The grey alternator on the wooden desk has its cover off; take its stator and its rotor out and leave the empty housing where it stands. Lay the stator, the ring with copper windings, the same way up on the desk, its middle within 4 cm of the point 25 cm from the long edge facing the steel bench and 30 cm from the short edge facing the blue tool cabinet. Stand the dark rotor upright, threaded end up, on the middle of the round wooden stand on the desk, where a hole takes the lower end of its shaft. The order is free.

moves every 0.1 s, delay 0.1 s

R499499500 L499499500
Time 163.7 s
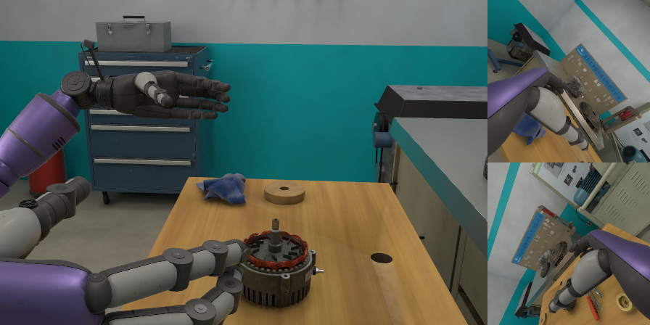C519 R474558368545503589587520455168t526482716i537682718m507683719r478684713l451681680e337632265 L469563569574506433433498426168t526518716i537318718m507317719r478316713l451319680e316630526

L499499500t509495502i501494498m500498500
Lt550464504i506478491m500482498r499493498l499499499
Lt592406483i514451472m501453488r495473490l492491494
Lt586359447i519443458m502432471r489454478l479477482
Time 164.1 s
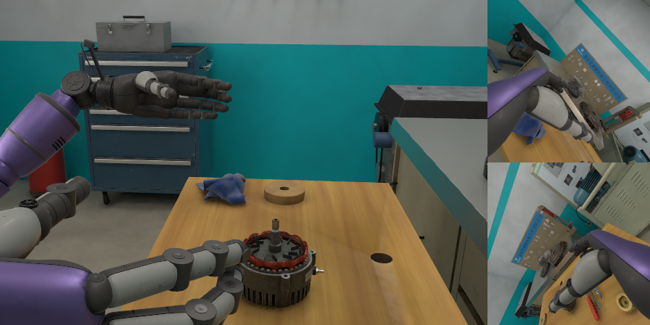C519 R474558368545503589587520455168t526482716i537682718m507683719r478684713l451681680e337632265 L469563569574506433433498426168t560498720i541303712m507305718r477312712l451321681e316630526

Lt547377437i516453457m503440465r485441460l470467469
Lt501424456m502464472r487455464l472470468
Lt489468481m501483483r493476476l482483477
Lt490486493i502493491m500489488r498491490l492492488
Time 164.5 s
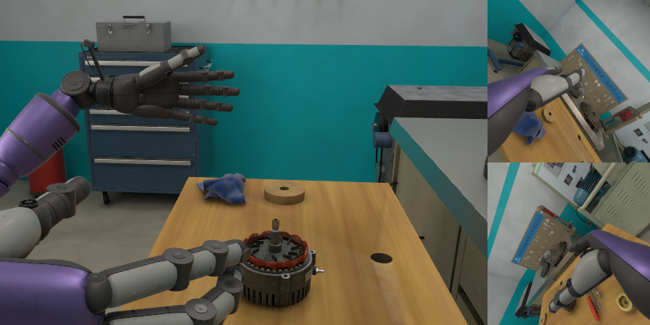C519 R474558368545503589587520455168t526482716i537682718m507683719r478684713l451681680e337632265 L469563569574506433433498426088t627357657i559250670m510234681r461246669l419289652e316630526

Lt496493495m500493492l497496493
L500498496499501500500l498496493
L501497490497501501500
L504495479494502504500l499496494
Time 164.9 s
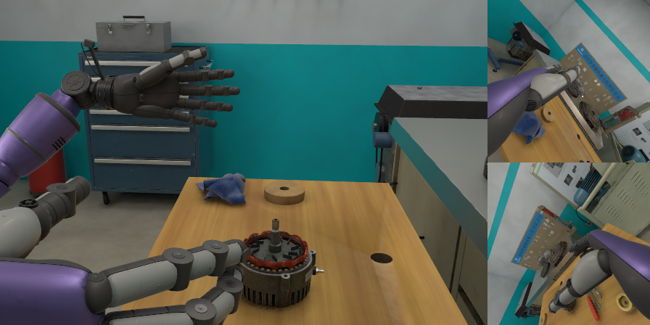C519 R474558368545503589587520455168t526482716i537682718m507683719r478684713l451681680e337632265 L469562567573505432432497426085t621347651i560245664m510227673r460241663l415287648e316630526

L507492467491504506500
L509489458489506507500
L511488452487506508500
L512488451486507508500e524499511
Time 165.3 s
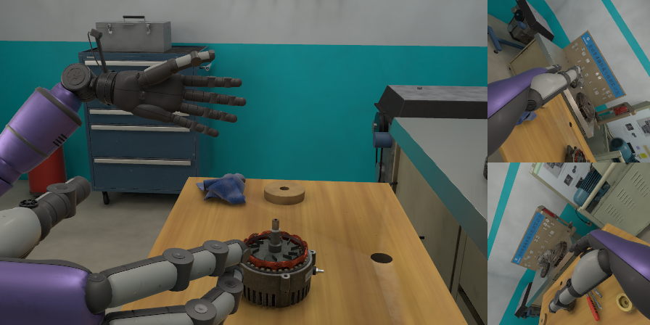C519 R474558368545503589587520455168t526482716i537682718m507683719r478684713l451681680e337632266 L473559552569502428430479432085t621347651i560245663m510227673r460241663l414286647e317629528

L513487452486508508500e529499512
L514487453487508508500e531498514
L514486453487508507500
L514487454487508508500
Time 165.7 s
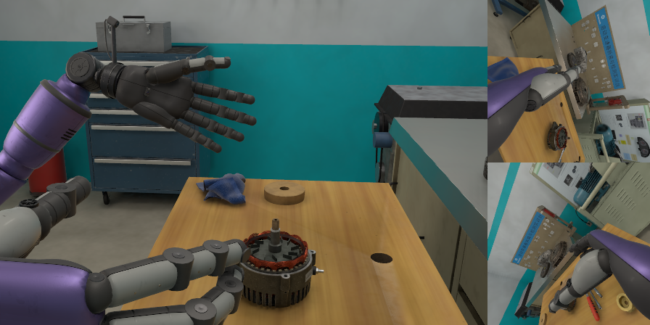C519 R474558368545503589587520455168t526482716i537682718m507683719r478684713l451681680e337632266 L479553530563493422429455446085t621347651i560245663m510227673r460241663l415286647e325629530

L515487456487507508500
L516488457487507508500
L517488457487508508500
L517488458487507508500
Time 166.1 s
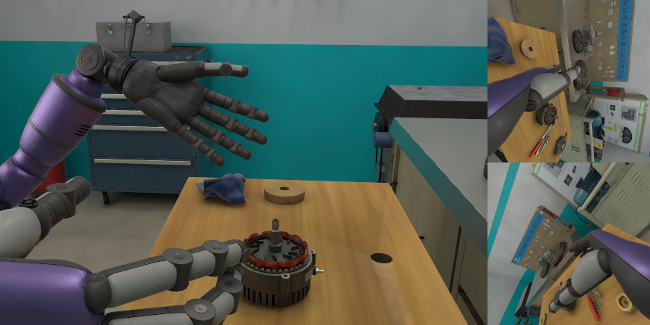C519 R474558368545503589587520455168t526482716i537682718m507683719r478684713l451681680e337632266 L486548510556483419431436466085t621347651i560245664m510227673r460241663l415286647e337628533

L518489459487507508500e545498496
L518490459487507508500
L519490459487507508500
L519491460487506509500
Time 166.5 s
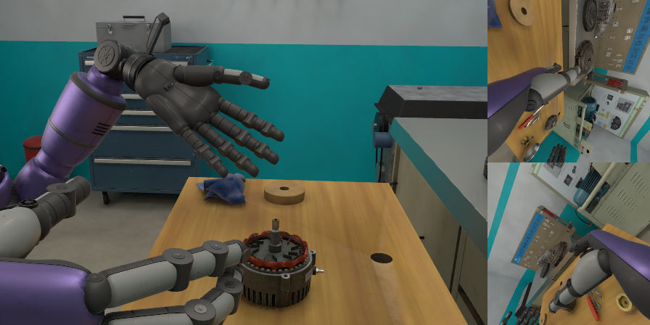C519 R474558368545503589587520455168t526482716i537682718m507683719r478684713l451681680e337632266 L494543491551472419438422489085t621347651i560245663m510227673r460241663l415286647e353628532

L520491461487506509500
L521492461487506508500
L522493461486506508500e539499474
L522494462486506509500e537499471
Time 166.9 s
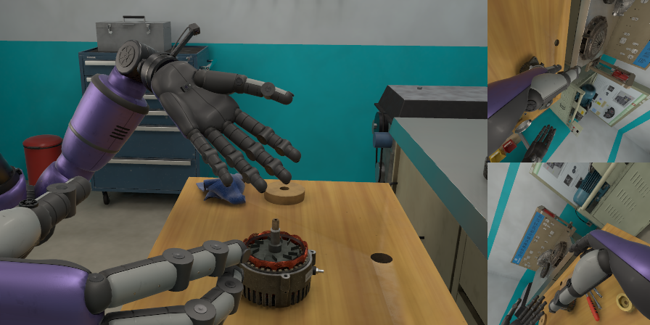C519 R474558368545503589587520455168t526482716i537682718m507683719r478684713l451681680e337632266 L503539474548460422449415512085t621347651i560245664m510227673r460241663l415286647e368627525

L522495462487506509500e535497471
L523495462487506509500e532496470
L523497462487506509500e528495474
L524501463487505509500e519495489
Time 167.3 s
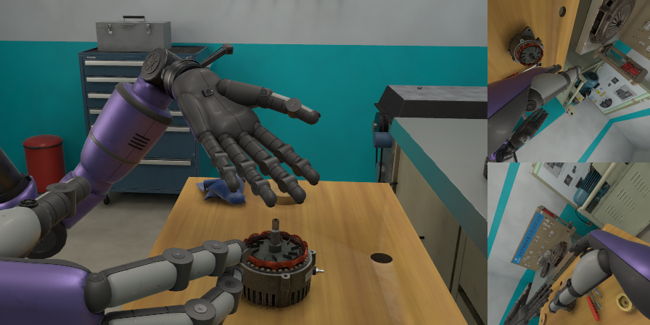C519 R474558368545503589587520455168t526482716i537682718m507683719r478684713l451681680e337632266 L514536457546449427463414536085t621347651i560245664m510227673r460241663l415286647e380628512

L523509464487505509500e513496494
L518521472490504508500e503499502
L512533482494502506500e494502501
L506533492498501504500e492504498
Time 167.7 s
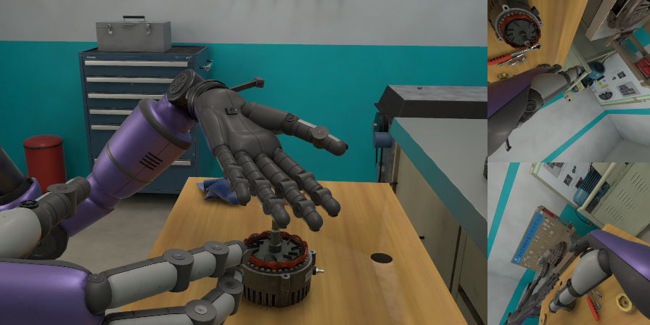C519 R474558368545503589587520455168t526482716i537682718m507683719r478684713l451681680e337632266 L523541443546441434476419554085t621347651i560245664m510227673r460241663l415286647e384627508

L501523498500500502500
L500512500
L499504501
hold
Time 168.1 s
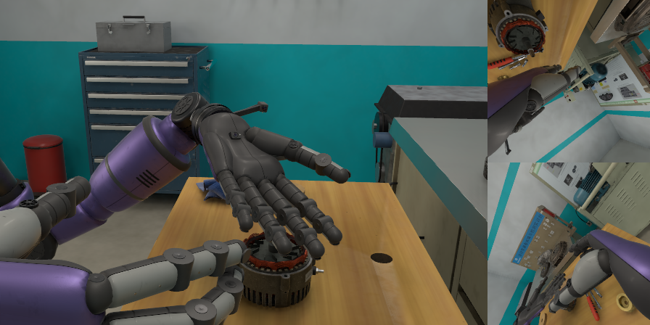C519 R474558368545503589587520456168t526481716i537682718m507683719r478684713l451681680e338632265 L525550442547441435478420556085t621347651i560245663m510227673r460241663l415286647e379630506

hold
hold
hold
hold
L498498500
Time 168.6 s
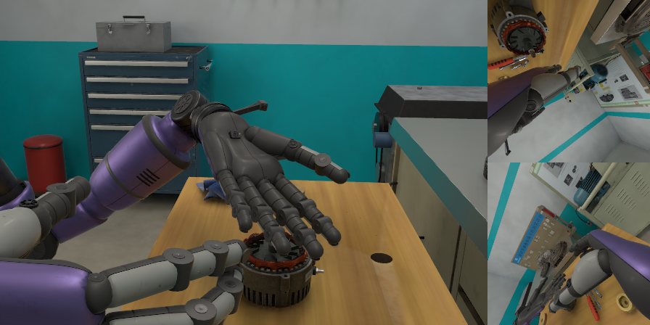C519 R474558368545503589587520455168t526482716i537682718m507683719r478684713l451681680e337632265 L525550442548442434478419555085t621347651i560245663m510227673r460241663l415286647e379629507

hold
hold
L499500500
L499505501
L498511503
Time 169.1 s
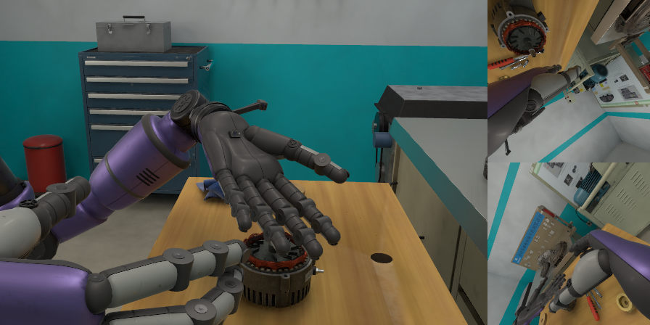C519 R474558368545503589587520455168t526482716i537682718m507683719r478684713l451681680e337632265 L524550442548442434478419555085t621347651i560245663m510227673r460241663l415286647e379629507

L498518504
L498523505e493500509
L499521504e493498519
L499518504e496498514
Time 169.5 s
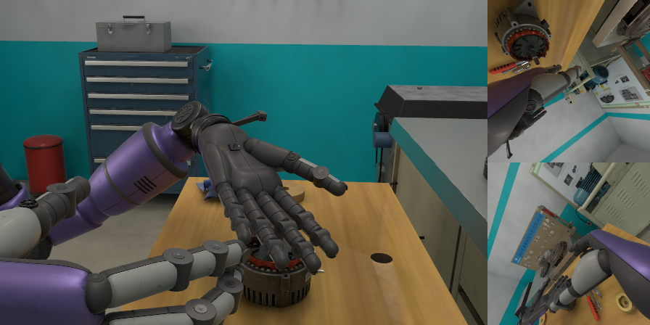C519 R474558368545503589587520455168t526482716i537682718m507683719r478684713l451681680e337632265 L524558443547442434478420555085t621347651i560245663m510227673r460241663l415286647e374631509

L498515501
L498512500
L498512500i500497496
L498515500
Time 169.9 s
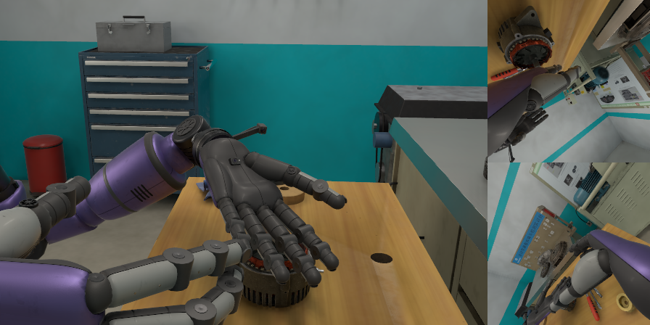C519 R474558368545503589587520456168t526482716i537682718m507683719r478684713l451681680e337632265 L524563444547441434477420555084t621347651i561245664m509227674r460241663l415286647e371631512

Li498497495m501498496
L498514501i497498497m502497495
Li497499498m502497495
Li497499499m502493489
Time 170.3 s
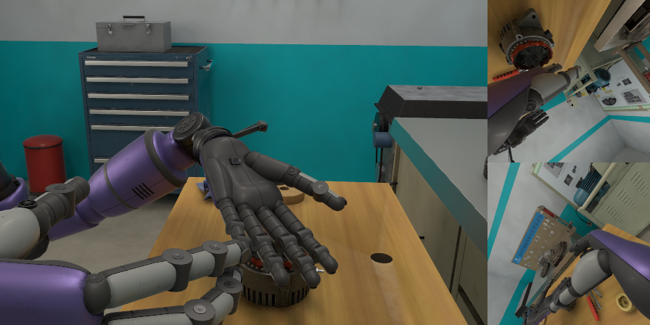C519 R474558368545503589587520455168t526481716i537682718m507683719r478684713l451681680e337632265 L525565444548444432479418553083t621347651i562244662m509230677r460241663l415286647e372630514

L497504501i497500501m502492488
L498506501497500500500i497501502m502492487
L499509501i497500501m503496492
L498511500i497499500m503496491
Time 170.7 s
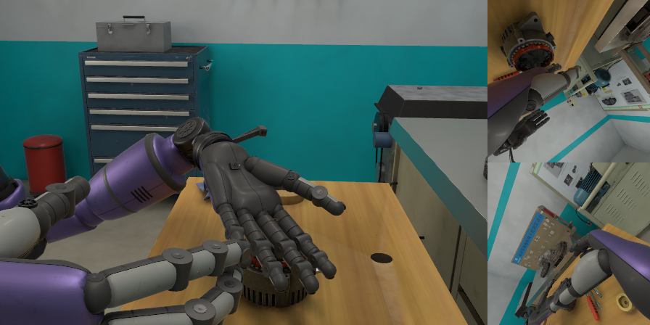C519 R474558368545503589587520455168t526482716i537682718m507683719r478684713l451681680e337632265 L524567444547443433478418554084t621347651i561245663m509227674r460241663l415286647e370631513

L498514500i497498498m503495490
L498516501m502493487
L498519502
Li496499499m504490486
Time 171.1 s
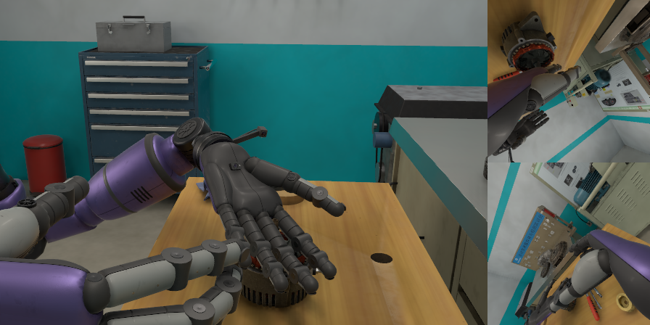C519 R474558368545503589587520455168t526482716i537682718m507683719r478684713l451681680e337631265 L525567444548443433479418554084t621347651i561245663m509228673r460241663l415286647e370630513

hold
Li496498498
Lm504493490
Lt500500501i500499500m501502503l499496495
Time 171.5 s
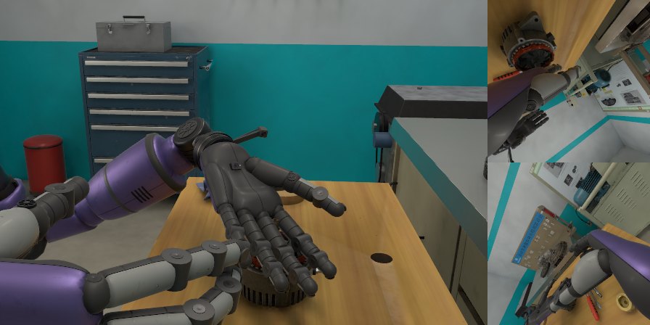C519 R474558368545503589587520455168t526482716i537682718m507683719r478684713l451681680e337632265 L525567444548443433479418554085t621347651i560245663m509225670r460241663l415286647e371630514

Lt507516511i494508511m501511513r500503503
Lt506559538i487526529m498585550r503535530l502510511
Lt472613562i477550542m501663521r513623544l519572541
Lt407646551i476551535m505670450r520673487l542632513
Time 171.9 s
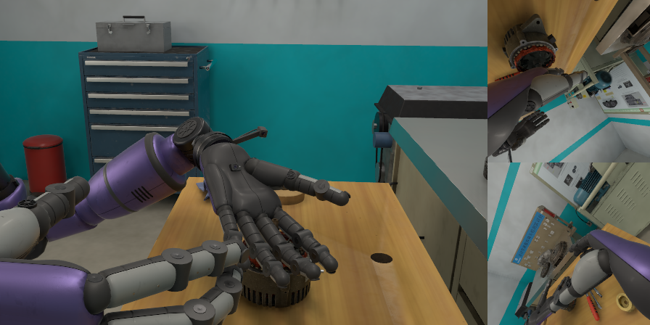C519 R474558368545503589587520455168t526482716i537682718m507683719r478684713l451681680e337632265 L525569444549445432480417552085t628384678i555265687m504281712r462264686l416291653e370630515

Lt405611526i480534519m506603412r518640423l544627450
L498507499i488519508m504531436r509561417l516572424
Lt482519495i490513504m501505474l510516454
Lt493506498i489511503m499503488r500502488l506500489
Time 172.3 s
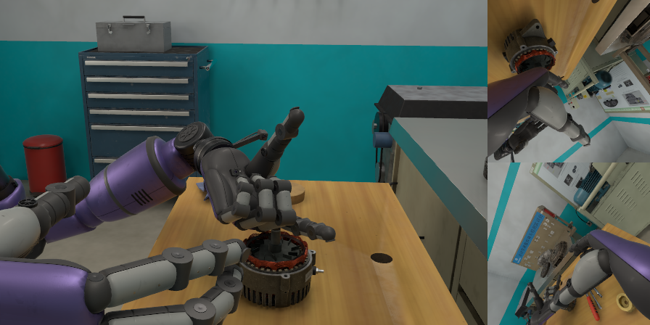C519 R474558368545503589587520456168t526481716i537682718m507683719r478684713l451681680e338632265 L525571445547445431478417552121t531515718i538313717m512422633r483430625l460433613e369631514

Li489508502m499502492r500499493l503499494
Li489500499
Li488497498m498501497r500499498l500499496
L498503499i487495497r500500499
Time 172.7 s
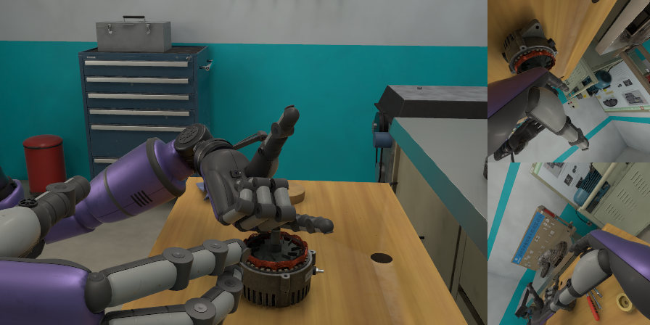C519 R474558368545503589587520455168t526482716i537682718m507683719r478684713l451681680e338632265 L525571445547444431478418552119t527519716i534325720m512423625r483430616l463432605e369631514

L498501499i486495497m498500499
L498498499i485495496m498502501
L498493499i484495496m497502502
L498487499i483495496m497503502
L498481499i482495496m497502501
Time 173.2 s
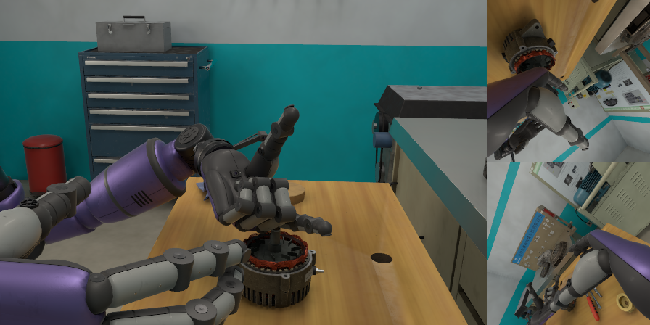C519 R474558368545503589587520455168t526482716i537682718m507683719r478684713l451681680e338632265 L525571445546444432478418553120t526519716i531321719m511423627r483430616l463432605e369631513

L498477498i482497496m498502501
L498472497i482500497
L498470497i482502498
L499467497i482504498
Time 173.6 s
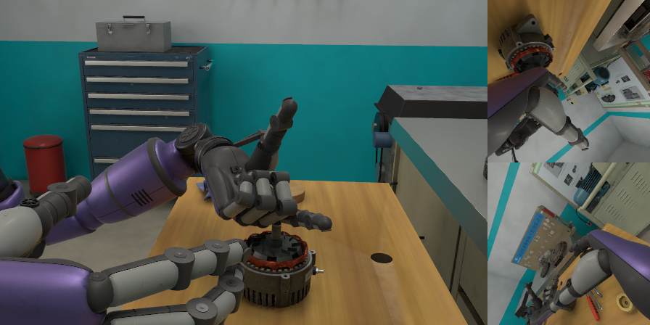C519 R475558369545503589587520456168t526482716i537682718m507683719r478684713l451681680e338632265 L524567445545440433476420555124t526519716i529314716m511423631r483430616l463432605e370631512

L498462497i481505498
L498457498e527489504
L499454500500499503500i481502497m497502498e530488505
L500455504
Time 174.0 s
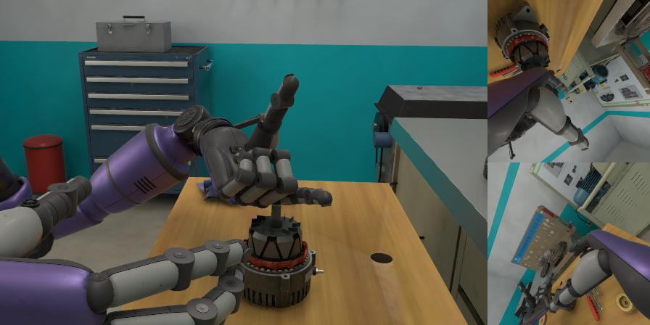C519 R475558369545503589587520455168t526482716i537682718m507683719r478684713l451681680e337632265 L524556445546441434477420556121t526519716i528319718m511424631r483430616l463432605e374629514

L500460509501498502500
L501467516502497502500
L502473523502497502500m497500499
L503478529502497501500i481499496
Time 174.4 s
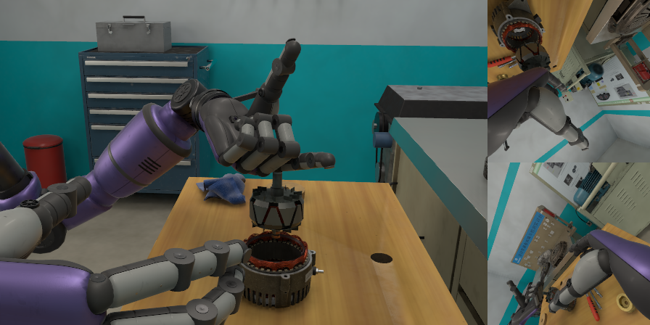C519 R474558368545503589587520456168t526482716i537682718m507683719r478684713l451681680e337632265 L525543450549441436476420556120t526519716i527319718m511425630r483430616l463432605e380626518

L504484535503495502500
L504489539503494502500
L504492541503494502500m498500500e508490518
L505494542503494503500e508490517
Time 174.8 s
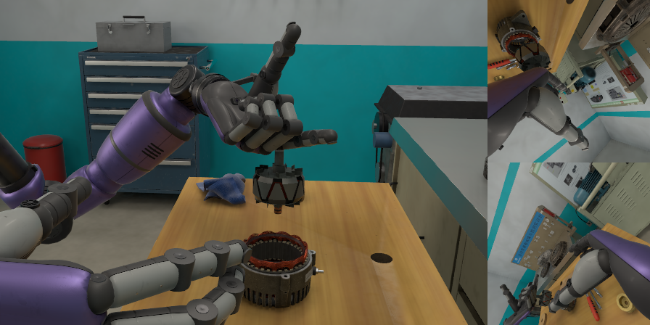C519 R475558369545503589587520456168t526482716i537682718m507683719r478684713l451681680e337632265 L528538466553441439472420553121t526519716i527318718m511424629r483430616l463432605e380624525

L506495542503494503500
L506495542503494503500i481500496
L506497543502493503500
L506499543502493503500i480500496
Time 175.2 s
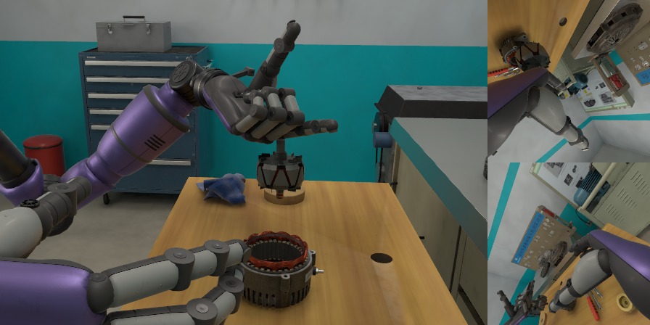C519 R474558369545503589587520456168t526481716i537682718m507683719r478684713l451681680e338632265 L531538485558442443468419549122t526519716i527318717m511424630r483430616l463432605e378622531

L505501542503493503500
L505502543503493504500
L506502543503493504500
L506503543503493504500
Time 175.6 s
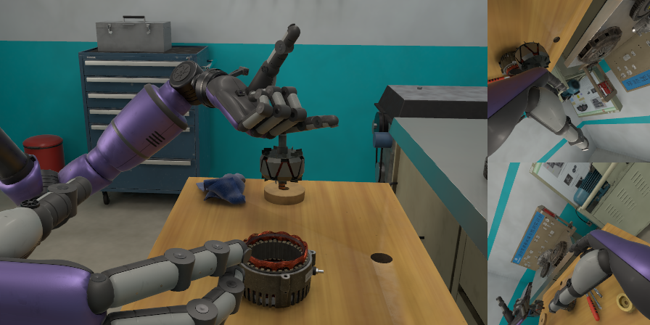C519 R475558369545503589587520456168t526482716i537682718m507683719r478684713l451681680e338632265 L534542505563443448463419545122t526519716i526317717m511424630r483430616l463432605e375621536

L506504543502493504500e506491513
L505505542502492504500e506491512
L505505542503492504500i481501496e506490514
L505504543503493504500i481502496m497500500
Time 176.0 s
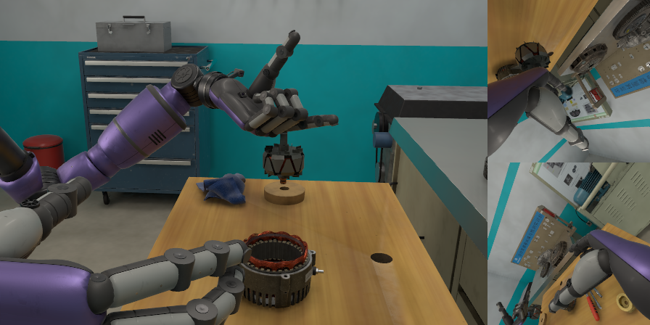C519 R475558369545503589587520455168t526482716i537682718m507683719r478684713l451681680e338632265 L537546526568443453459418540122t526519716i526317717m511424630r483430616l463432605e372620539

L506505543502493505500
L506504542502493505500
L505504539502493505500
L505502536502493505500i481498495
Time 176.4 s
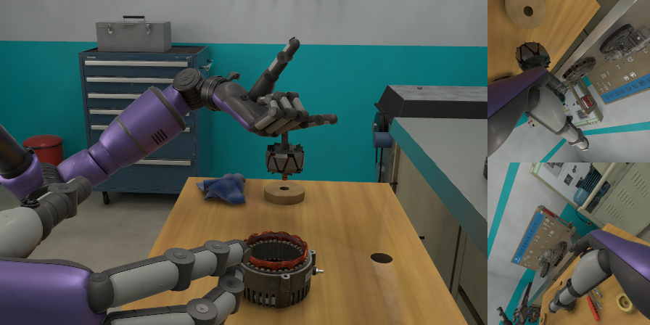C519 R475558369545504589587520455168t526482716i537682718m507683719r478684713l451681680e338632265 L540552546572444459456418535121t526519716i527320718m511424630r483430616l463432605e372618542

L504501531502494505500i481496494
L503499525502495505500i480495494m497501499
L502498518502496505500i480494494
L502497511i480495494
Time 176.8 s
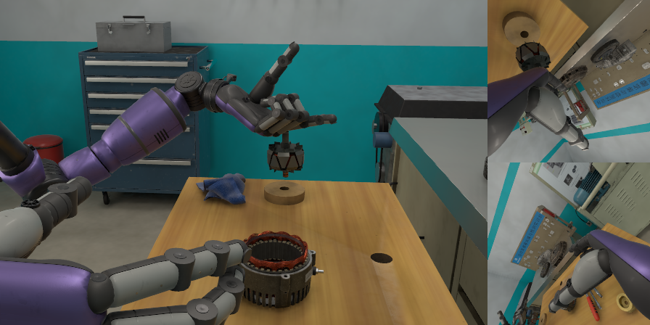C519 R475558369545503589587520455168t526482716i537682718m507683719r478684713l451681680e337632265 L542555561575444463453417531121t526519716i527319718m511424630r483430616l463432605e372617545

L501496505501498505500i480496494
L500494502501498505500i480499495
L500493499m498501499
hold
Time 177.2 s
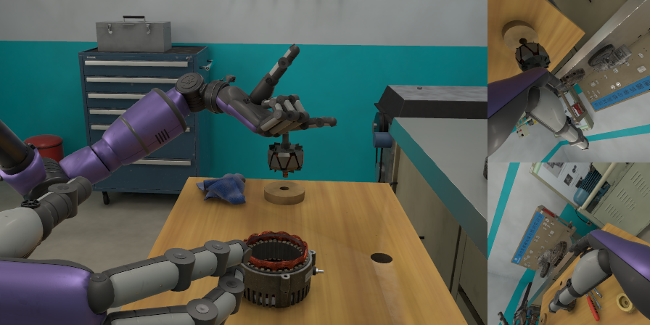C519 R475558369545503589587520455168t526482716i537682718m507683719r478684713l451681680e337632265 L542557566576445466453417530123t526519716i527315716m511424630r483430616l463432605e372616546

L500493497
hold
Li480497494
hold
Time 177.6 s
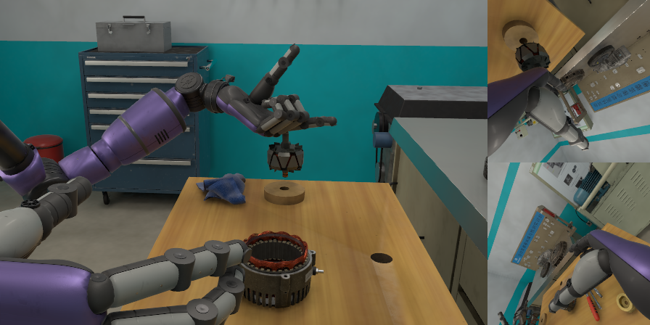C519 R475558369545503589587520455168t526482716i537682718m507683719r478684713l451681680e337632265 L542557566576445466453417529123t526519716i526316717m511424630r483430616l463432605e371617545

L500494498
L500496498
L499498498i480496494
L499499498
L499498499m497500500
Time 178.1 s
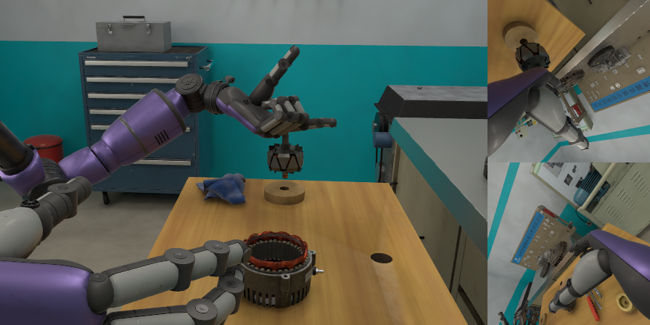C519 R475558369545503589587520455168t526482716i537682718m507683719r478684713l451681680e337632265 L542558566576445466453417529123t526519716i526315716m511424630r483430616l463432605e371617545

L500498499
L500498499
L499498499
L499498498
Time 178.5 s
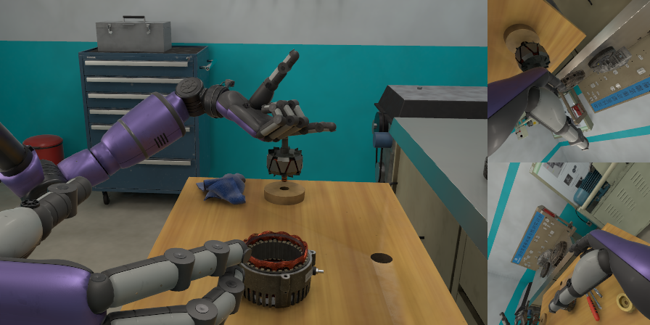C519 R475558369545503589587520455168t526481716i537682718m507683719r478684713l451681680e337632265 L542561566576445466453417529124t526519716i527314716m511423630r483430616l463432605e371617544

L500498498
L500498498
L500498498m497501499
L499498498
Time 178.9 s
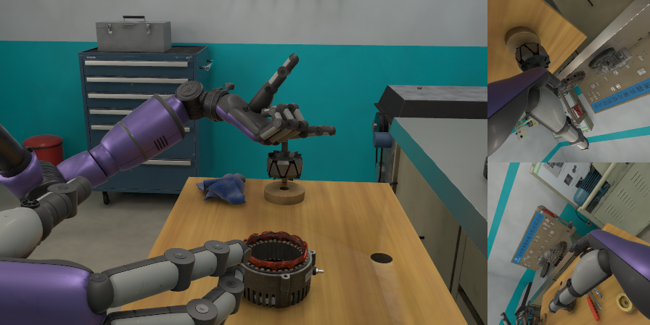C519 R475558369545503589587520455168t526482716i537682718m507683719r478684713l451681680e337632265 L542563567576445466453417529124t526519716i527314716m511423630r483430616l463432605e370618544

L499498498
L500498498
L500498498i480498495
L500500498m498501499
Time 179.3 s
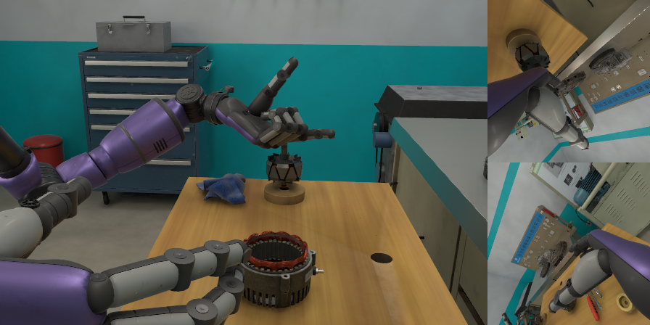C519 R475558369545503589587520455168t526482716i537682718m507683719r478684713l451681680e337632265 L542565567576445466453417529123t526519716i527314716m511424630r483430616l463432605e370619543

L500502498
L500504498
L499506499
L498508500
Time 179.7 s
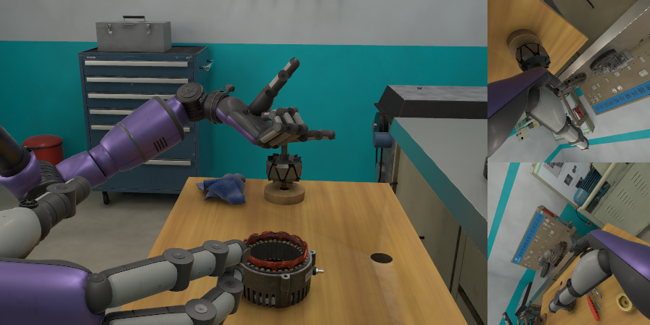C519 R474558368545503589587520455168t526481716i537682718m507683719r478684713l451681680e337632265 L542565566577447465454416528123t526519716i526315716m511424629r483430616l463432605e370618544

L498510500
L499512500m497500501
L499514500i480496494
L498499500499500500500
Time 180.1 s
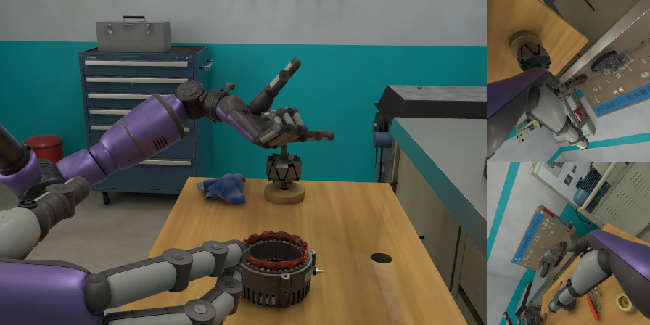C519 R474558368545503589587520455168t526482716i537682718m507683719r478684713l451681680e337632265 L543566566578449465456414527122t526519716i526316717m511425629r483430616l463432605e369617546

L498499500m497499501
Li480494493
hold
Lm498499500
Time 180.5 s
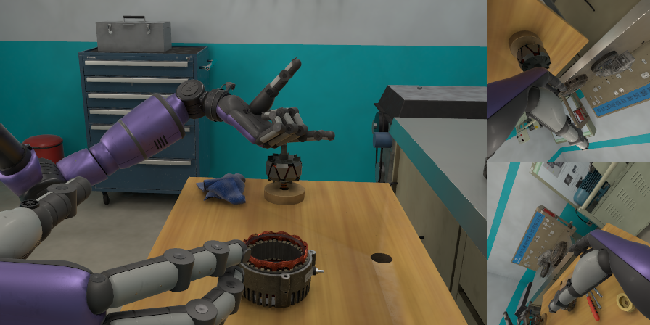C519 R474558368545503589587520456168t526481716i537682718m507683719r478684713l451681680e337632266 L543566566578449465456414527122t526519716i527316717m511424630r483430616l463432605e369617546

hold
L498498500
L498494500i480495493
L498490500
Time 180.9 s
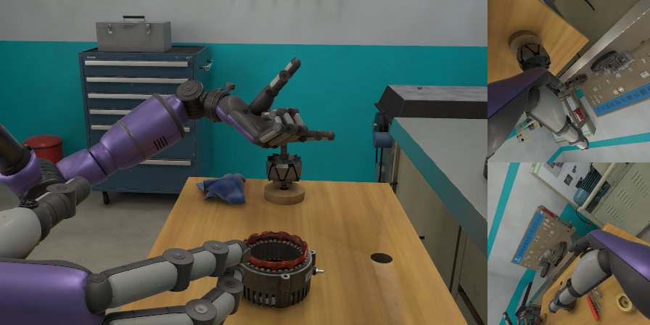C519 R474558368545503589587520455168t526482716i537682718m507683719r478684713l451681680e337632265 L543566566578448465456415528123t526519716i526315716m511423630r483430616l463432605e369617545

L498484499
L499480499i480495493m498501500
L499477499i480497494
L500480499
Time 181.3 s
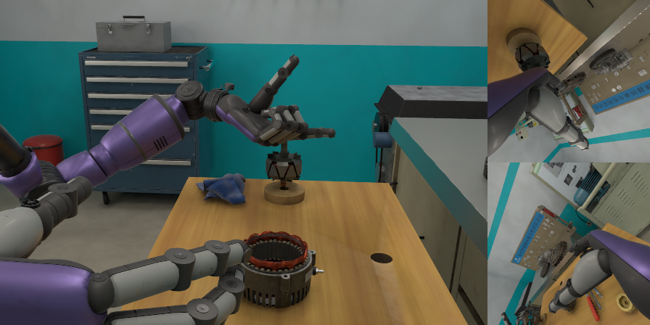C519 R475558369545503589587520455168t526482716i537682718m507683719r478684713l451681680e338632266 L542563566577446466454416529125t526519716i526313715m511423631r483430616l463432605e370618544

L500487499m497501499
Li480498495
Lm497501498
Li480499495
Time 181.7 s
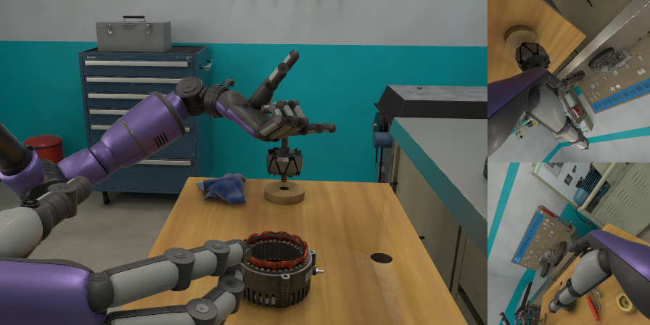C519 R475558369545503589587520455168t526482716i537682718m507683719r478684713l451681680e338632265 L542561567577445466453416529125t526519716i527312715m511423631r483430616l463432605e370617545

Li480500495
R498499499 Li480501496
Lm498501499
hold
hold
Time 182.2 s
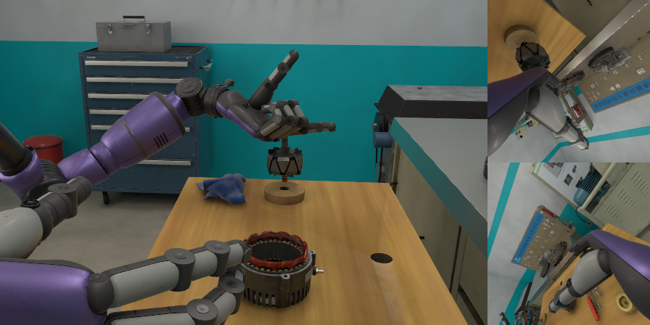C519 R475558369545503589587520455168t526482716i537682718m507683719r478684713l451681680e338632265 L542560567576445466453417529123t526519716i526315716m511424630r483430616l463432605e370617545

L500494498
L500495498
L500496498
L500496498i480499495
L500496498
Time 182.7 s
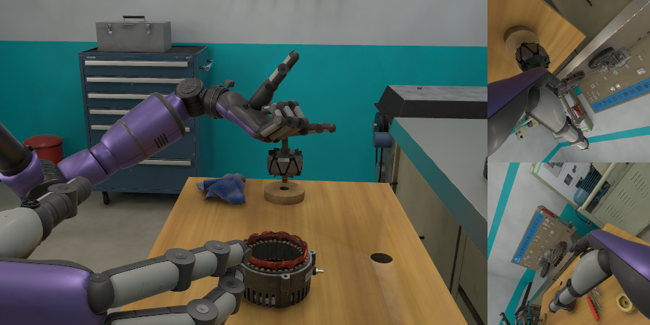C519 R475558369545503589587520455168t526482716i537682718m507683719r478684713l451681680e338632265 L542561567576445466453417529123t526519716i526315716m511424630r483430616l463432605e370617545

L500495498
L500495498
L500496498m497501499
L500496498
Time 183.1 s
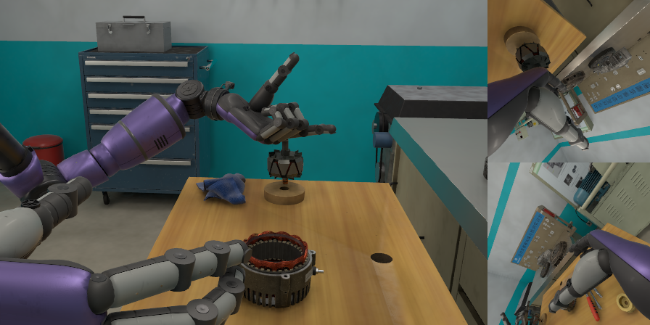C519 R475558369545503589587520455168t526482716i537682718m507683719r478684713l451681680e338632265 L542562567576445466453417529123t526519716i526315716m511424630r483430616l463432605e370618544

L500496498
L499497498i480497494
L499498498
L500499498m498501500
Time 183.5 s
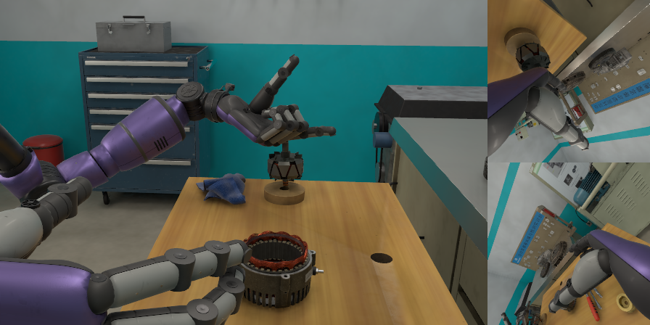C519 R475558369545503589587520455168t526482716i537682718m507683719r478684713l451681680e337632265 L542564567576445466453417529123t526519716i526316717m511424629r483430616l463432605e370618544

L500498498
L500499498
L500501499
L500503499i480496494m497500500
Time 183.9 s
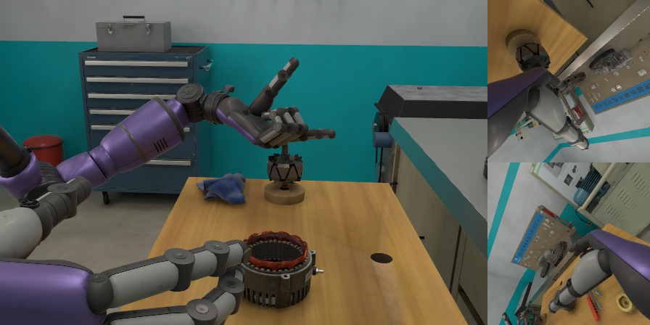C519 R475558368545503589587520455168t526482716i537682718m507683719r478684713l451681680e337632265 L542565567577445466453416529122t526519716i526315716m511425630r483430616l463432605e370618544

L499505499
L499507499
L499509499
L499511500m498499500
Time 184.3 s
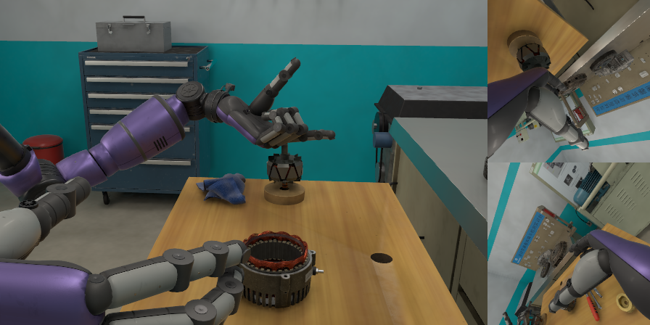C519 R474558368545503589587520456168t526481716i537682718m507683719r478684713l451681680e337632265 L543566566578448465455415528122t526519716i526316717m511425630r483430616l463432605e369617545

L498513500i480495493
L499500500500500500500i480494493
L499499500499500499500m497499501
hold
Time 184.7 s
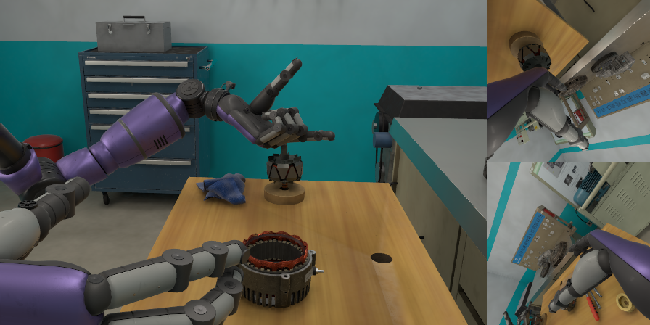C519 R474558368545503589587520455168t526481716i537682718m507683719r478684713l451681680e337632265 L543566566579450465457414526122t526519716i526316717m511424629r483430616l463432605e369617547

L497500499
Li480495493m498499501
hold
L498500500
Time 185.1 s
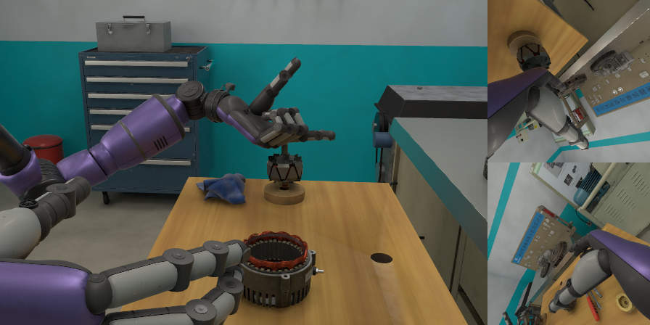C519 R474558368545503589587520455168t526481716i537682718m507683719r478684713l451681680e337632265 L543566566578448465455415527123t526519716i526315716m511423630r483430616l463432605e369617545

L498496500499500501500m498500500
L498492500
L498487500
L498482499i481495494m498501500
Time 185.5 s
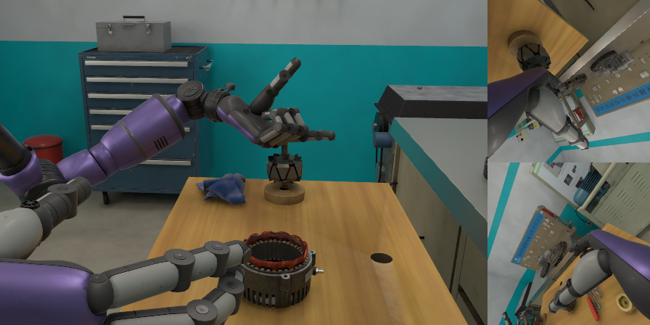C519 R475558368545503589587520455168t526482716i537682718m507683719r478684713l451681680e337632265 L543565566578448465455415528124t526519716i526314716m511423631r483430616l463432605e369617545

L499478499500500502500
L500477499i481498495m497502499
L500483498i481500495
Li481501496m497501498
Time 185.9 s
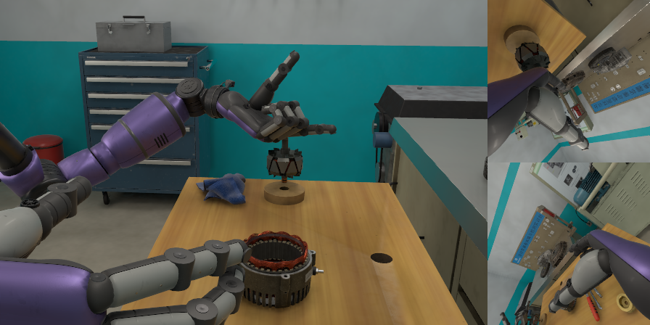C519 R475558368545503589587520455168t526482716i537682718m507683719r478684713l451681680e338632265 L543560567577445466453417529125t526519716i526312715m511423631r483430616l463432605e371617545

hold
Li481499495
R498499499
Li481498495
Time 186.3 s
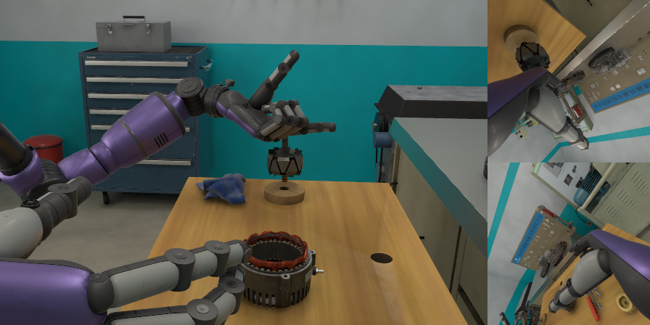C519 R475558369545503589587520455168t526481716i537682718m507683719r478684713l451681680e338632265 L542560567577445466453417529123t526519716i526315716m511424630r483430616l463432605e370617545

Li481498495m498501499
hold
L500494499
L500495499
L500496498
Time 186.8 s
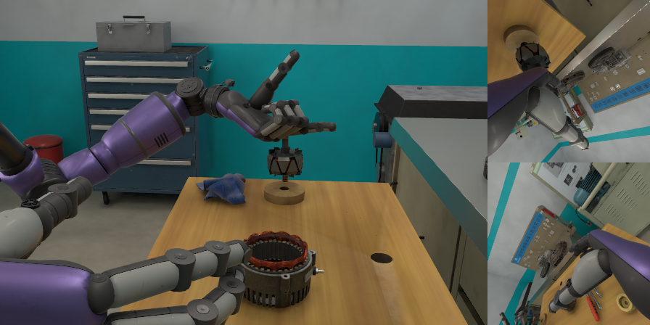C519 R475558368545503589587520455168t526481716i537682718m507683719r478684713l451681680e338632265 L542561567577445466453417529123t526519716i526315716m511424630r483430616l463432605e371617545

L500496498
L500496499
hold
L499495499
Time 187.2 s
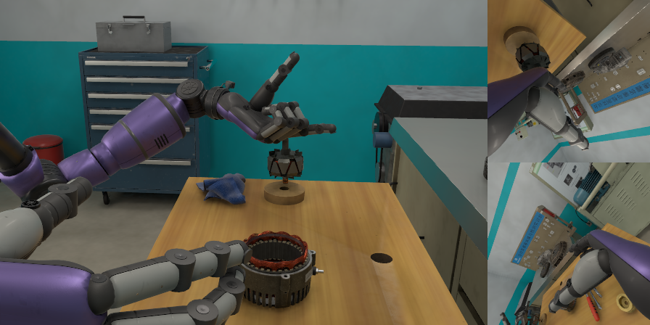C519 R475558368545503589587520455168t526482716i537682718m507683719r478684713l451681680e338632265 L543562567576445466453417529123t526519716i526315716m511424630r483430616l463432605e371617545

L499496499
L500496498
L500496498
L500497498
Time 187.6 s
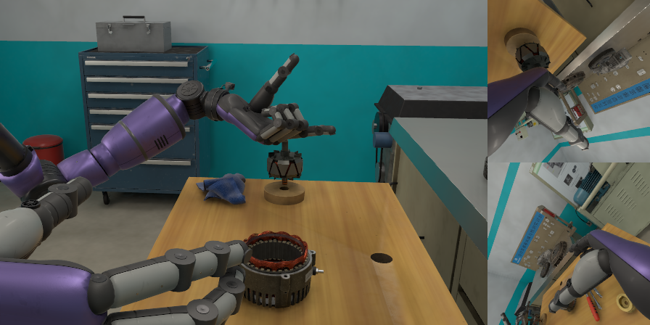C519 R475558368545503589587520455168t526482716i537682718m507683719r478684713l451681680e338632265 L542563568576445466453417529123t526519716i526315716m511424630r483430616l463432605e370617545

L500498498
L500499498i481497495
L500498498
L499498498
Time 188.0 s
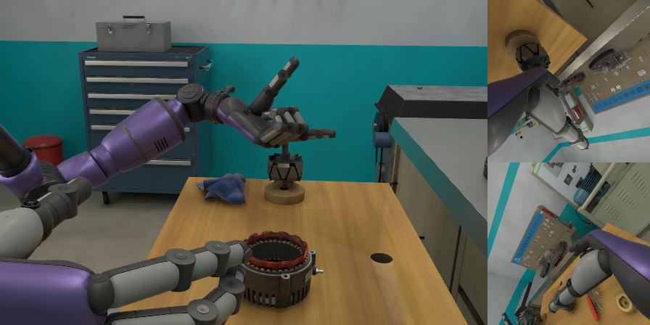C519 R475558368545503589587520455168t526482716i537682718m507683719r478684713l451681680e338632265 L543565568576445466453417529123t526519716i526314716m511424630r483430616l463432605e370618544

L499500498
L500503498m497500500
L500505499i481500496
L499507499
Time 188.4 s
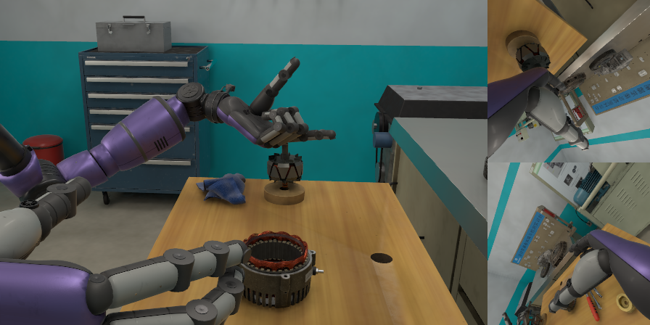C519 R474558368545503589587520455168t526481716i537682718m507683719r478684713l451681680e337631265 L543565567577447465454416528123t526519716i526314716m511424630r483430616l463432605e370617545

L498509500
L498511500
L498513499
L499500500500500500500
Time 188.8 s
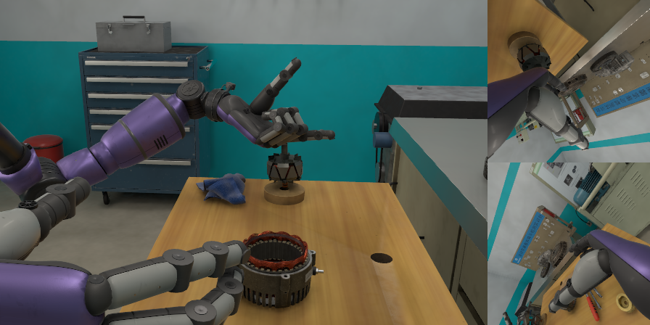C519 R474558368545503589587520455168t526482716i537682718m507683719r478684713l451681680e337631265 L543566567578449465456414527122t526519716i526317717m511424629r483430616l463432605e370617546

hold
hold
Lm498499501
L498500500499500500500i481497494
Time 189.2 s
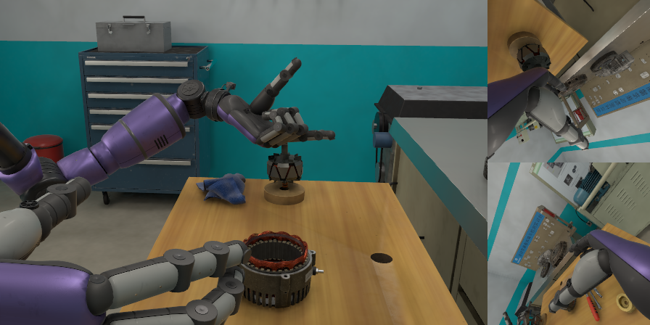C519 R474558368545503589587520456168t526481716i537682718m507683719r478684713l451681680e337632265 L543566567578448465456415527122t526519716i526316717m511424630r483430616l463432605e370617546

hold
hold
L499497500
L499493500i481495494
L498490500
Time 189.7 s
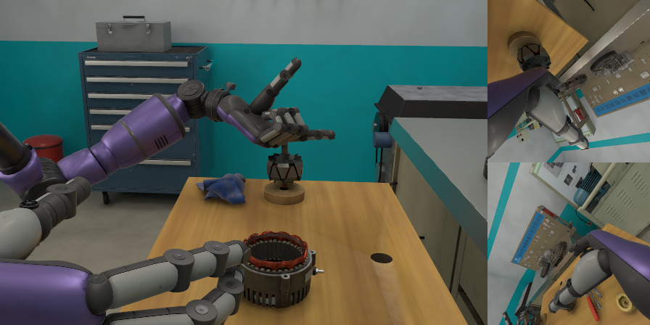C519 R475558368545503589587520455168t526481716i537682718m507683719r478684713l451681680e337632265 L543566567578448465456415528122t526519716i526317717m511423630r483430616l463432605e370617546

L498487500i481495494
L498485499
L499483498m498501499
L499484496
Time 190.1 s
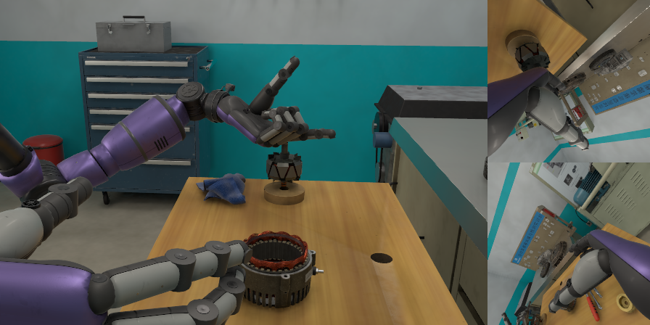C519 R475558369545503589587520455168t526482716i537682718m507683719r478684713l451681680e338632265 L542564567577446466454416529124t526519716i526313716m511423631r483430616l463432605e370618545

L499487495501500504500
L499491495
L498492495i482499495
L499492494i482499496m497501499
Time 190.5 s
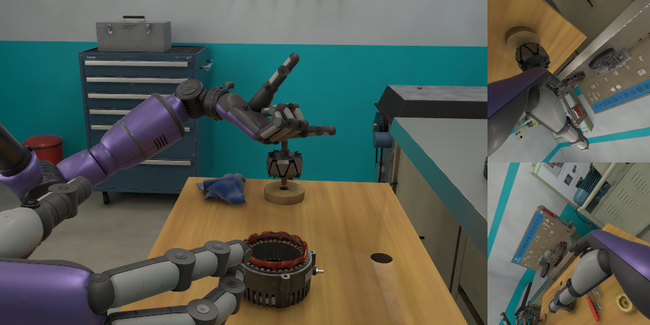C519 R475558368545503589587520455168t526482716i537682718m507683719r478684713l451681680e338632265 L542562566577445466453416529124t526519716i526313716m511423631r483430616l463432605e370618545

L499492495i482499496
R498499499 L499493496i482499496
L499494497i482500496
Li482501496m498501499
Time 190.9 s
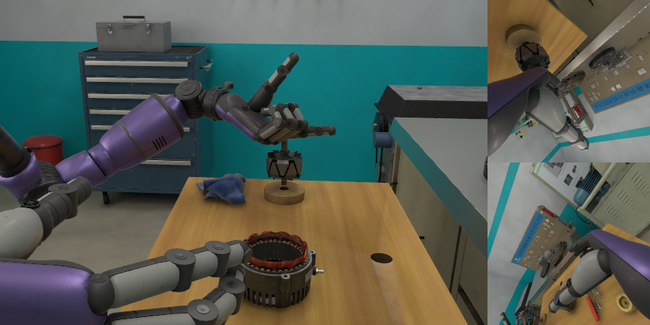C519 R475558368545503589587520455168t526482716i537682718m507683719r478684713l451681680e338632265 L542562565577445466453417529124t526519716i527313716m511423630r483430616l463432605e369618544

hold
hold
hold
L500494498
L500496497
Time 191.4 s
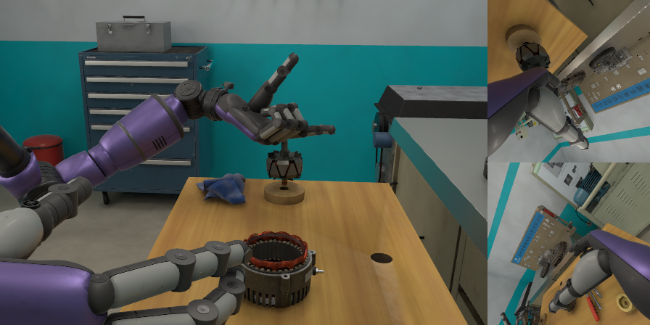C519 R475558368545503589587520455168t526482716i537682718m507683719r478684713l451681680e338632265 L542562565576445466453417529122t526519716i527316717m511424630r483430616l463432605e369618544

L500498497i481497495
L499499498
L499499498
L500499498
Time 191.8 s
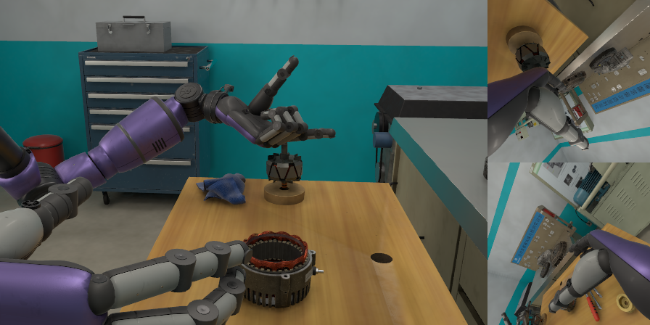C519 R475558368545503589587520455168t526482716i537682718m507683719r478684713l451681680e338632265 L542564565576445466453417529123t526519716i526314716m511424630r483430616l463432605e369619543

L500498498
L500498498
L499498498i482500496
L499498498
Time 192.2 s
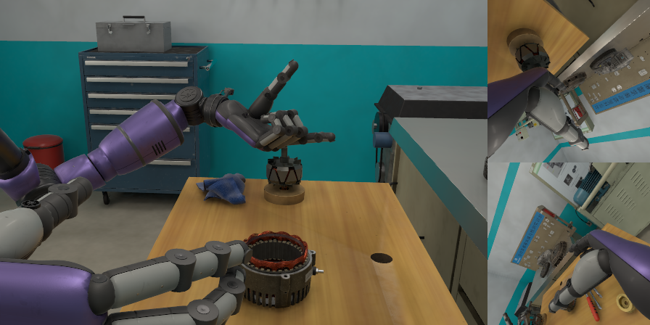C519 R475558368545503589587520455168t526481716i537682718m507683719r478684713l451681680e338632265 L542567565576445466453417529124t526519716i526314716m511424630r483430616l463432605e368619542

L500498497
L500498497
L500499498
L500499498
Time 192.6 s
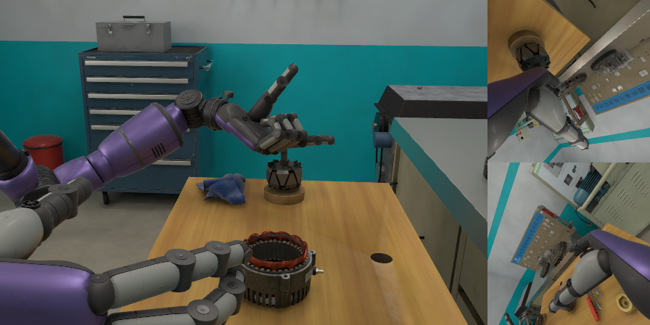C519 R475558368545503589587520455168t526482716i537682718m507683719r478684713l451681680e338632265 L542569565576445466453417529122t526519716i526316717m511424630r483430616l463432605e368620542

L500498498
L500498498i482497495
L500499498
L499501499m497501500
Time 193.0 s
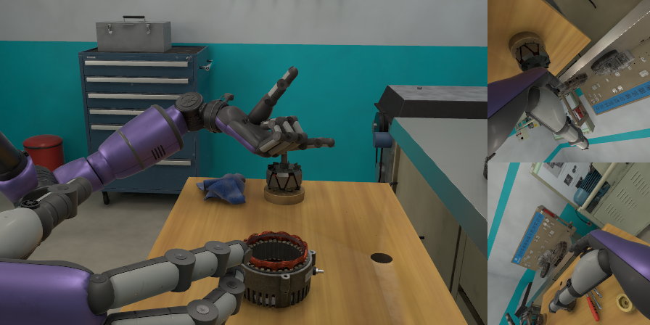C519 R475558368545503589587520455168t526481716i537682718m507683719r478684713l451681680e338632265 L542571564576445466453417529122t526519716i527316717m511424630r483430616l463432605e368620541

L499504499
L498506500i481496494
L498507500
L497507501
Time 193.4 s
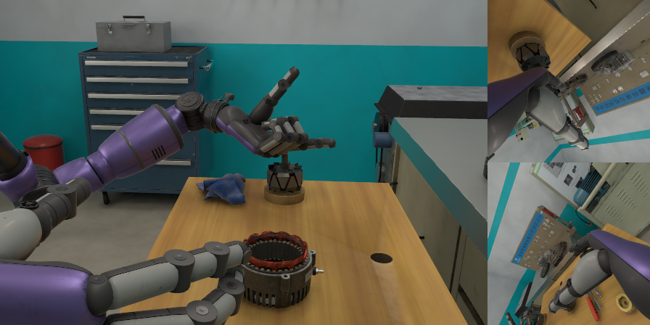C519 R475558368545503589587520455168t526482716i537682718m507683719r478684713l451681680e337631265 L542571564577446466454416529122t526519716i527316717m511425630r483430616l463432605e368620541

Li481495494m498499500
hold
hold
hold
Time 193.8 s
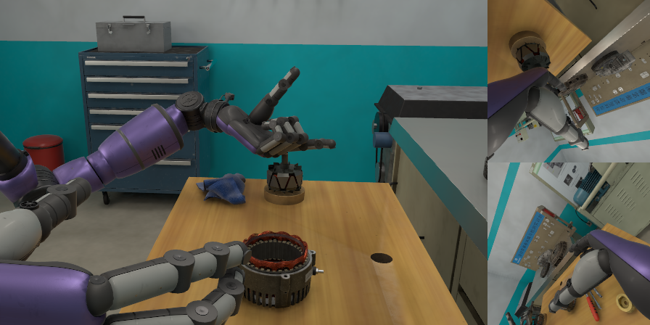C519 R475558368545503589587520455168t526482716i537682718m507683719r478684713l451681680e337632265 L542571564577446466454416529123t526519716i526315716m511424630r483430616l463432605e368620541

hold
hold
hold
Lt505497501i501499500m500500501
Lt540477504i504488496m499501521r500502508l500500501
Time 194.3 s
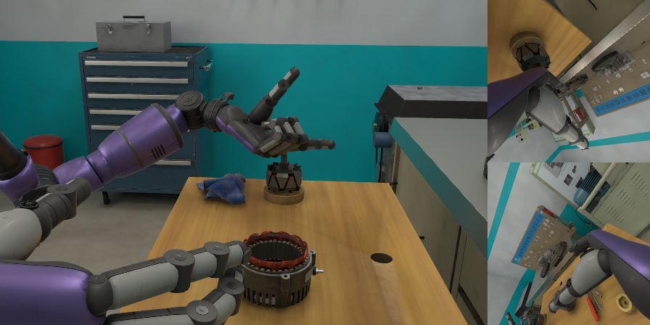C519 R475558368545503589587520455168t526482716i537682718m507683719r478684713l451681680e337632265 L542571564578447466454416528123t526519716i526315716m511424630r483430616l463432605e368620542

Lt586418489i512453474m495455578r498491550l500501521
Lt591366455i515440458m492365580r489426593l486466569
Lt552365438i516449458m492316521r479336557l461393567
L498512500t509412450i512473473m502360470r480331498l451355510
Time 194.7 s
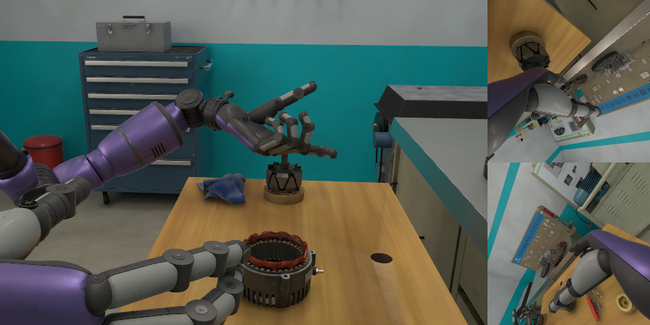C519 R474558368545503589587520455168t526482716i537682718m507683719r478684713l451681680e337631265 L542570564578447466455415528089t615440706i544275696m505375712r480417675l463430636e368619543

Lt492458473i507489487m508435459r491396460l463393468
Lt492484490i506494492m512477477r497464468l489456467
Li504494491m509480474r499488485l498491489
Li502493490m511481473l500496496
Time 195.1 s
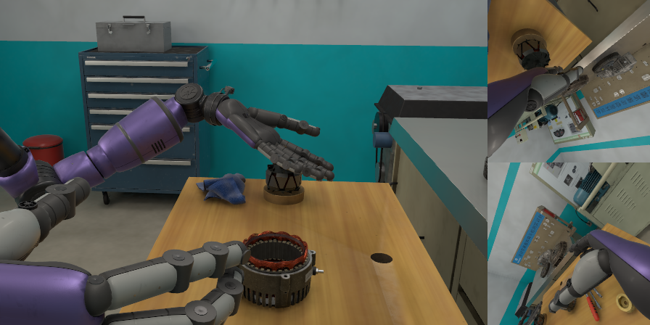C519 R474558368545503589587520456168t526482716i537682718m507683719r478684713l451681680e337631265 L543568564579449467457414528081t624349653i560250670m503234681r461248672l413287647e368618544

L496516502i499492488m511485477
L497510502i497491487m511492487l500499499
L497504502i496491487m510497495
L496497502i495491487m508499498
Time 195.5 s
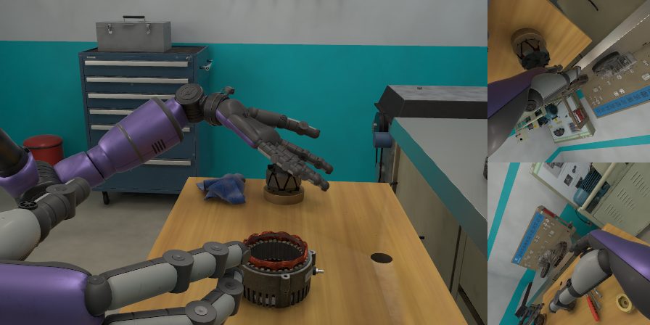C519 R474558368545503589587520455168t526481716i537682718m507683719r478684713l451681680e337632265 L543568564579449466457415529089t621347652i565246664m509216657r460241663l413283643e368618544

L496488500i495491486m507501501
L497478499503501500500i496493489m504503504
L496474491506501501500m500504507
L493475480512502501500i500500499m499503506
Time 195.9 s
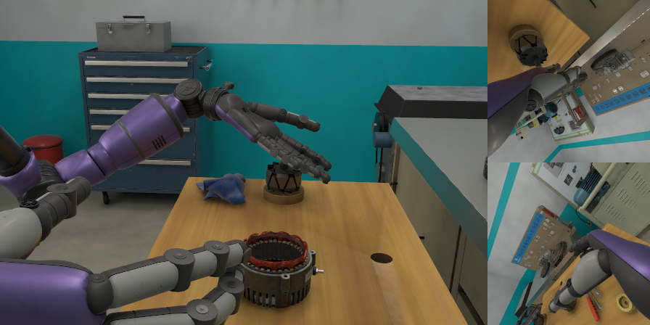C519 R475558368545503589587520455168t526481716i537682718m507683719r478684713l451681680e338632265 L542562564578448466456415529092t621347652i559240656m516217657r460241663l413283643e369617546

L490483470517503501500i501503505m494507511
L489493466518504500500i502503505m494506509
L489501465518505499500i501502502
L489504465518505499500
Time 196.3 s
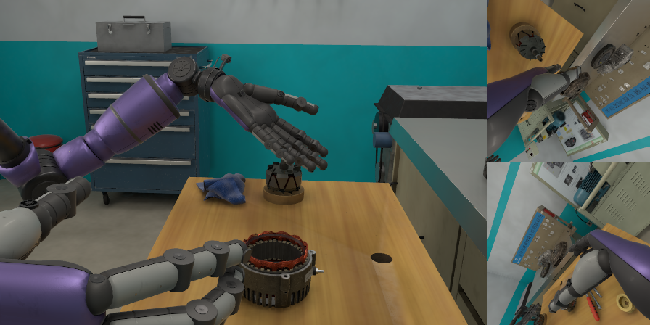C519 R474558368545503589587520456168t526481716i537682718m507683719r478684713l451681680e337632265 L539555552578458453458410510087t621347652i559242660m512224669r460241663l413283643e366613553

L488503464518505499500
L488501464517505500500i501496495
L489502464517505500500
L489502464518505500500i501496495
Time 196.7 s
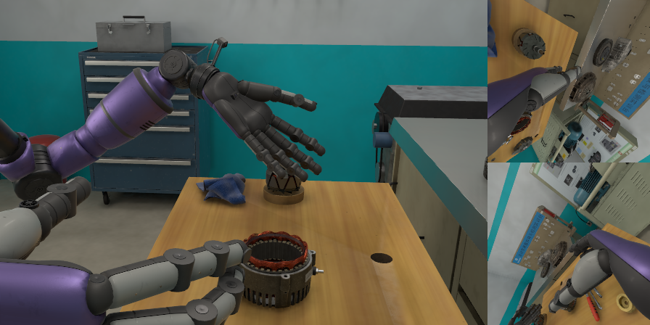C519 R475558368545503589587520456168t526481716i537682718m507683719r478684713l451681680e338632265 L534557535575473439457411486084t621347652i559248667m510225670r460241663l413283643e361611557

L489502463518505500500
L488501463518505500500
L488502462517505501500
L489501462517505501500
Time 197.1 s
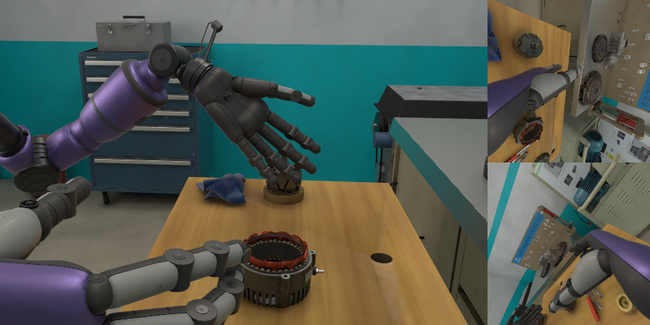C519 R475558368545503589587520455168t526482716i537682718m507683719r478684713l451681680e337632265 L529560518572492431456418463086t621347652i560244662m510225670r460241663l413283643e360607563

L489501461518506500500
L489500461518506500500
L489501461517505500500
L489501461517505500500
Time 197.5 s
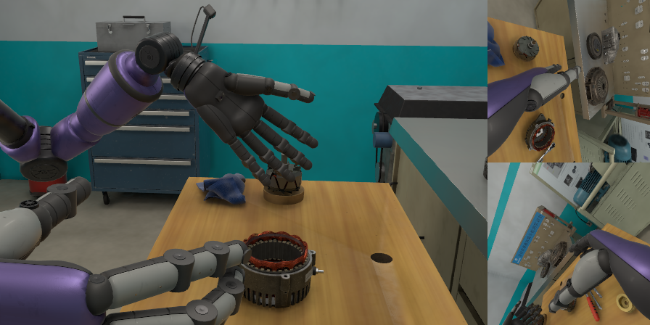C519 R475558368545503589587520455168t526481716i537682718m507683719r478684713l451681680e337632265 L524562501568513428454431444086t621347652i560244662m510225670r460241663l413283643e365601568

L489502460517506501500
L489501460517506501500e538483499
L489502459517506501500e540485495
L489502459517506501500e542488488
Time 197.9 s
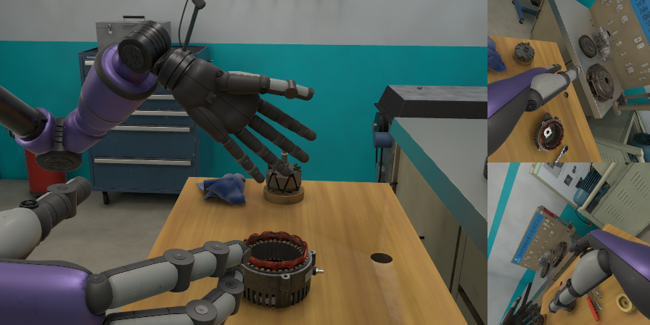C519 R475558368545503589587520455168t526482716i537682718m507683719r478684713l451681680e337632266 L520565484565533432451449429086t621347652i560244662m510225670r460241663l413283643e377595569

L490504460517506501500
L491506462518507501500
L492511465517507501500
L492516468517506501500
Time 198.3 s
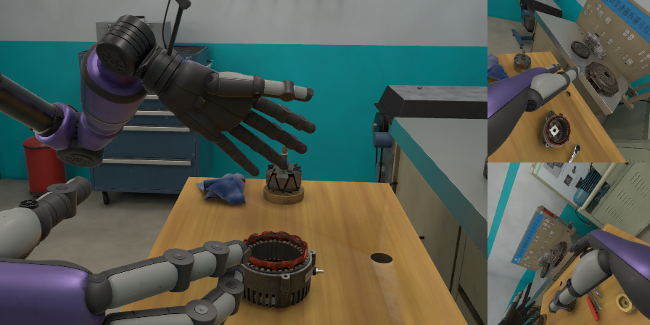C519 R475558368545503589587520455168t526481716i537682718m507683719r478684713l451681680e337631266 L515568468562552441448471420086t621347652i560244662m510225670r460241663l413283643e394591563

L493522473516506501500e523498483
L496526480514505501500e514499489
L497526488511505502500e506501493
L498519494507504502500e502501496
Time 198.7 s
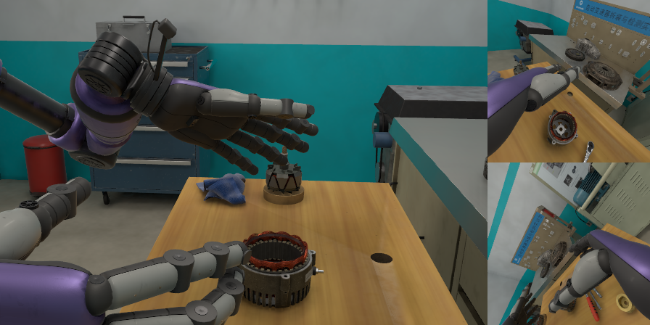C519 R475558368545503589587520455168t526482716i537682718m507683719r478684713l451681680e337632265 L513578458559566454444493418086t621347652i560244662m510225670r460241663l413283643e405590556

L498511498503502501500e500501499
L499504500501501501500
L499501500
hold
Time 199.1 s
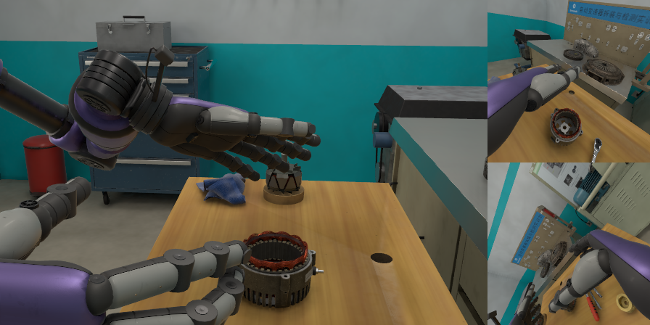C519 R475558368545503589587520455168t526481716i537682718m507683719r478684713l451681680e338632265 L512585456557571458441499419086t621347652i560244662m510225670r460241663l413283643e405590555

hold
hold
Li500501501
Lt506513509i495507510m499510512r500501502
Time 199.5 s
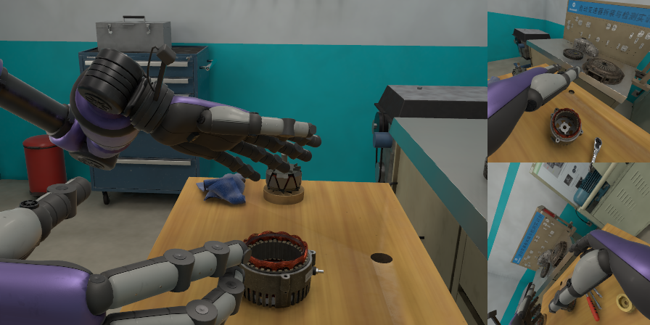C519 R475558368545503589587520455168t526482716i537682718m507683719r478684713l451681680e338632265 L512585456556571458441499419086t621347652i560244662m510225670r460241663l413283643e405590555

Lt508553534i484525528m497567546r503527526l502510512
Lt476609560i474551544m497653534r513617546l516560539
Lt413645554i480562542m501678458r520674494l539625519
Lt412612529i485541523m504620414r518647429l545631451
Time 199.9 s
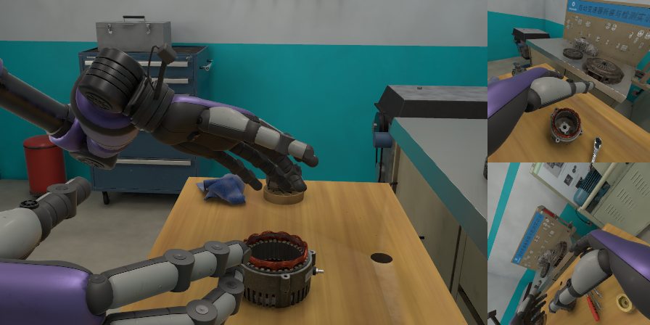C519 R475558368545503589587520455168t526481716i537682718m507683719r478684713l451681680e338632265 L512585456556571457440498420087t615427703i538282701m507346718r469322709l425323676e405589556

Lt438560504i491524510r507568417l526582428
Lt475523495l513519445
Lt487509497m500500493r501502488l504499483
Lm500500497r500499491l501498493
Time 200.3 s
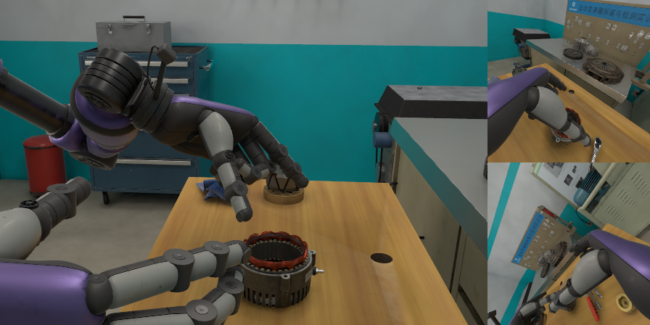C519 R475558368545503589587520455168t526482716i537682718m507683719r478684713l451681680e338632265 L512585456556571457441498419119t532516717i526317717m511424633r482431624l462433609e405590556

Lt496495501i500503501l501499497
L499503500t499485501i500511502
L499508500t500484501i500513502
L499515500t500488500i500514501
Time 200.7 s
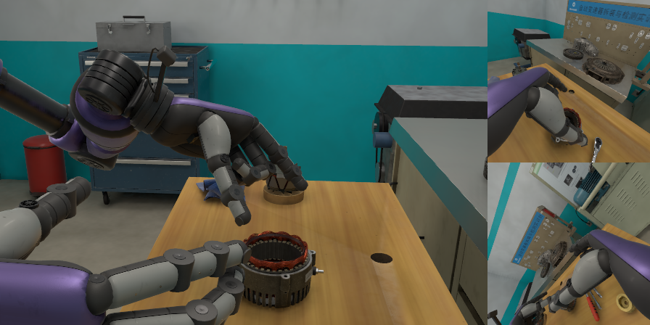C519 R475558368545503589587520455168t526481716i537682718m507683719r478684713l451681680e338631265 L512586456556571458441499419106t526507718i526326719m511424630r482430616l463431604e405590555

L499519500t500498500i500504500
L499522500t500486501i500515501m500500496r500499496l500500497
L499521501t500498500i500503500m499500500r500499499l501500500e490506502
L499522501t500488501i500510501m500500498r500499498l501500499e491505502
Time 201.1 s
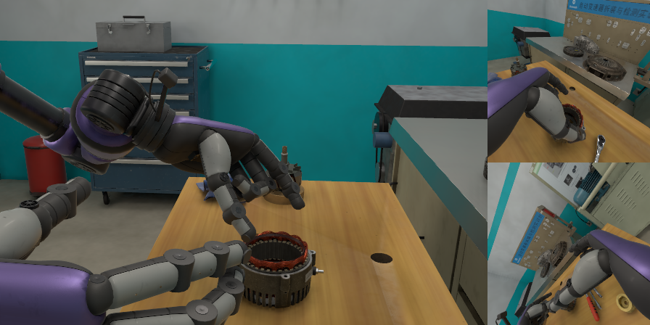C519 R475558368545503589587520456168t526482716i537682718m507683719r478684713l451681680e338632265 L512595456556571458441499419086t527494718i526341720m511424628r482430614l463431602e400593556

L499521501t500505499i500495499m500500502r500500502l500500502e492506501
L499520500i500497499l500500501e493507500
L499516501
L499513501
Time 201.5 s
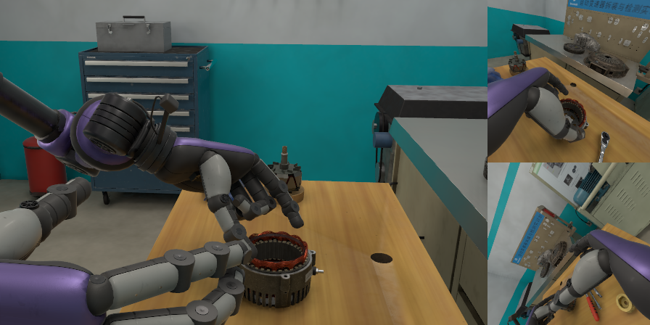C519 R475558368545503589587520456168t526482716i537682718m507683719r478684713l451681680e337631265 L513604456556571457441499420089t526497718i526339720m511424630r483430616l462431604e395595558

L498511500500500500500
L499509500
L499507500
L498504500
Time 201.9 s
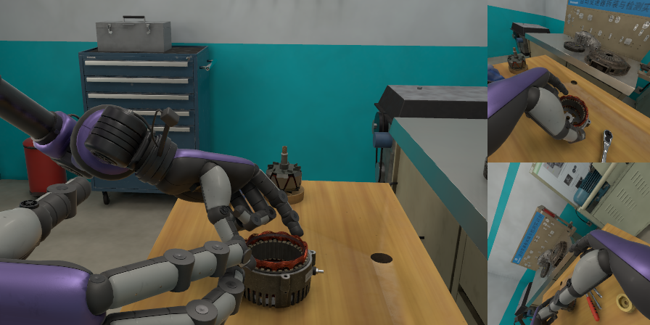C519 R475558368545503589587520456168t526481716i537682718m507683719r478684713l451681680e337631265 L513609456556571457441499420090t526498717i526338719m511424630r483430616l462431604e392596559

L498501500
hold
Lt500495500i500504500
Lt500493500i500506500
hold
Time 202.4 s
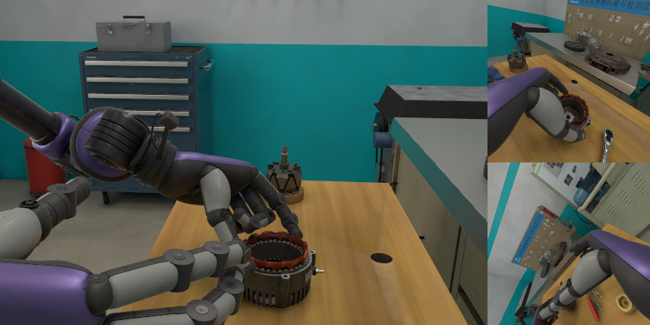C519 R475558368545503589587520455168t526482716i537682718m507683719r478684713l451681680e337631265 L513610456556571457441499419089t526497717i526339719m511424630r483430616l462431604e392597559

Lt500494500i500506500
Lt500495500i500506500
Lt500495500i500501500
Lt500495501i500506501
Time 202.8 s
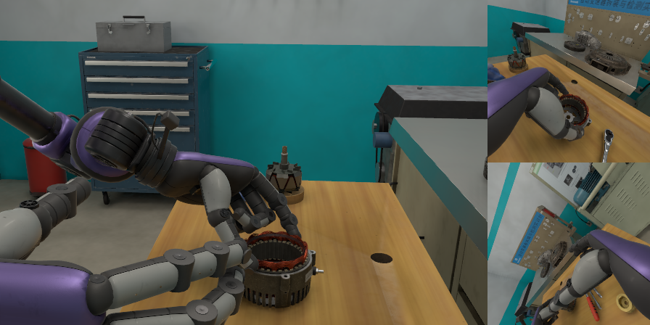C519 R475558368545503589587520455168t526481716i537682718m507683719r478684713l451681680e337631265 L513610456556571457441499419078t526488717i526345719m511424630r483430616l462431604e392597559

Lt500481500i501520500m500500496r500499496l501500497
Lt501468498i502535498m500501494r500500495l501499495
Lt502462496i503540497r500500495
Lt502461496i503540497m500500494r500500495l501499496
Li503540497m501500494r500499495l501499496
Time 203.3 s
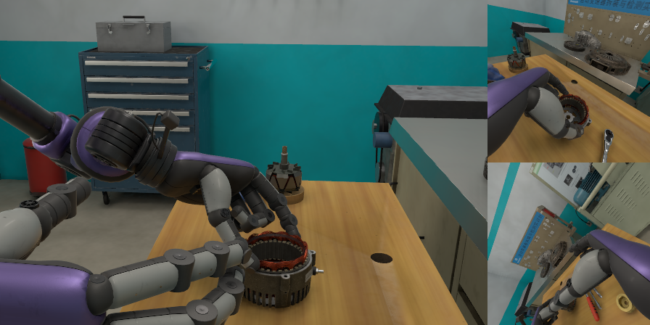C519 R475558368545503589587520455168t526482716i537682718m507683719r478684713l451681680e337631265 L513610456556571457441499420074t526486718i526347719m511425624r483430611l463430599e392597559

Lm501500495r500499495l501499496
Lm500500495r500499495l501499496
Lm500500495r500499495l500499496
Lm500500495r499499495l500499496
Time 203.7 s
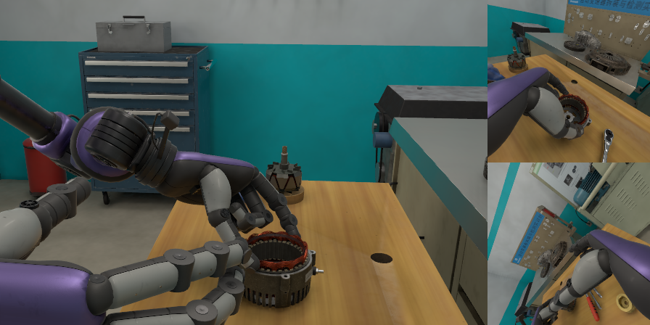C519 R475558368545503589587520455168t526481716i537682718m507683719r478684713l451681680e337631265 L513610456556571457441499420074t527486718i527347719m511424617r483429604l463429594e392597559

L499497500m500499496r499499496l500499496
L499495500m500498497r499498497l500499497
L499493500
L499490500m500498498r500497498l500499499
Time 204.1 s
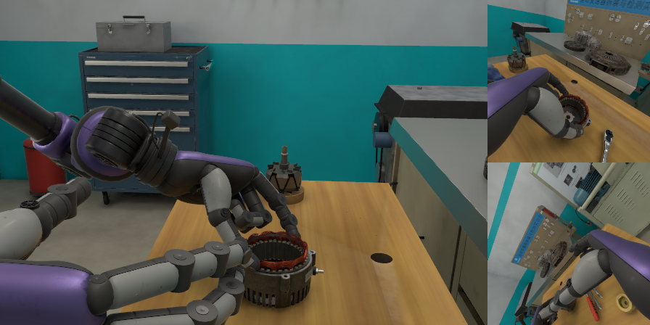C519 R475558368545503589587520455168t526482716i537682718m507683719r478684713l451681680e337631265 L513610456556571457441498419075t526486718i526347719m511423611r482427599l462427589e392597558

L498485500e510496497
L498480500e512494498
L498473501e513493496
L497462502e516493495
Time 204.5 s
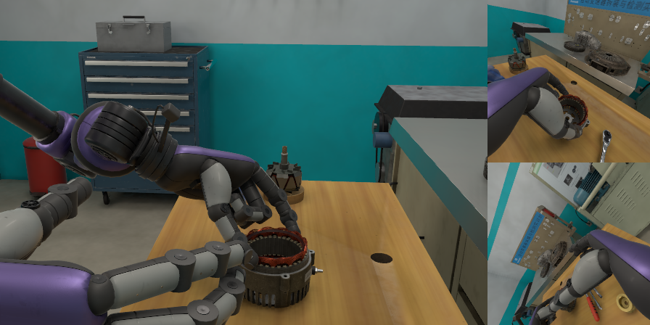C519 R475558368545503589587520455168t526481716i537682718m507683719r478684713l451681680e338632265 L513606456556571457441498419076t522486718i525347719m511421610r483425598l461427589e394596558

L497459502e519492494
L498462502e520491494
L502470509500499500500e515490498
L506476520500498500500e507489505
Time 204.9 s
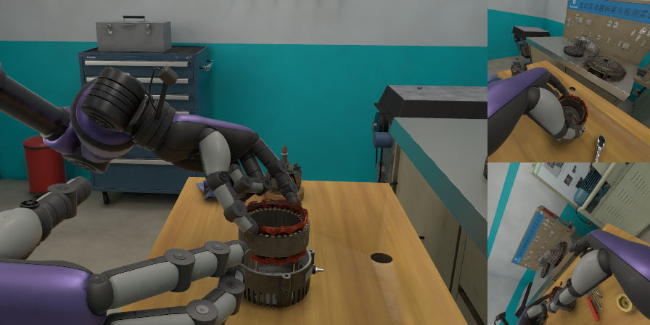C519 R475558368545503589587520455168t526482716i537682718m507683719r478684713l451681680e337631265 L513591457556571457441498419076t522486718i526347719m511421610r483425598l461427589e400592557

L511485535500497499500e496488515
L515493546500495499500e489487522
L516498551500494499500e486487523
L516497552501494498500e485487521
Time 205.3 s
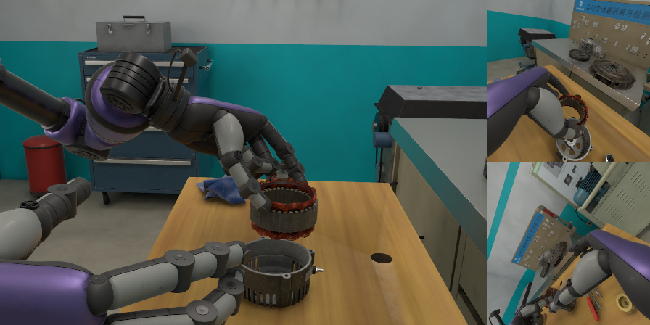C519 R475558368545503589587520456168t526481716i537682718m507683719r478684713l451681680e337631265 L519588473558571461446498416076t522486718i526347719m511421610r483425598l461427589e398587564

L516497553501493498500e487488518
L516497553501493499500e490489515
L516498553501493499500e492490513
L516497553501492498500e493491510
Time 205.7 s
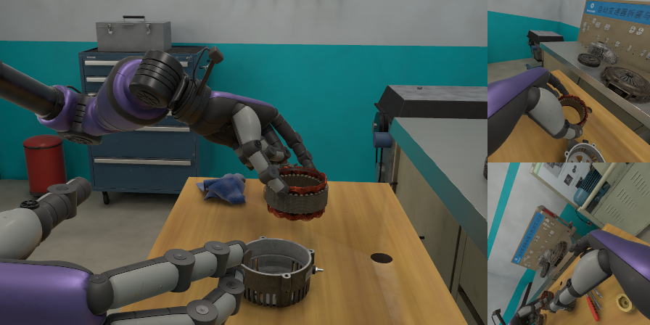C519 R475558368545503589587520455168t526482716i537682718m507683719r478684713l451681680e337631265 L527589495561571465452498412076t522486718i526347719m511421610r483425598l461427589e390580575

L516498554501492498500e495492508
L515501552501492499500e497494505
L513511546501493499500e497500502
L510521537501494499500e496506498
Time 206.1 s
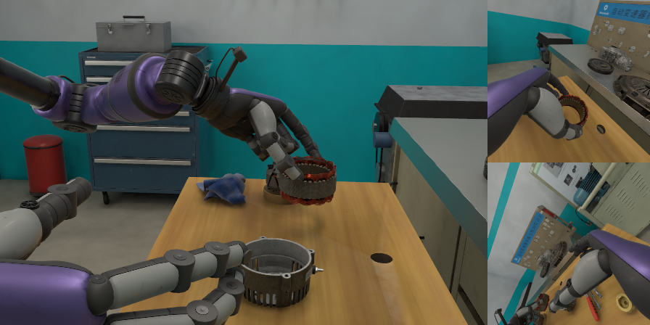C519 R475558368545503589587520455168t526481716i537682718m507683719r478684713l451681680e337631265 L536591518564571471460498408076t522486718i526347719m511421610r483425598l461427589e384574582

L505531524e497513493
L502533513e498517490
L498529505e501518488
L496521502e504517487
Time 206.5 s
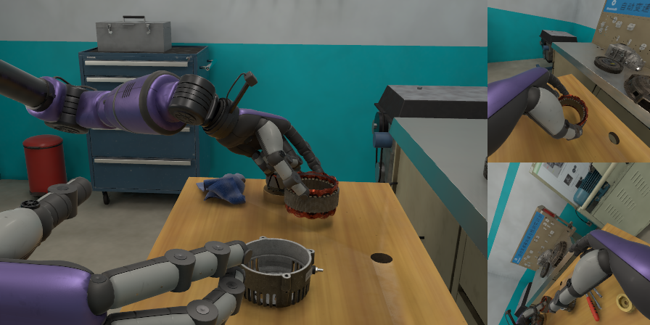C519 R475558368545504589587520455168t526481716i537682718m507683719r478684713l451681680e337631265 L539606527565571473463498407076t522486718i526347719m511421610r483425598l461427589e379575583

L496514500501498499500e506514489
L497511500e507512489
L498507501e507510490
L497504501e507508491
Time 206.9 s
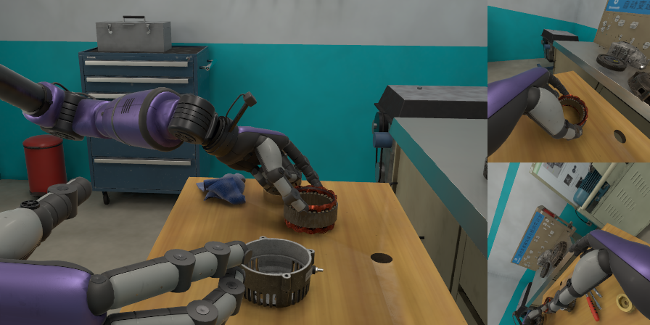C519 R475558368545503589587520455168t526482716i537682718m507683719r478684713l451681680e338632265 L539614527566570474465499406076t523486718i526347719m511421610r483425598l461427589e377579582

L497503500e508507492
Lt502461496e509507492
hold
hold
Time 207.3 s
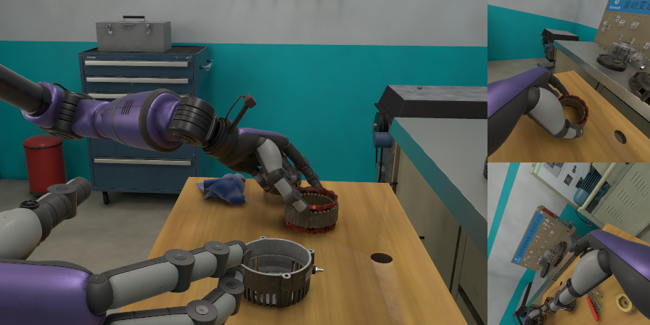C519 R475558368545503589587520455168t526481716i537682718m507683719r478684713l451681680e337631265 L539614527566570474465499406076t525486718i526347719m511421610r483425598l461427589e377579582

L498495500500500500500
hold
L497496500
hold
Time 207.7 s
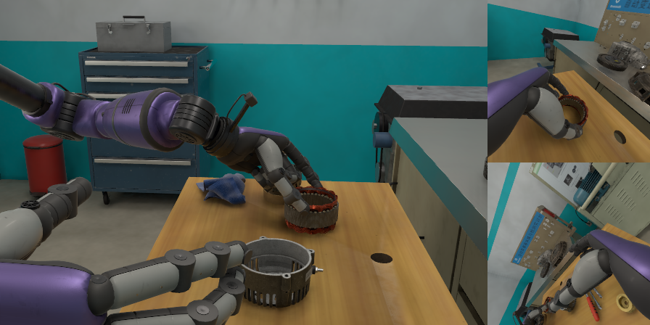C519 R475558368545503589587520455168t526481716i537682718m507683719r478684713l451681680e338632265 L539614527566570474465498406076t523486718i526347719m511421610r483425598l461427589e377579582

hold
hold
L497495500500500500500
hold
L498495500
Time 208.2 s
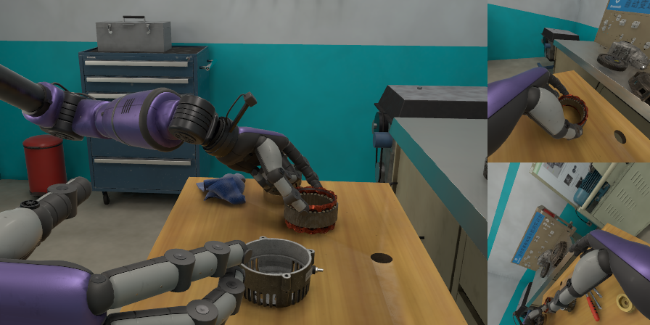C519 R475558368545503589587520455168t526481716i537682718m507683719r478684713l451681680e338632265 L539614527566570474465498406076t523486718i526347719m511421610r483425598l461427589e377579582

hold
L497495500500500500500r501500500
Lt504462496r500499499l500500501
Lr501499499l499500501
Lr500499499
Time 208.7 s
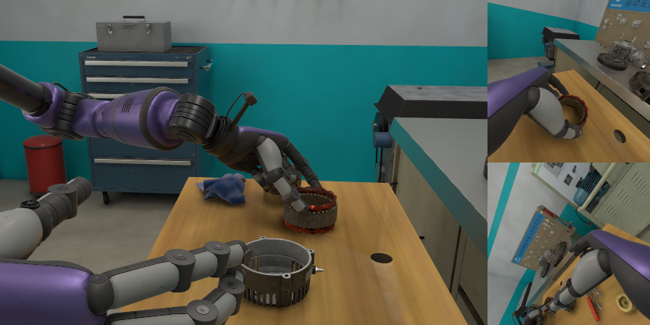C519 R475558368545503589587520455168t526481716i537682718m507683719r478684713l451681680e338632265 L539614527566571474465497406076t522486718i526347719m511421610r483425598l461427589e377579582

hold
L499498500t502480499i502520500
Lt501500500i500501500r501500500
Lt500501500i500499500
Lt500503500i500498500
Lt500503500i500497500r499500500
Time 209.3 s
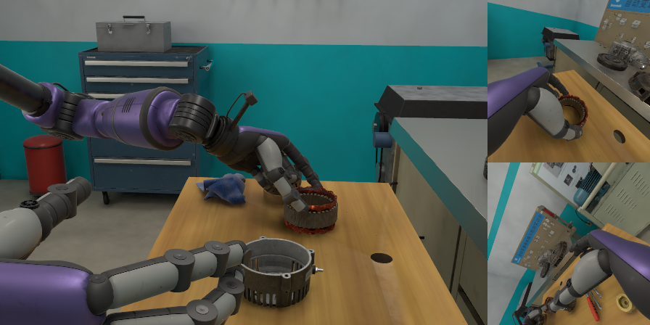C519 R475558368545503589587520455168t526481716i537682718m507683719r478684713l451681680e337632265 L539613527566570473465497406079t521488717i526345719m511421610r484424597l460427589e377579582

L498501500t502509500i500493500m500501505r499501503l501501502
Lt503512500i500488500m500502512r500506506l502504505
Lt504509500i501493500m500503513r499502508l501502505
Li501498500m500501512r499502506l502503509
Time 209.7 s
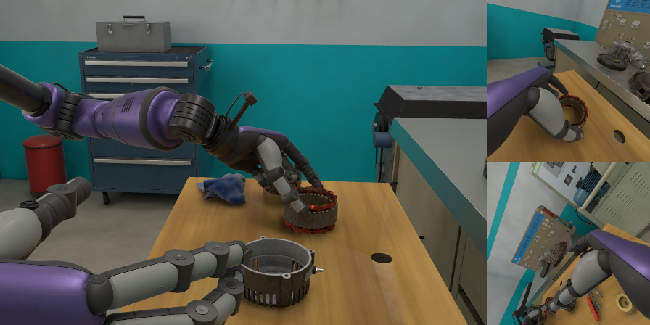C519 R475558368545503589587520455168t526481716i537682718m507683719r478684713l451681680e337632265 L539613527566571474465498406091t523497718i526337719m511423615r484427601l461428592e377579582

Lt502501500m500500508r498498508l501501506
L499498500501500499500t501509500i500492500r499502509l500500505
L499495500502500499500t501510500i500490500m499500503r500502508l501500503
L498487500i500493500l501500503
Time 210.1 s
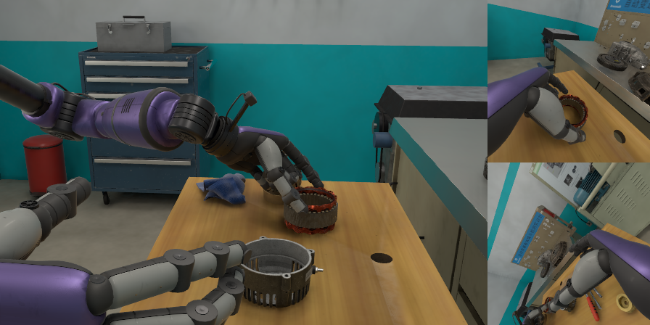C519 R475558368545503589587520455168t526481716i537682718m507683719r478684713l451681680e337632265 L539613527566570474465499406099t526503718i526332719m511424628r482428611l462431600e377579581

L498475501m500500501
L495466503t500501500l501501502e513492499
L491461504e512488503
L487456505e509486505
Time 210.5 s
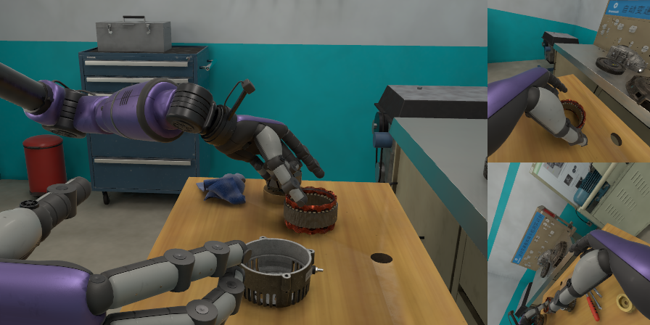C519 R475558368545503589587520455168t526481716i537682718m507683719r478684713l451681680e337632265 L538604527567570475465500406110t526511717i526325719m511424630r483430616l463431603e378576583

L483453507e507483507
L481451508e505481508
L481455508e505483506
L486463507e507488503
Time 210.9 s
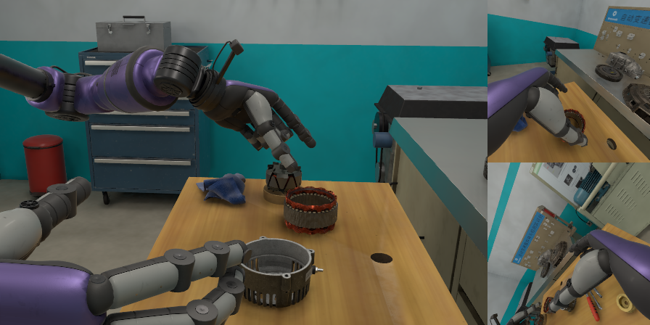C519 R475558368545503589587520456168t526481716i537682718m507683719r478684713l451681680e338632265 L531585529567570475465500406111t526511717i526325719m511424630r483430616l463432604e377567589

L491475504
L494487503
hold
hold
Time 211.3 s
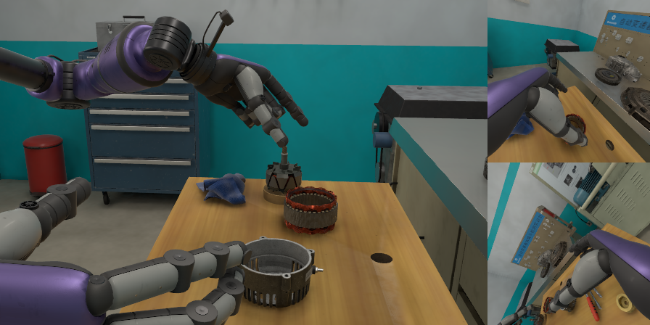C519 R475558368545503589587520455168t526482716i537682718m507683719r478684713l451681680e338632265 L527573531566571475465500406111t526512717i526325719m511424630r483430616l463432604e377561592

hold
hold
hold
hold
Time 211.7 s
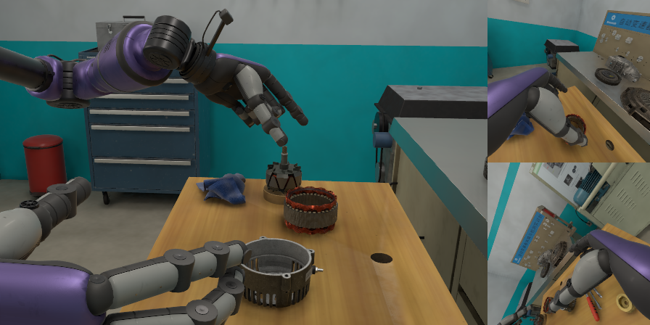C519 R475558368545503589587520456168t526481716i537682718m507683719r478684713l451681680e338632265 L527573531566571475465500406111t526512717i526325719m511424630r483430616l463432604e376560592

hold
hold
hold
hold
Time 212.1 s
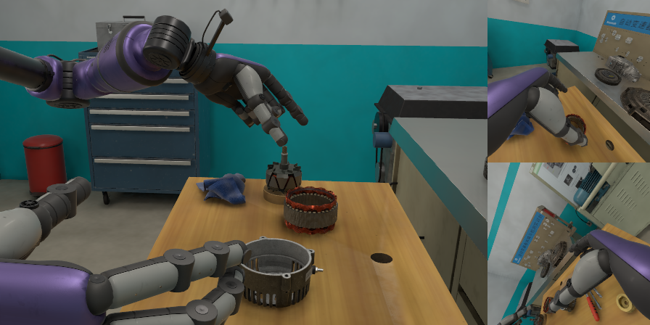C519 R475558368545503589587520455168t526481716i537682718m507683719r478684713l451681680e338632265 L527573531566571475465500406111t526512717i526325719m511424630r483430616l463432604e376560592

hold
hold
hold
hold
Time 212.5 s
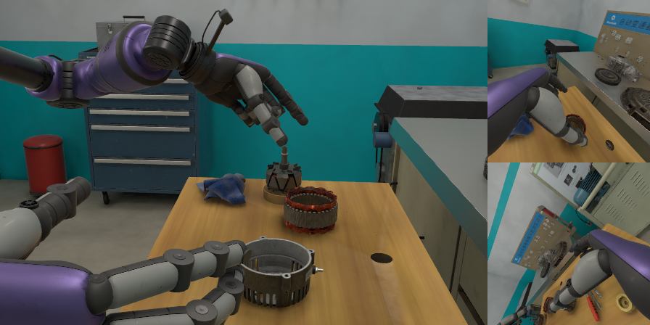C519 R475558368545503589587520455168t526481716i537682718m507683719r478684713l451681680e338632265 L527573531566571475465500406111t526512717i526325719m511424630r483430616l463432604e376560592

done
